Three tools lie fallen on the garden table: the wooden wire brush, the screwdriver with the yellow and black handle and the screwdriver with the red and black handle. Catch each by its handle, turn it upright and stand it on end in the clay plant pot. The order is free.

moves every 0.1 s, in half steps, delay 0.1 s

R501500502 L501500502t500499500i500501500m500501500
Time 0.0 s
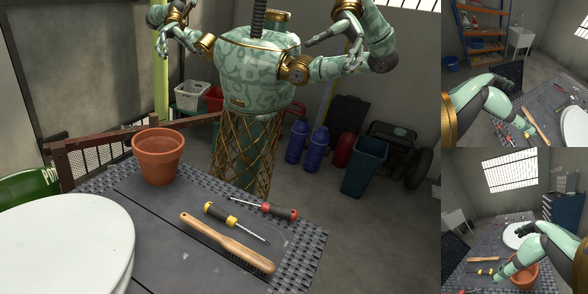C532 R474549451556556439427499432081t513490603i518589604m503590605e439543539 L557530396431560460436474572081t513510603i518411604m503411605e611538437

L495512498499504496500t500491501i500509501m500509500
L488532490499508492500t500489501i500513501m500512500
L479554482501514485500t500486501i500513501m500512500e497528480
L473568478499522479500t500497500i500501500m500499500
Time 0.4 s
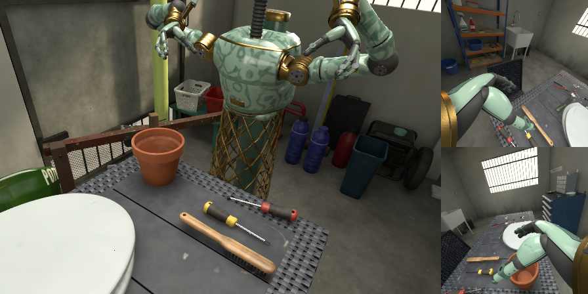C532 R474549451556556439427499432081t513490603i518589604m503590605e439543539 L555535395432563463438477575069t513502604i518421605m503420605e611539436

L468578476497524475500t500487500i500507500m500503500
L466580478497526474500t500497500i500503500m500504500
L463580482497526474500t500488500i500507500
L461582482495524474500t502474496i500516499m500512499
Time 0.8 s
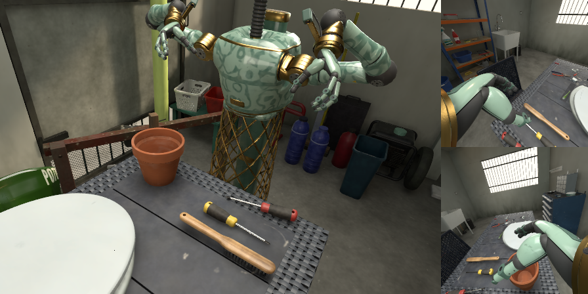C532 R474549451556556439427499432081t513490603i518589604m503590605e439543539 L548553389439575474450489586054t513493605i518427606m503424605e611545433

R500500504 L460582483495524474500t500497500i500502500m500502500
L458580485494524472500t500509500i500496500
L459576487494524472500t499517501
L458574490494524472500
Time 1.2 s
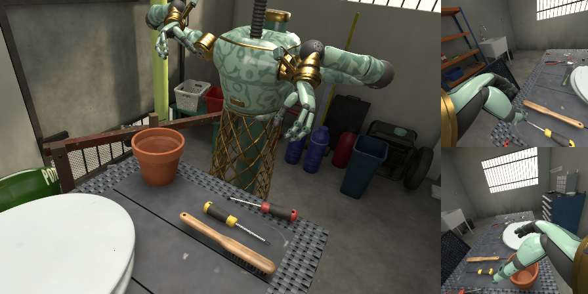C532 R474549451556556439427499432081t513490603i518589604m503590605e439543539 L539571386452586481466502594046t513488605i518430606m503428605e607546429

L461570493494522472500
L462566495494522472500
L463560497492522471500
L465558498492520471500
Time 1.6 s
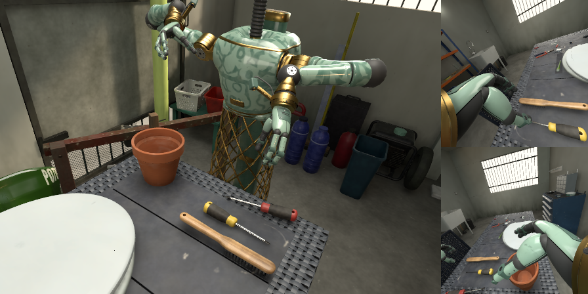C532 R474549451556556439427499432081t513490603i518589604m503590605e439543539 L531587384469594484485512598055t513494605i518427606m503427605e598544423

L466556500494520472500
L467552502494520472500
L469548503493520470500
L470546505493522470500
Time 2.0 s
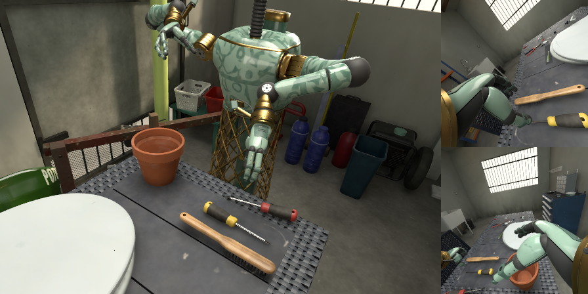C532 R474549451556556439427499432081t513490603i518589604m503590605e439543539 L524600383488598482504519598055t513494605i518427606m503427605e585543417

L472544506493522470500
L474542505493520470500
L477540506493520470500
L477538506494520472500
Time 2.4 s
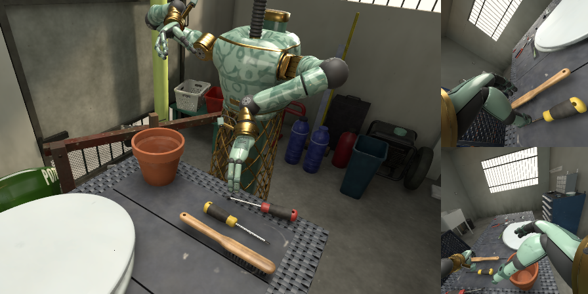C532 R474549451556556439427499432081t513490603i518589604m503590605e439543539 L518610384508597477524521595055t513494605i518427606m503427605e571544415

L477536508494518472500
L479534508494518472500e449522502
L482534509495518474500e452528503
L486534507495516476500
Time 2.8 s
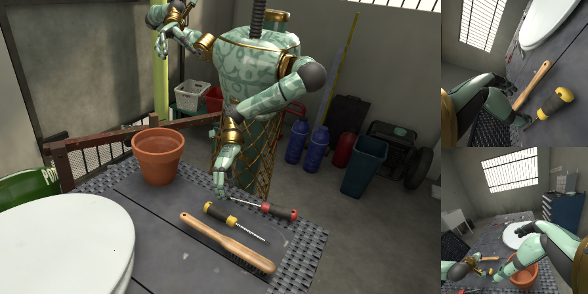C532 R474549451556556439427500432081t513490603i518589604m503590605e439543539 L513617385525592470541518589055t513494605i518427606m503427605e559547415

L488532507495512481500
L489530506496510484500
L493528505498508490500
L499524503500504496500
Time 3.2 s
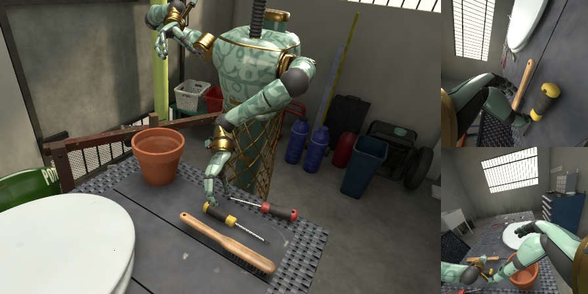C532 R474549451556556439427499432081t513490603i518589604m503590605e439543539 L510624386535587465552514584055t513494605i518427606m503427605e551552416

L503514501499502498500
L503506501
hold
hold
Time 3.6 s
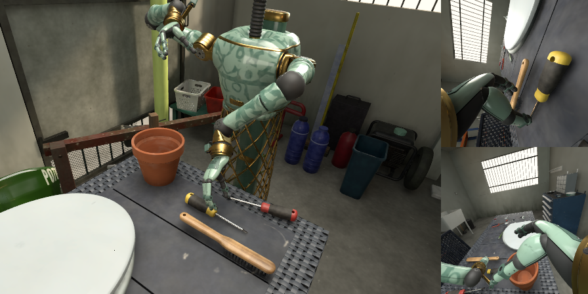C532 R474549451556556439427499432081t513490603i518589604m503590605e439543539 L510627386536586464553513584055t513494605i518427606m503427605e549554417

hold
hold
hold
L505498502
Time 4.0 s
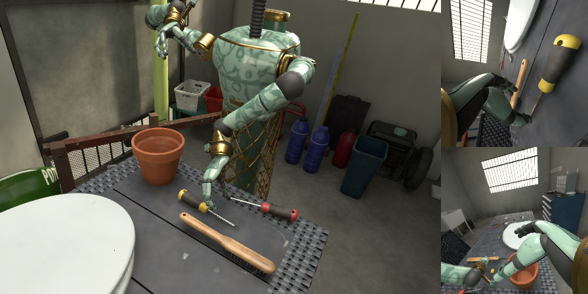C532 R474549451556556439427499432081t513490603i518589604m503590605e439543539 L510627387536586464553513584055t513494605i518427606m503427605e549554417

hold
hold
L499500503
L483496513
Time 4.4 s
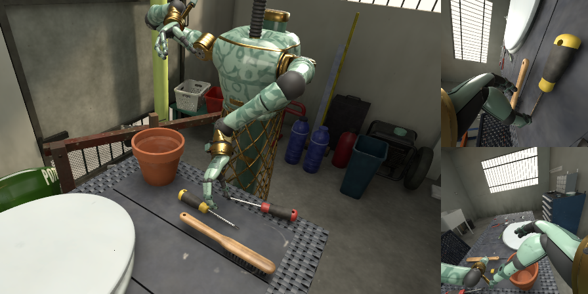C532 R474549451556556439427499432081t513490603i518589604m503590605e439543539 L510627387536586464553513584055t513494605i518427606m503427605e549554417

L462492525
L446494533
L440498535
L447502530
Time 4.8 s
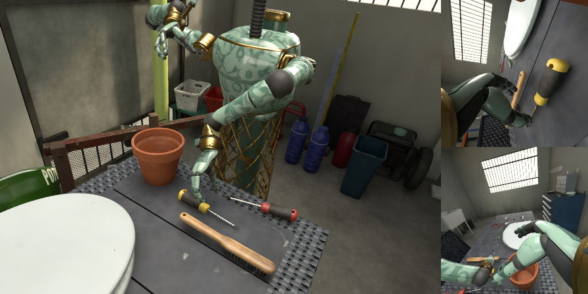C532 R474549451556556439427499432081t513490603i518589604m503590605e439543539 L500626392536586464553513584055t513494605i518427606m503427605e542555420

L458506526
L473506519
L485504512
L493502505
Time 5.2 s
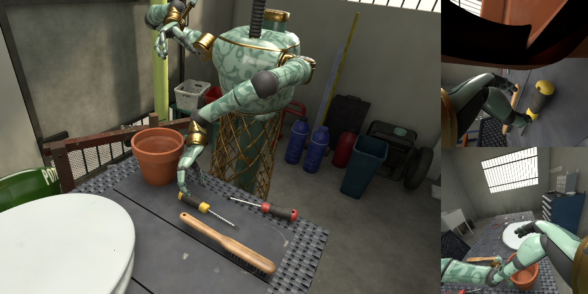C532 R474549451556556439427499432081t513490603i518589604m503590605e439543539 L492627397536586464553513584055t513494605i518427606m503427605e534558425

L498500501500498500500
hold
hold
L501524497t500496500i500503500m500504500
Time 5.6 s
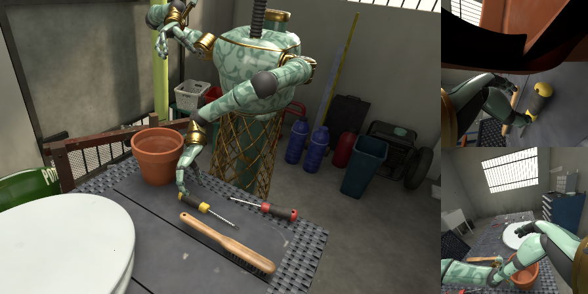C532 R474549451556556439427499432081t513490603i518589604m503590605e439543539 L491627398535586464554513583055t513494605i518427606m503427605e533559425

L500548496t500495500m500505500
L501552497i500503500m500505500
L502544499t500496500i500504500m500505500
L504526500t500496500i500504500m500505500
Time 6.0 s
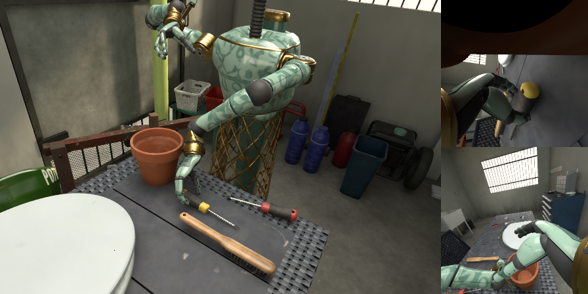C532 R473549451556556439427500432081t513490603i518589604m503590605e439543539 L490637397536586464553513584047t513490605i518430606m503432605e531565427

Lt500496500i500504500m500505500
L505498502t500496500i500505500m500505500
Lt500496500i500505500m500505500
Lt500496500i500506500m500505500
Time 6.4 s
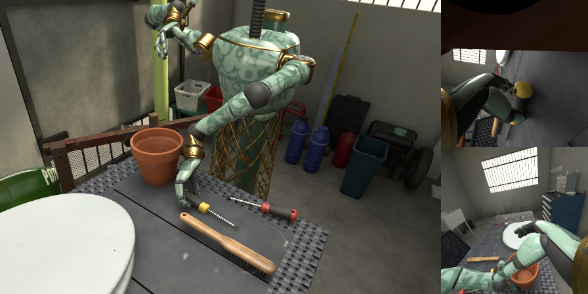C532 R474549451556556439427499432081t513490603i518589604m503590605e439543539 L491639397536586464553513584037t513486605i518435606m504438605e531567428

Lt500496500i500506500m500505500
Lt500495500i500506500m500505500
Lt500498500i500507500m500501500
Lt500494499i500504499m500502499
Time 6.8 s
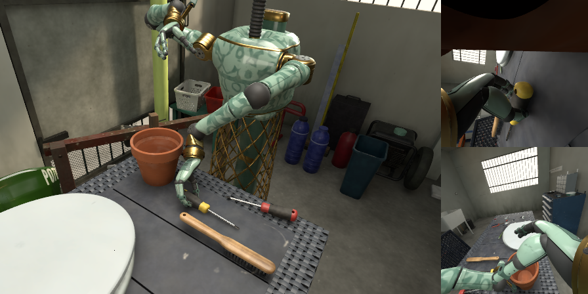C532 R474549451556556439427500432081t513490603i518589604m503590605e439543539 L491638397536586464553513584029t513483605i518441606m504442606e531567428

Lt501483496i500510497m500505498
Lt502472491i499516494m500508497
Lt503471490i499518494m500509497
Lt503471490i499519493m500511496
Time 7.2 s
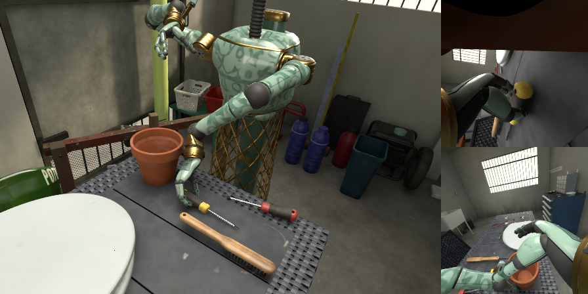C532 R474549451556556439427499432081t513490603i518589604m503590605e439543539 L491639397536586464553513584026t513481604i518443605m503443605e531567428

hold
L504496500
L509478501503502501500e514486486
L517456500506502504500
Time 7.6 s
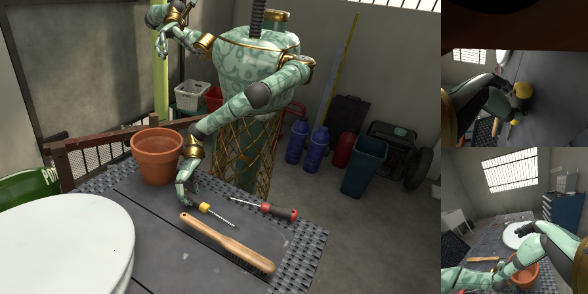C532 R474549451556556439427500432081t513490603i518589604m503590605e439543539 L491638397536586464553513584026t513481605i518443605m503443605e531567428

L535438498512504510500
L550426497519506516500
L551426500523508521500
L548432504525508523500
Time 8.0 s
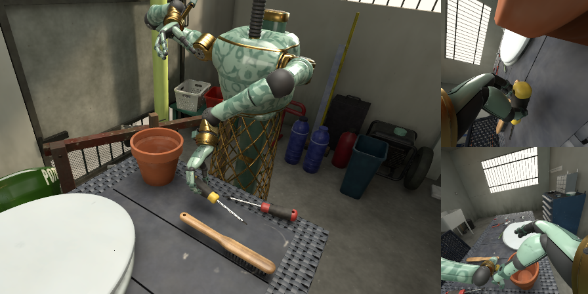C532 R474549451556556439427500432081t513490603i518589604m503590605e439543539 L498624397526593473555509583026t513481605i518443605m503443605e543554419

L541434506525508523500
L533432509525508523500
L524430514527508522500e584476501
L517428517525508523500
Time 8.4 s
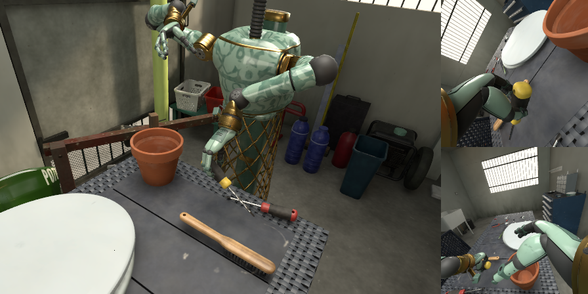C532 R474549451556556439427499432081t513490603i518589604m503590605e439543539 L505609399507599491560503580026t513481605i518443605m503443605e565543415

L507426519524508523500
L498426522525508523500
L486426526525508523500
L477426530524510525500
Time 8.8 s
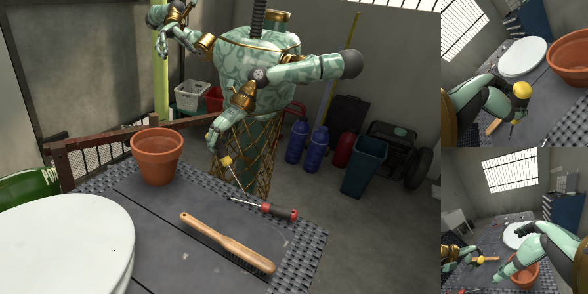C532 R474549451556556439427499432081t513490603i518589604m503590605e439543539 L505593404490599511565498576026t513481605i518443605m503443605e580538418

L467428531524510525500
L460430532526508525500
L455434534525510523500
L449436536524510525500
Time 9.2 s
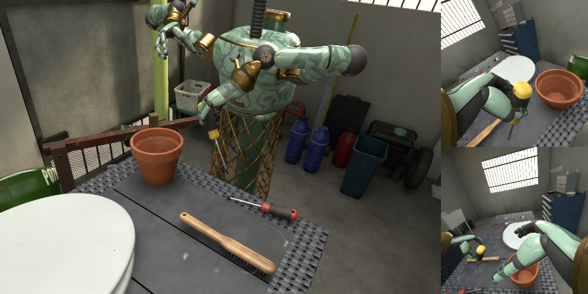C532 R474549451556556439427499432081t513490603i518589604m503590605e439543539 L497576411473591531570497571026t513481605i518443605m503443605e582536419

L445442537524508525500
L443448536524508525500
L442456532522510526500
L445466529522510524500
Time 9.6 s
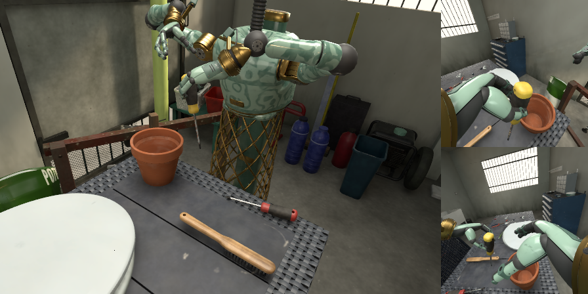C532 R474549451556556439427499432081t513490603i518589604m503590605e439543539 L484563419461578549576498565026t513481605i518443605m503443605e575536418

L448476528520508520500
L452484526518506519500
L460498523512506515500
L468510518509504512500
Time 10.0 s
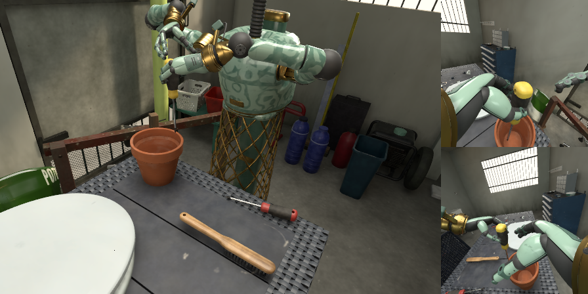C532 R474549451556556439427499432081t513490603i518589604m503590605e439543539 L471558426454564562580500560026t513481605i518443605m503443605e567540416

L483516511
L496518506503500503500
hold
L504504500
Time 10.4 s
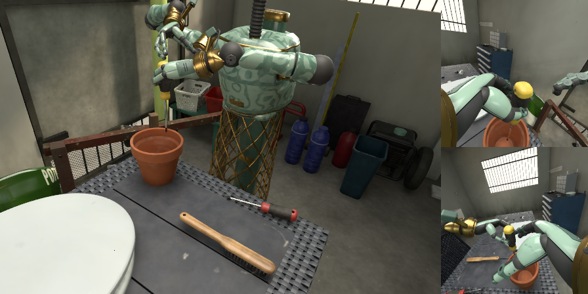C532 R474549451556556439427499432081t513490603i518589604m503590605e439543539 L467562428452559565581501559026t513481605i518443605m503443605e563543415

hold
hold
L503520503498500501500
L506544504499500503500
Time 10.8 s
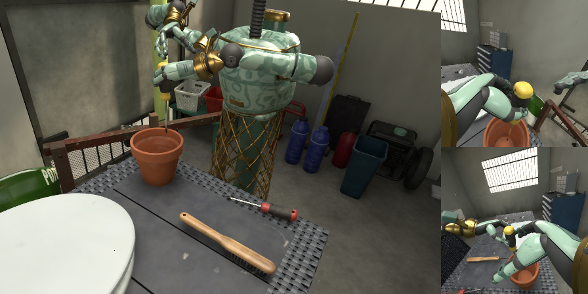C532 R474549451556556439427499432081t513490603i518589604m503590605e439543539 L467562428452559565581502559026t513481605i518443605m503443605e563543415

L515562505497500510500
L522574509495500515500
L526580512494500517500
L523580515494502517500e506510500
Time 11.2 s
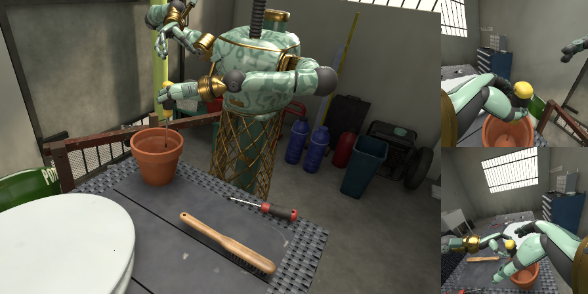C532 R474549451556556439427500432081t513490603i518589604m503590605e439543539 L470577428447557563580510559026t513481605i518443605m503443605e566549414

L521576518494502517500e488488502
L520570514495500515500e481504501
L514562510497500510500e484526497
L509552507498500505500e486534497
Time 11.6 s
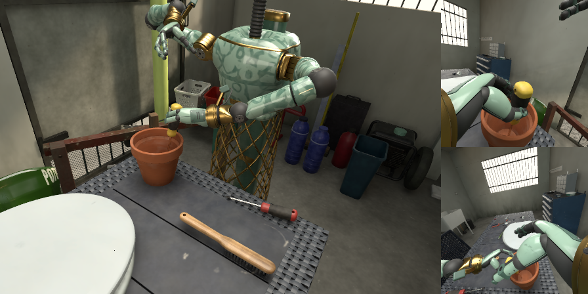C532 R474549451556556439427499432081t513490603i518589604m503590605e439543539 L474593431441553561579521558026t513481605i518443605m503443605e566550414

L506538504
L505526502
L503514503
hold
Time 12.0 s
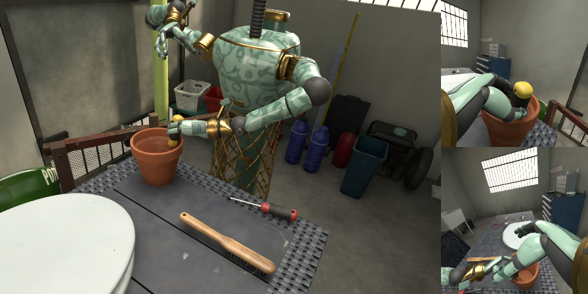C532 R474549451556556439427499432081t513490603i518589604m503590605e439543539 L474601431440552561579523557026t513482605i518443605m503443605e564555413

L503498503
L503498503
Lt501477493i499514495m501508497
Lt500492498i500505499m500503499
Lt500501500i500499500m500499500
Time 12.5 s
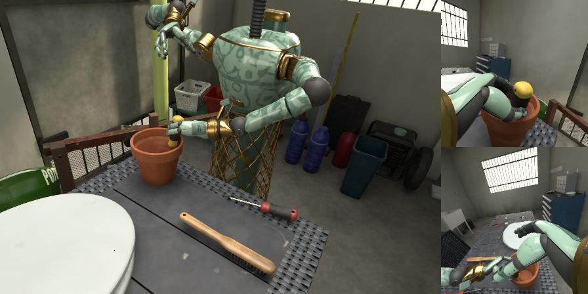C532 R474549451556556439427499432081t513490603i518589604m503590605e439543539 L474601431440552561579523557026t513482605i517443605m503443605e564555413

Lt500502500i500498500m500498500
Lt500503500i500497500m500497500
Lt500503500i500496500m500496500
Lt500504500i500494500m500494500
Lt500502500i500496500
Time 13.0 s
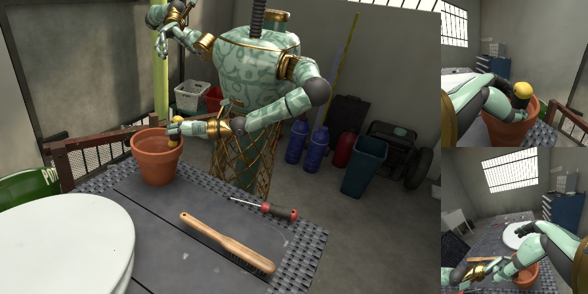C532 R474549451556556439427499432081t513490603i518589604m503590605e439543539 L474601431440552561579523557033t512485605i517440605m503440605e564555413

hold
Lt500499500
hold
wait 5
L515486488500498500500t500503500i500496500m501497500
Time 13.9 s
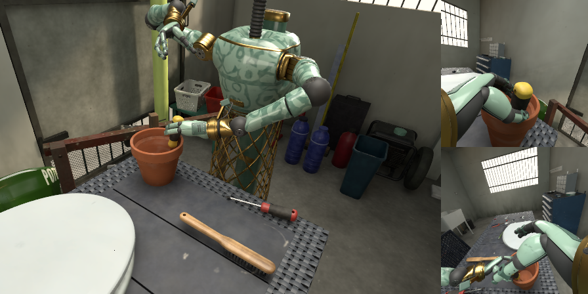C532 R474549451556556439427499432081t513490603i518589604m503590605e439543539 L474601431440552561579523557039t512486605i517436605m503435605e564555413

L529474470499496496500
L538476452493490486500
L537486439487486477500
L532498437486484473500
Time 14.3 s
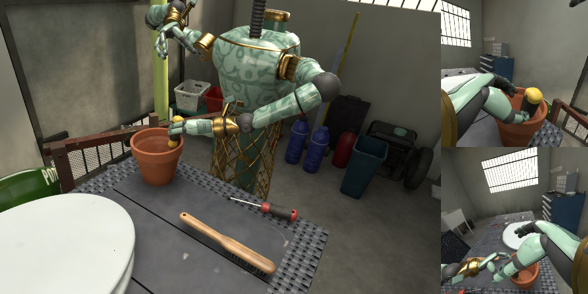C532 R474549451556556439427499432081t513490603i518589604m503590605e439543539 L479598424441557557577521560044t512489605i517432605m504432605e570551413

L525506440485482471500e491456510
L521512441484482469500e479454512
L523516440484482469500e476464511
L524520438484484469500e476478509
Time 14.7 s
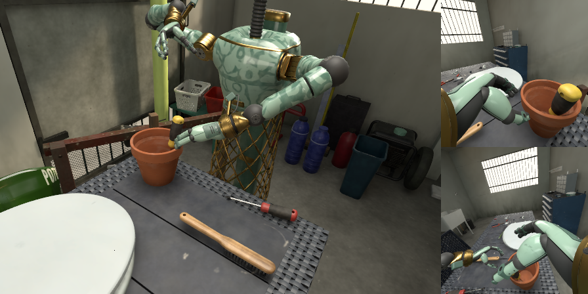C532 R474549451556556439427499432081t513490603i518589604m503590605e439543539 L485599409449574543573511568045t512489605i517432605m504432605e571542415

L526522437483486470500e477492502
L526524437483486470500e478502499
L527524435483486470500e476508498
L528524438482488468500e472508500
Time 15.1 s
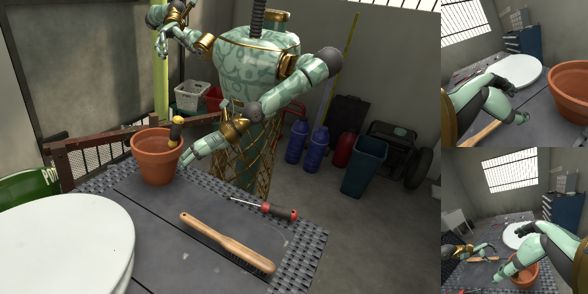C532 R474549451556556439427499432081t513490603i518589604m503590605e439543539 L491604394463589527566504575045t512489605i517432605m504432605e566538417

L529524440482488468500
L531524444480488469500
L530524448480490469500
L528522454480492469500
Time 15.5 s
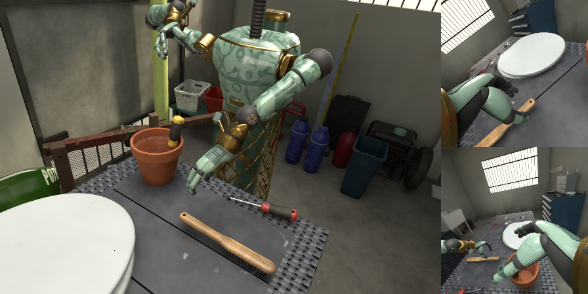C532 R474549451556556439427499432081t513490603i518589604m503590605e439543539 L497610380484598512559500580045t512489605i517432605m504432605e560540417

L528522460479492472500
L526522467480494475500
L523524475484494478500
L520526480487496483500
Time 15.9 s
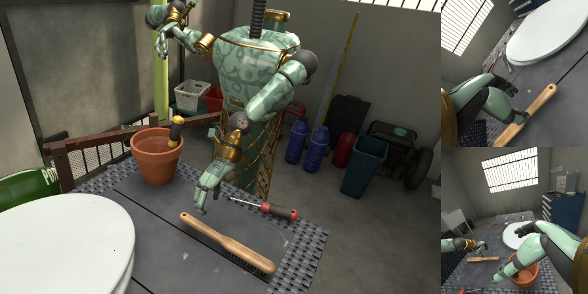C532 R474549451556556439427499432081t513490603i518589604m503590605e439543539 L503615370506600497555500584045t512489605i517432605m504432605e552542418

L518528485489498487500
L512528493
L508522499
L505512502499500498500
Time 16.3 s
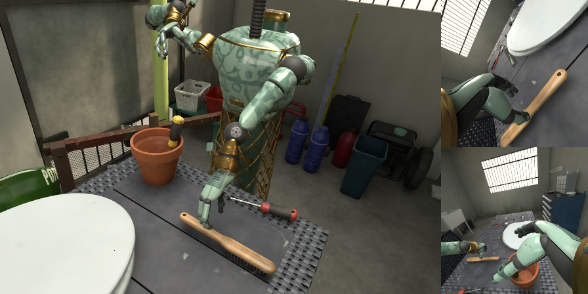C532 R474549451556556439427499432081t513490603i518589604m503590605e439543539 L506621365515598489553501585045t512489605i517432605m504432605e548546418

hold
hold
hold
L505522502t500494500i500505500m500505500
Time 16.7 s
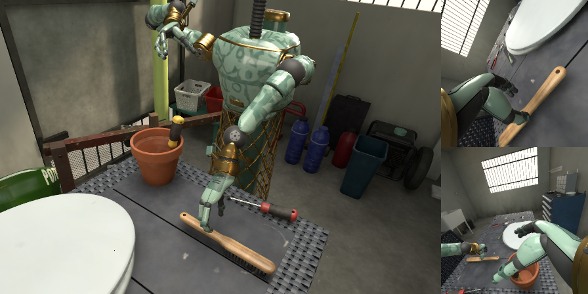C532 R474549451556556439427499432081t513490603i518589604m503590605e439543539 L507623365516598489553501585045t512489605i517432605m504432605e547547418

L504546500
L505552502m500505500
L505546502t500495500i500505500m500505500
L503526503t500496500i500506500m500505500
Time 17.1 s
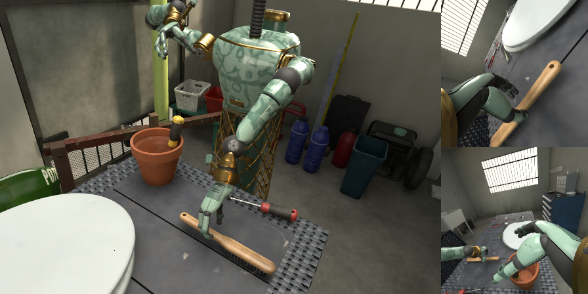C532 R474549451556556439427499432081t513490603i518589604m503590605e439543539 L507631365517598489553500585035t512484605i517436605m504437605e546553418

Lt500496500m500505500
Lt500495500i500506500m500505500
Lt500495500i500506500m500505500
L504500505t500495500i500506500m500505500
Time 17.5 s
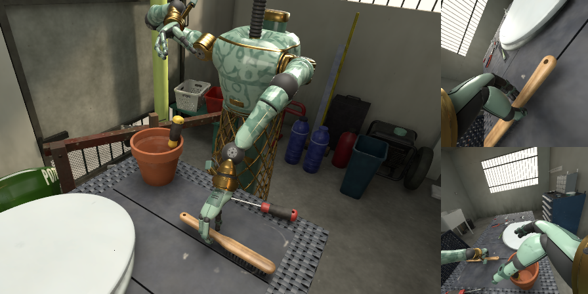C532 R474549451556556439427499432081t513490603i518589604m503590605e439543539 L507634365516598489553501585025t512480605i517442606m504442605e545556418

Lt500495500i500506500m500505500
Lt500495500i500506500m500505500
Lt500499500i500502500m500501500
Lt501490497i500506498m500502499
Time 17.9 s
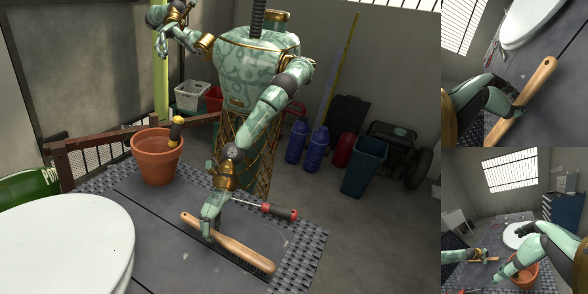C532 R474549451556556439427499432081t513490603i518589604m503590605e439543539 L507634365516598489553501585017t512477605i517448606m504447606e545556418

Lt502481493i500511495m500505497
Lt503475490i499515493m500507496
hold
Li499516494m500508497
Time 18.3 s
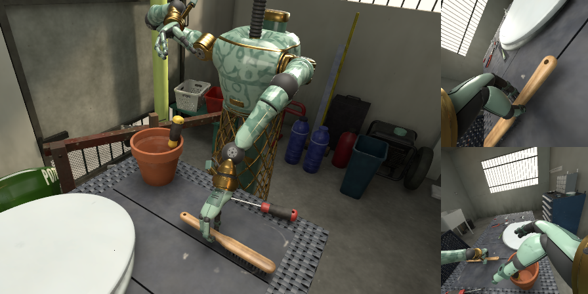C532 R474549451556556439427499432081t513490603i518589604m503590605e439543539 L507634365516598489553501585014t513475604i518448605m504448605e545556418

hold
hold
hold
hold
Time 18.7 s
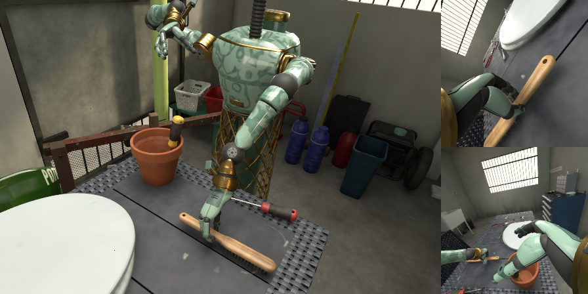C532 R474549451556556439427499432081t513490603i518589604m503590605e439543539 L507634365516598489553501585014t513474604i517448605m504448605e545556418

L506500504
hold
hold
hold
L504488505505500509500
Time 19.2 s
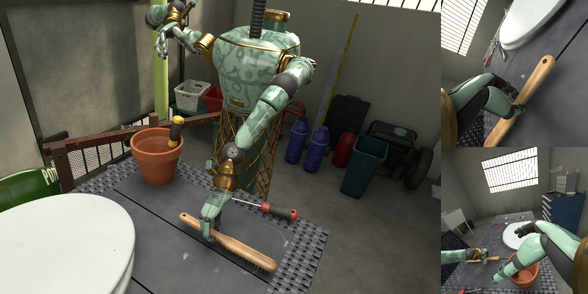C532 R474549451556556439427499432081t513490603i518589604m503590605e439543539 L507634365516598489553501585014t513474604i517448605m504448605e545556418

L506476504510498516500
L504466505513498523500
L502458506517500528500
L499454509518500532500t501478492
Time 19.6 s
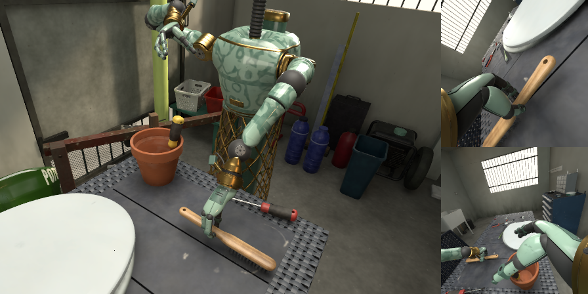C532 R474549451556556439427500432081t513490603i518589604m503590605e439543539 L507630365506600496552500585014t513474604i517448605m504448605e550553416

L493456511518500532500
L490458512518500532500
L486460514518500532500
L483462517518500532500
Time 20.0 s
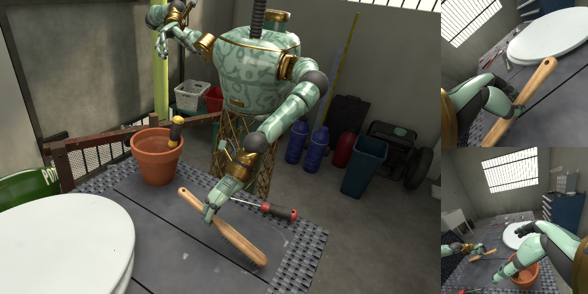C532 R474549451556556439427499432081t513490603i518589604m503590605e439543539 L504620367482598510552501585014t512475604i517448605m504448605e563552414

L479462518518502532500
L475464520520502531500
L472462521519500529500
L465458526517500530500
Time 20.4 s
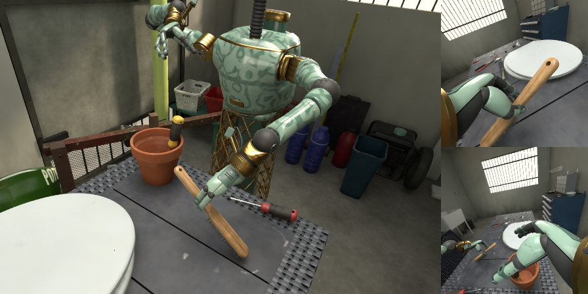C532 R474549451556556439427499432081t513490603i518589604m503590605e439543539 L498611370460588524552500585014t512475604i517449605m504448605e570556413

L459452532515502529500
L456436537513504523500
L458422543509506518500
L462416548508506516500e495462504
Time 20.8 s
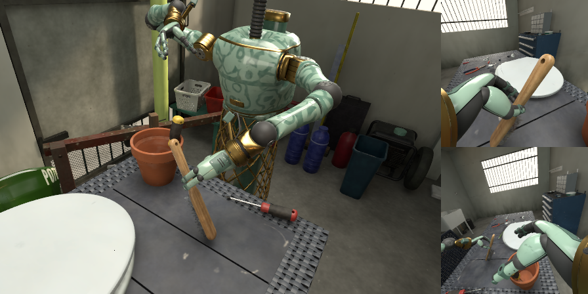C532 R474549451556556439427499432081t513490603i518589604m503590605e439543539 L489600377444575535553501584014t511475604i517449605m504448605e571557413

L467416550508508516500
L473416553511508517500
L474418556511508517500
L473420559513510517500t504477491
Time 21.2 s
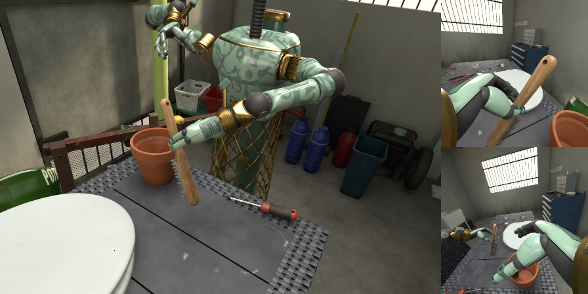C532 R474549451556556439427499432081t513490603i518589604m503590605e439543539 L481581388437565543558502582014t511475604i517449605m504448605e571549414

L472422562513510517500
L471428566514512516500
L468434569517512517500
L466440570518512519500
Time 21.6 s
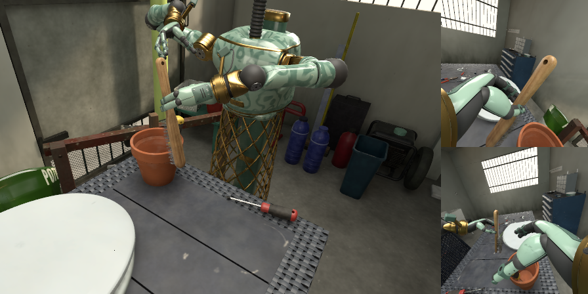C532 R474549451556556439427499432081t513490603i518589604m503590605e439543539 L474564401434552554564502577014t512475604i517449605m504448605e570543415

L467444567518512519500
L469454560518512519500
L473464553517510517500
L478472544513508512500
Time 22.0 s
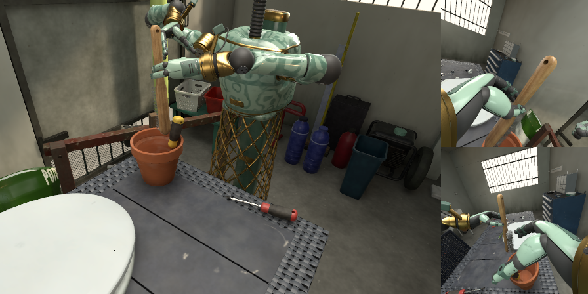C532 R474549451556556439427499432081t513490603i518589604m503590605e439543539 L466551416433535566570501571014t512475604i517448605m504448605e566542415

L482480537510506509500
L488486526507504506500
L494492517503502503500
L500496511
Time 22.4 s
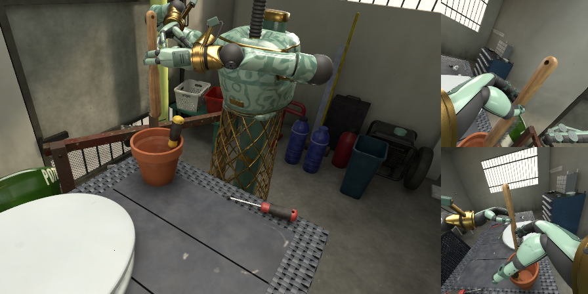C532 R474549451556556439427500432081t513490603i518589604m503590605e439543539 L461546424434525571574500568014t512475604i517448605m504448605e562543416

L503498503501500502500
L504498500
hold
hold
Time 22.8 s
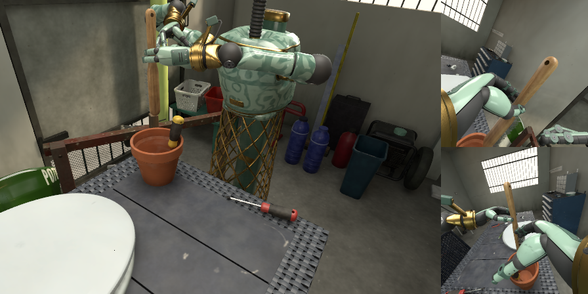C532 R474549451556556439427499432081t513490603i518589604m503590605e439543539 L461545425434524572574500568014t512475604i517448605m504448605e562543416

hold
L503500501
hold
hold
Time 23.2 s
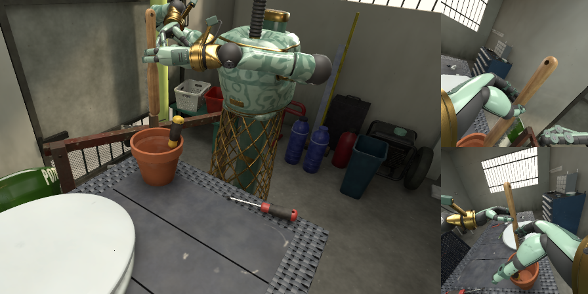C532 R474549451556556439427499432081t513490603i518589604m503590605e439543539 L461545425434524572574500568014t512475604i517448605m504448605e561543416

hold
L503522501
L501548502499500498500
L495568504500500494500
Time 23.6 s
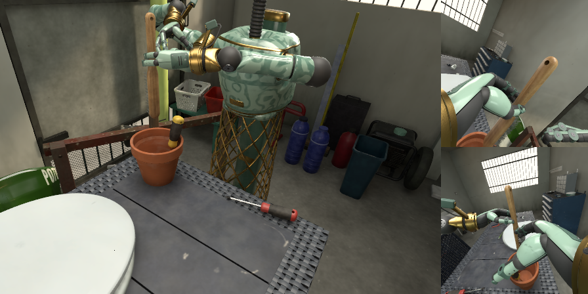C532 R474549451556556439427499432081t513490603i518589604m503590605e439543539 L460549425434524572574500568014t512475604i517448605m504448605e561544415

L489580504498500490500
L485586506498500488500
L485586506498500490500
L485586506498500490500
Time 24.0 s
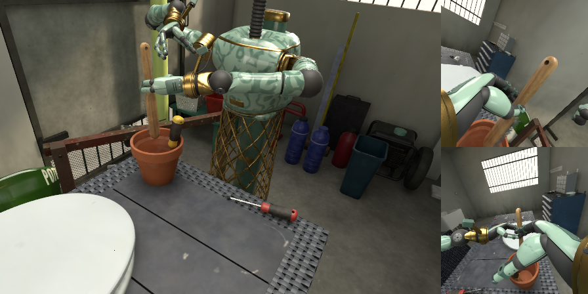C532 R474549451556556439427500432081t513490603i518589604m503590605e439543539 L457567426436529571574495567014t512475604i517448605m504448605e558551414

L487586505500500487500e470536507
L487584505500500487500
L489578504498498490500
L492568503498498494500
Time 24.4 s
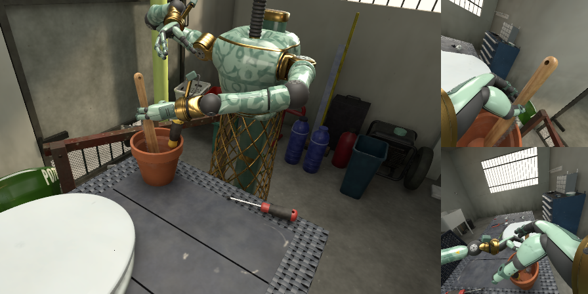C532 R474549451556556439427499432081t513490603i518589604m503590605e439543539 L453586426439535572573489567014t512475604i517448605m504448605e552559415

L497556503499500496500
L501542504
L503528501
L504514500
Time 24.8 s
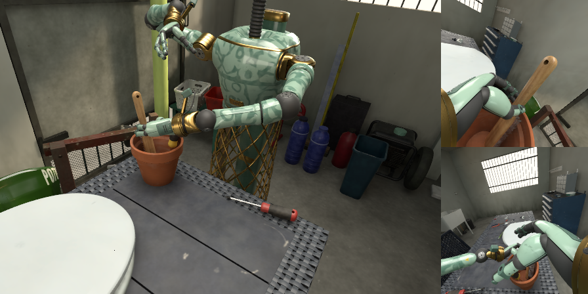C532 R474549451556556439427499432081t513490603i518589604m503590605e439543539 L452598427440537571573488568014t512475604i517449605m504448605e549568417

L505504502
hold
hold
Lt502482494i500512496m500506497
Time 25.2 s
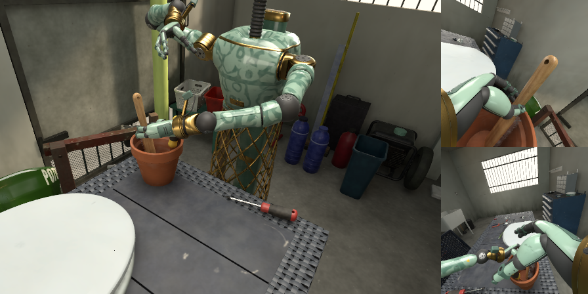C532 R474549451556556439427499432081t513490603i518589604m503590605e439543539 L452599427440537571573488568014t513475604i517449605m504448605e549570417

Lt501494499i500504499m500502499
L503504503t500501500i500499500m500499500
Lt499502500i499498500m500498500
Lt499503499i499497499m500496500
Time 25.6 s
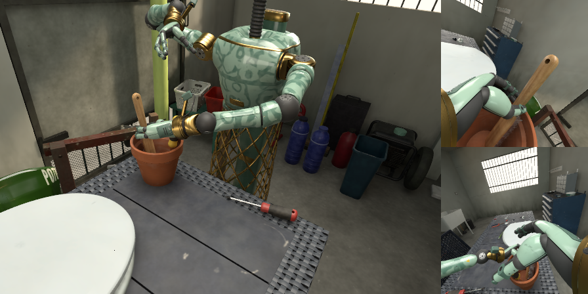C532 R474549451556556439427499432081t513490603i518589604m503590605e439543539 L452599426440537571573488568017t514476605i517447606m504447605e549570417

Lt499504500i500496500m500495500
Lt500504500i500495500
Lt500502500i501496500m500497500
hold
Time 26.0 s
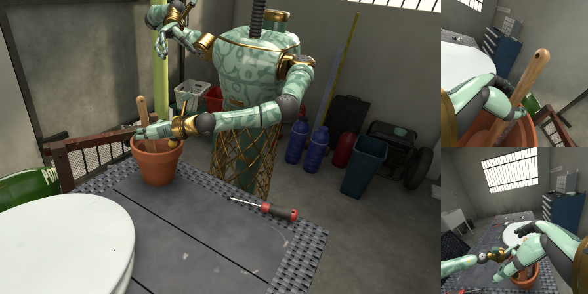C532 R474549451556556439427500432081t513490603i518589604m503590605e439543539 L452600427440537571573488568025t513480605i517443605m504442605e549570417

hold
hold
hold
hold
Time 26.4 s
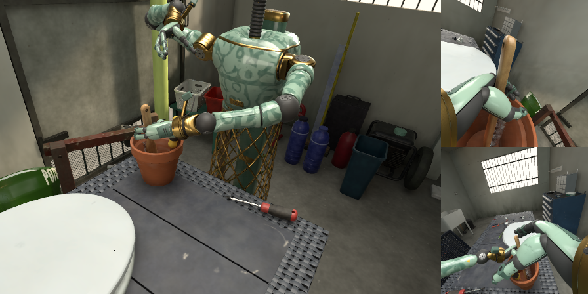C532 R474549451556556439427499432081t513490603i518589604m503590605e439543539 L452600427440537571573488568026t513480604i518441605m504441605e549570417

hold
hold
L519486487t500503500i500496500m500496500
L536476470t500512500i500488500m500488500
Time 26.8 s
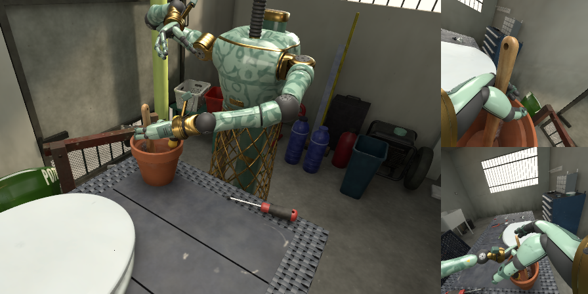C532 R474549451556556439427499432081t513490603i518589604m503590605e439543539 L452599426440537571573487568026t513480604i518441605m504441605e549570417

L561480458497498497500t500514500i500486500m500486500
L583488453491496493500
L595502457484494487500
L599514463481492484500e571452491
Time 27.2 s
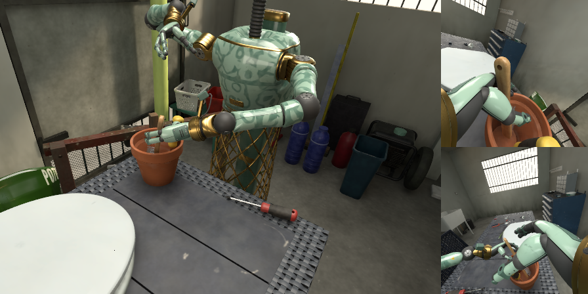C532 R474549451556556439427499432081t513490603i518589604m503590605e439543539 L467596416440543568570488570053t513493604i518428605m504428605e561567414

L600522472481490484500e572452499
L599526474479490484500
L601528478479490484500
L601530480481490484500
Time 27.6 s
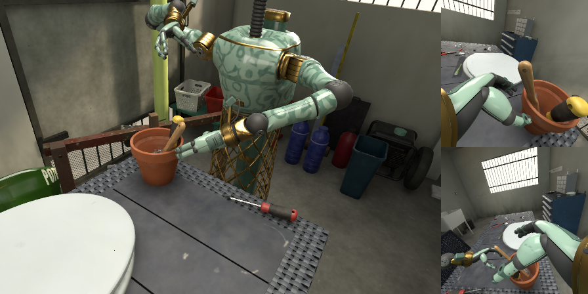C532 R474549451556556439427499432081t513490603i518589604m503590605e439543539 L488602408441559555564491577055t513494604i518427605m504427605e578557413

L601530480482488485500
L602532482482488485500
L601530484482488485500e524444523
L601530484480486486500e517452524
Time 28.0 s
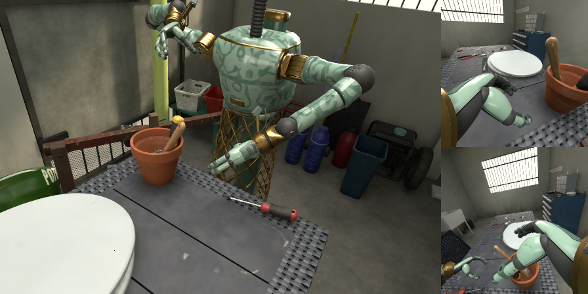C532 R474549451556556439427499432081t513490603i518589604m503590605e439543539 L511609403444571541556496583055t513494604i518427605m504427605e590547418

L602530482479484484500e516462522
L604528481479482484500e516472520
L602530482477482485500e509478514
L596530482477480485500e493482505
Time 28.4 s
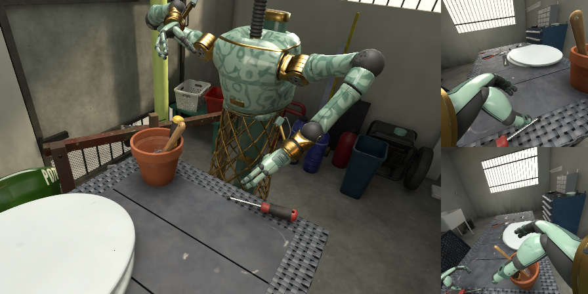C532 R474549451556556439427499432081t513490603i518589604m503590605e439543539 L533615398447582523544504590055t513494604i518427605m504427605e595538423

L586530483482482485500e494492500
L575530485484488487500
L560528489490492491500
L544528492494496496500
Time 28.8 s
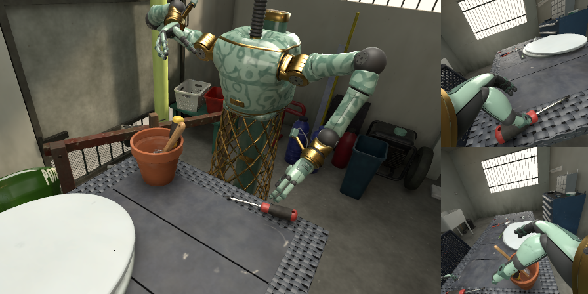C532 R474549451556556439427499432081t513490603i518589604m503590605e439543539 L550622394453588506535512593055t513494604i518427605m504427605e596538424

L526524497497498497500
L512518498
L504510500
hold
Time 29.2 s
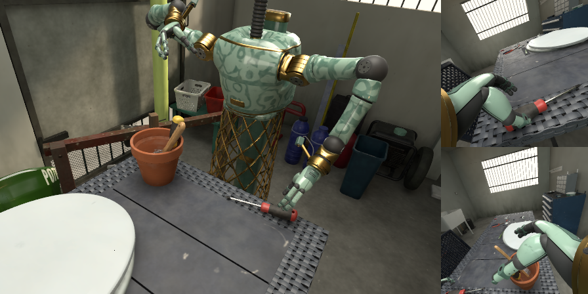C532 R474549451556556439427499432081t513490603i518589604m503590605e439543539 L555627392454589504534513593055t513494604i518427605m504427605e598542424

hold
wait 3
L496498501
hold
L497500503
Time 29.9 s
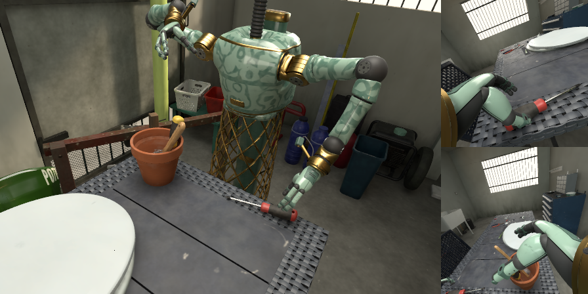C532 R474549451556556439427499432081t513490603i518589604m503590605e439543539 L555627392454589504534513593055t513494604i518427605m504427605e598542423

L499500503
hold
L501502502t500495500i500505500m500504500
L500522500t500494500i500506500m500505500
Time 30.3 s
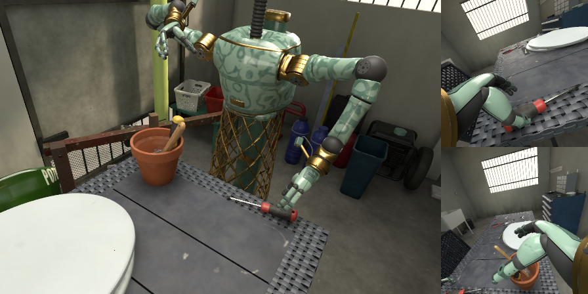C532 R474549451556556439427499432081t513490603i518589604m503590605e439543539 L555627392454589504534513593055t513494604i518427605m504427605e598542423

L500544500t500494500m500505500
L502550499t500495500i500505500m500505500
L503544501t500496500i500505500m500505500
L501524502t500496500i500505500m500505500
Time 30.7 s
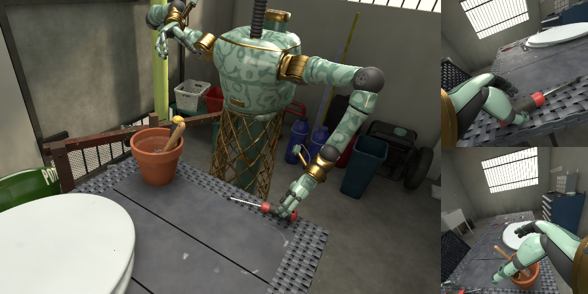C532 R474549451556556439427499432081t513490603i518589604m503590605e439543539 L555635392454589504534513593043t513488604i518433605m504432605e598550421

Lt500496500i500505500m500505500
Lt500496500i500505500m500505500
Lt500496500i500504500m500505500
Lt500496500i500505500m500505500
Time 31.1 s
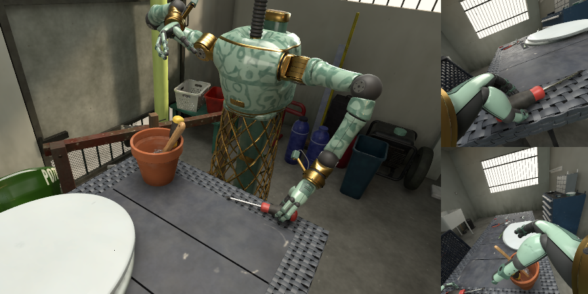C532 R474549451556556439427499432081t513490603i518589604m503590605e439543539 L555638392454589504534513593033t513484604i518439605m504438605e598553421

L501500502t500501500i500499500m500505500
Lt500499500i500501500m499500500
Lt501488498i500507499m500502499
Lt501477494i500514497m500505498
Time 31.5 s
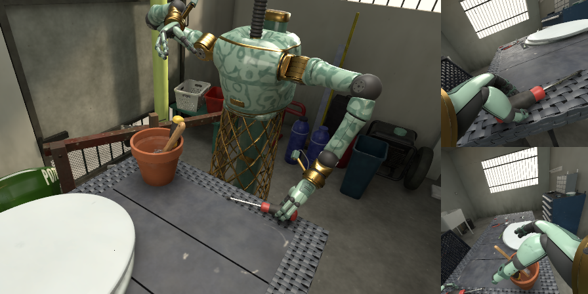C532 R474549451556556439427499432081t513490603i518589604m503590605e439543539 L555639392454589504534513593031t513485605i518440605m504442606e598553421

Lt502470490i499518494m500509496
Lt502473491i499518494
Lt502472490i499520493m500511496
Li500519494
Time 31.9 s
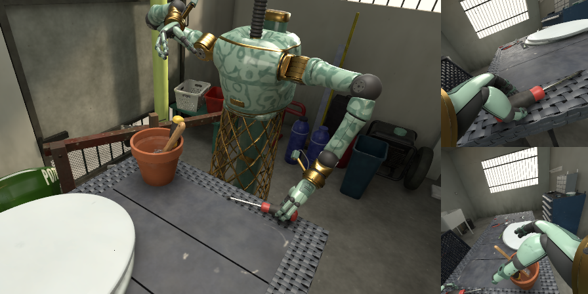C532 R474549451556556439427499432081t513490603i518589604m503590605e439543539 L555639392454589504534513593027t513481604i517441605m503442605e598553421

Lm501510497
L499496503
L494474502e494476500
L487448500498504501500e483452500
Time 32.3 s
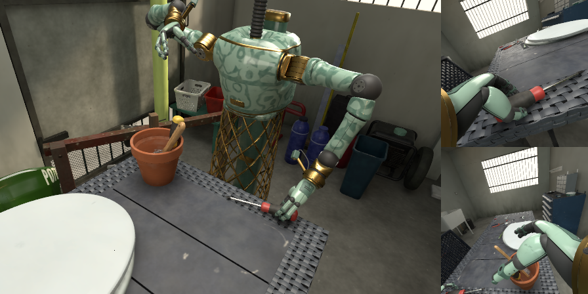C532 R474549451556556439427499432081t513490603i518589604m503590605e439543539 L555638392454589504534513593027t512481604i518442605m504442605e598553421

L471426496495512498500e476432505
L457410494490518495500e474424512
L449404495487524494500e475424520
L445408495485530495500
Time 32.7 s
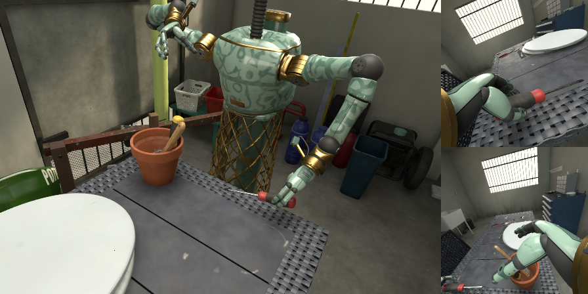C532 R474549451556556439427499432081t513490603i518589604m503590605e439543539 L549623391456590504541516590027t511481604i519442605m504442605e594539422

L444414497483532495500t505472490
R499498503 L446422499482534496500
R489492506 L444426499482534496500
R476484511499502498500 L442426500482534498500
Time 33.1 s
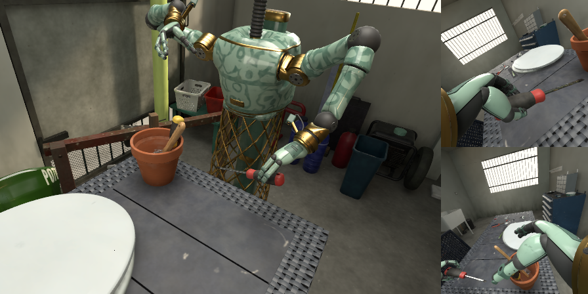C532 R474549451556556439427499432081t513490603i518589604m503590605e439543539 L537604390461592503562524574027t512481604i519442605m504442605e589526428

R461478516500502496500 L441428502482532498500
R453476522502504495500 L440428505480532499500
R451478524503504497500 L436428506481534501500
R456482525503504497500 L435428509481534501500
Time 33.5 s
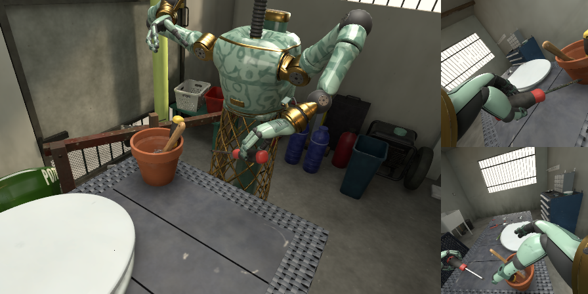C532 R466545454556555439425502433081t513490603i518589604m503590605e439547542 L524588390464593499579531553027t512481604i519442605m504442605e582518432

R462490525504504499500 L436430511479532501500
R470496524502504499500 L436432513478530504500
R480500522502504499500 L437434515478530504500t505471490
R488504519503504501500 L437436519477530502500
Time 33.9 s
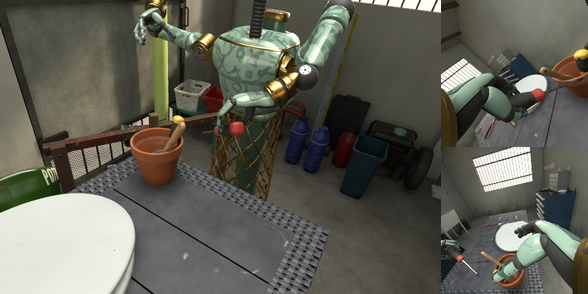C532 R457542459556556438424505436081t513490603i518589604m503590605e439552545 L509573392463593493589538526027t512481604i519442605m504442605e572512437

R493506515 L437438521475530503500
R497506510 L438442523476528505500
L439446527476528505500
L441450530474526505500
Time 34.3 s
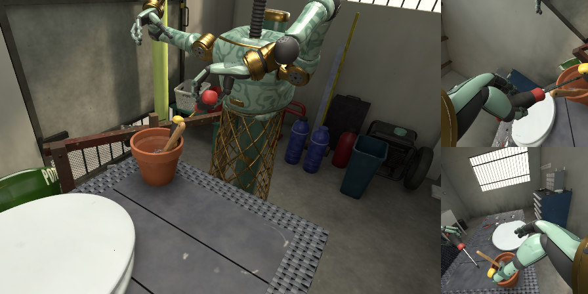C532 R454543462554556438423505437081t513490603i518589604m503590605e440555546 L494559396459590486591541498027t513481605i519442605m504443605e564510440

L444456533472524506500e466500512
L447460536470524505500e465500515
L449466540470524505500e471500513
L452470543470522505500e474500512
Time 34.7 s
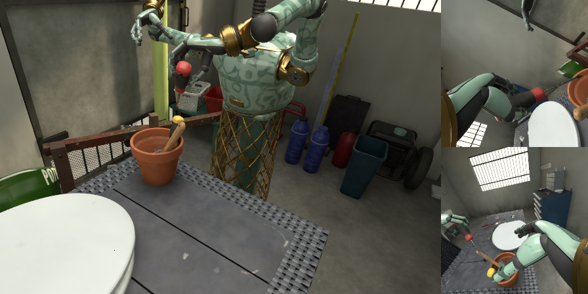C532 R454544462554557438423505437081t513490603i518589604m503590605e440555546 L481549403453585475587540472027t513481605i519442605m504443605e557510444

L456476544469520503500e476498515
L461482544467520504500e478498516
L465488545467518504500
L469492548467518502500
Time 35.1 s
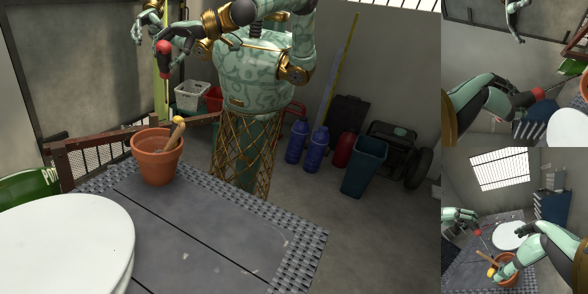C532 R454544462554557438423505437081t513490603i518589604m503590605e440554546 L470543412447576464580532449027t514481605i518442605m504443605e553509448

L474498546466516500500
L478500544468514499500
L483504540470512500500
L486508537474510499500
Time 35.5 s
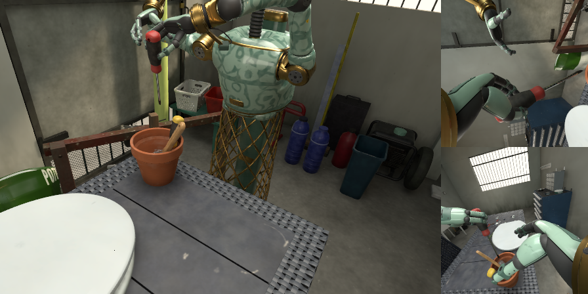C532 R454544462554557438423505437081t513490603i518589604m503590605e440554546 L463542422441565452573516433027t514481605i518442605m504443605e551507453

L491510533480508497500
L494510530484508497500
L496510523489506500500e497502492
L499510515494502500500e500504487
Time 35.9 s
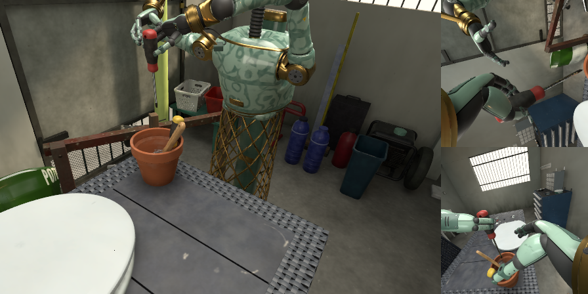C532 R454544462554557438423505437081t513490603i518589604m503590605e440554546 L459544429439558446568504427027t514482605i518442605m504443605e550507457

R504500500 L503506508
hold
hold
hold
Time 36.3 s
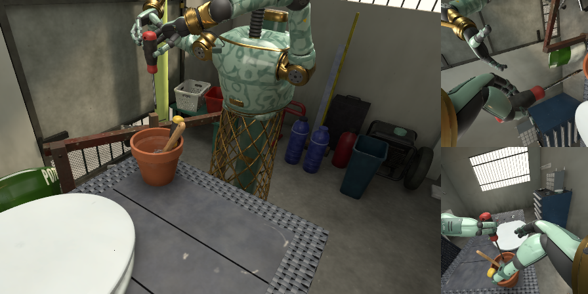C532 R454544462554557438423505437081t513490603i518589604m503590605e440554546 L459545431438556445567502426027t514482605i518442605m504443605e551507455

hold
R505498502 L506500500
L508500499
hold
R505500502 L504500500t502471490
hold
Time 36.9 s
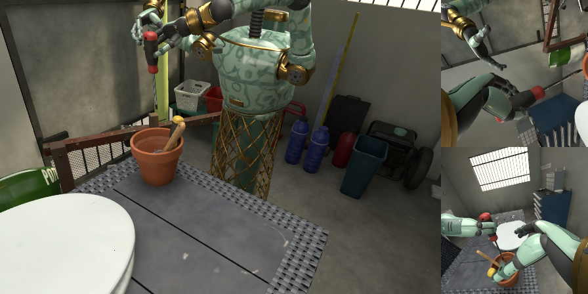C532 R455543463554557438423505437081t513490603i518589604m503590605e440554546 L459545431438556445567502426027t514482605i518442605m504443605e551507455

hold
L503524503498500501500
L503552503496500500500
R504500499 L503574509491500499500
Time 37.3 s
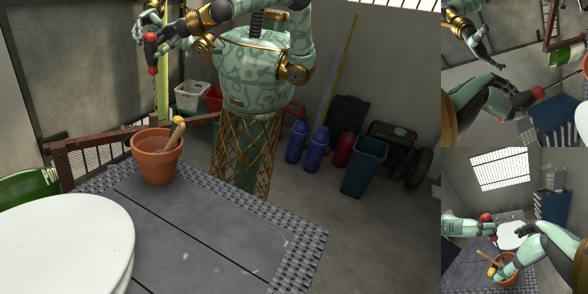C532 R455543463554556438423505437081t513490603i518589604m503590605e440555546 L459547431438556444567501426027t514482605i518442605m504443605e551507453

L502584518487500499500e493546417
L504588522484502497500e480552433
L501588525482502498500
L501588525482500498500
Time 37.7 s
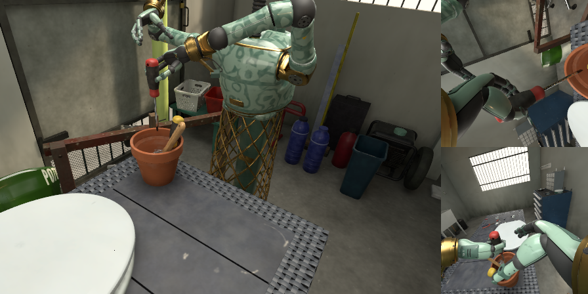C532 R455544462554557438423505437081t513490603i518589604m503590605e440554546 L459565434439551440567494426027t514482605i518442605m504443605e550516437

L502588523482500498500
L501586521482500498500
L502582518484500497500e453560488
L503572514489500498500
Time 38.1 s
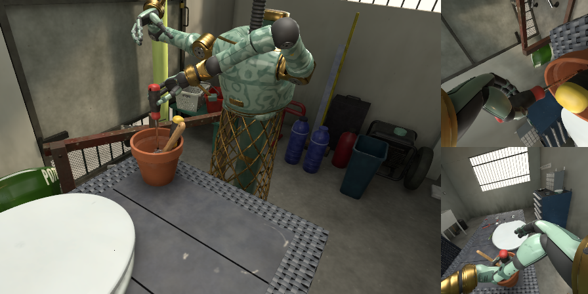C532 R455543463554556438423505437081t513490603i518589604m503590605e440555546 L458584438439543433567483428027t514482605i518442605m504443605e541528431

L503560509
L504546505497500499500t501471490m500509498
L504532500
L504516500
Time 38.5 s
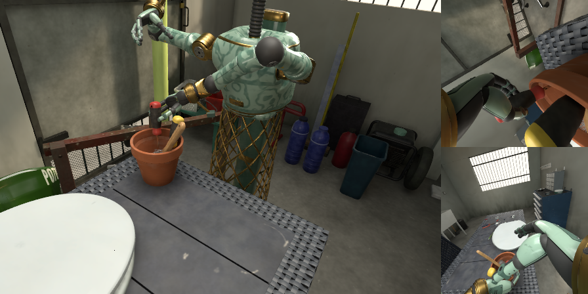C532 R455544463554557438423505437081t513490603i518589604m503590605e440554546 L458598441439540431567478429027t514481605i518442605m504443605e534539429

hold
hold
Lt502478493i499514496m500507497
Lt501492498i499505499m500503499
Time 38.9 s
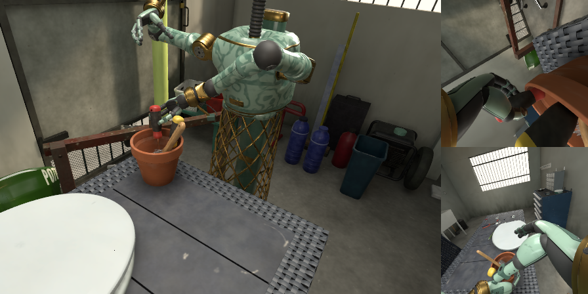C532 R455544463554557438423505437081t513490603i518589604m503590605e440554546 L458600441440540431567478429027t513481605i518442605m504442606e534540429

Lt500501500i500499500m500499500
Lt500502500i500498500m500498500
Lt500503500i500497500m500496500
Lt500503500i500496500m500496500
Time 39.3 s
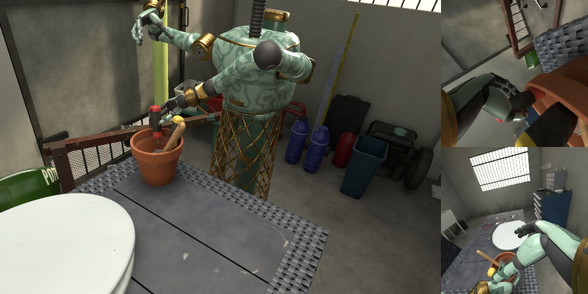C532 R455544463554557438423505437081t513490603i518589604m503590605e440554546 L458600440440540431567478429031t513484605i518440605m503441606e534540429

Lt500504500i500494500m500494500
Lt500502500m500496500
hold
Lt500499500i500501500
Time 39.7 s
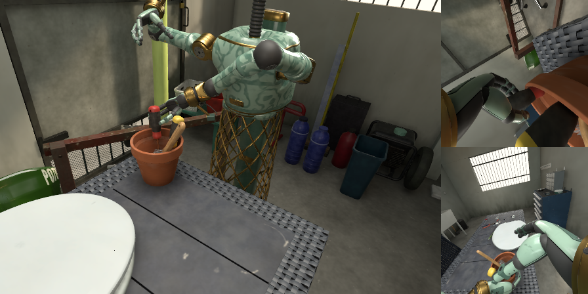C532 R455544463554557438423505437081t513490603i518589604m503590605e440554546 L458600441440540431567478429040t513487605i518434605m503435606e534540429

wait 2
L514486516t500508500i500492500m500492500
L527472533501502502500t500512500i500488500m500488500
L536462546505508502500t500511500e517474500
L541462553510514505500e525480493
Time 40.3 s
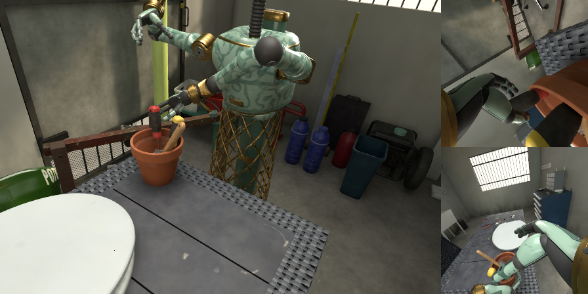C532 R455544463554557438423505437081t513490603i518589604m503590605e440554546 L461597444439540431566478428050t513492605i518429606m503429606e534537430

L536472546517520506500e533496479
L526488535519526506500e536520465
L520502531519530506500e533534462
L520512531518530504500e530542466
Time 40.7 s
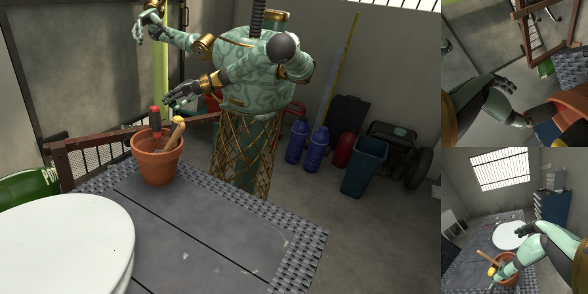C532 R455543463554556438423505437081t513490603i518589604m503590605e440554546 L468591454428544446555489418062t513498605i518423605m503423606e542536425

L521522539515532501500e520542473
L523526545512534498500e511538483
L524528547508530493500e503528490
L524526547505526490500
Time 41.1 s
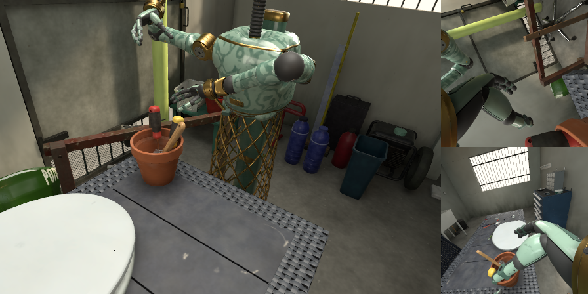C532 R455544463554557438423505437081t513490603i518589604m503590605e440555546 L472595463418549471534500406063t513498605i518423605m503423606e547545419

L522522543501518491500
L519516535500510494500
L517510528501506497500
L513506519
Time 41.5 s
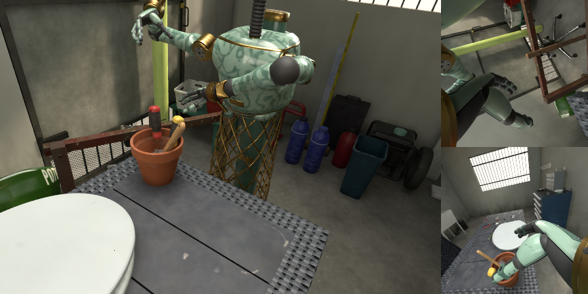C532 R455543463554556438423505437081t513490603i518589604m503590605e440555546 L476600473418555483520500402063t513498605i518423605m503423606e544547420

L508504510
hold
hold
hold
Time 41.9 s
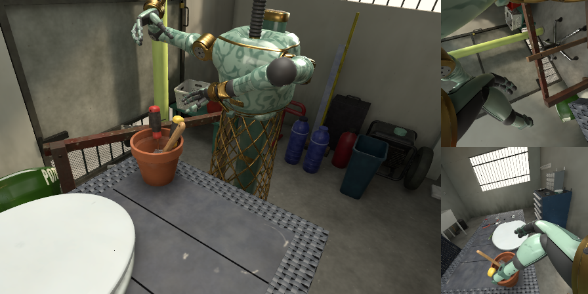C532 R455544463554557438423505437081t513490603i518589604m503590605e440554546 L478601475418555484519500402063t513498605i518423605m503423606e543548421

hold
hold
hold
hold
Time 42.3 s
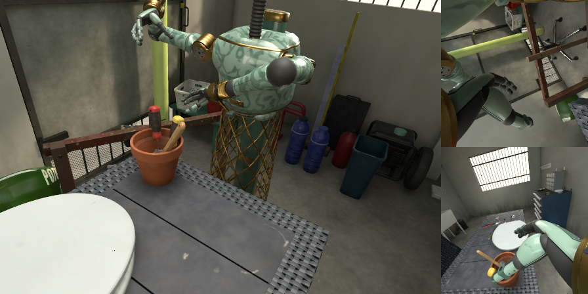C532 R455544463554557438423505437081t513490603i518589604m503590605e440555546 L477601475418555484519500402063t513498605i518423605m503423606e543548421

hold
hold
hold
hold
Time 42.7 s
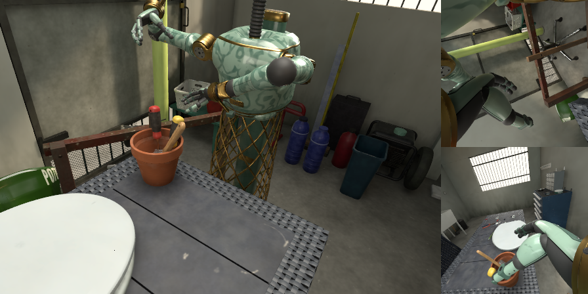C532 R455544463554557438423505437081t513490603i518589604m503590605e440555546 L477601475418555484519500402063t513498605i518423605m503423606e543548421

done
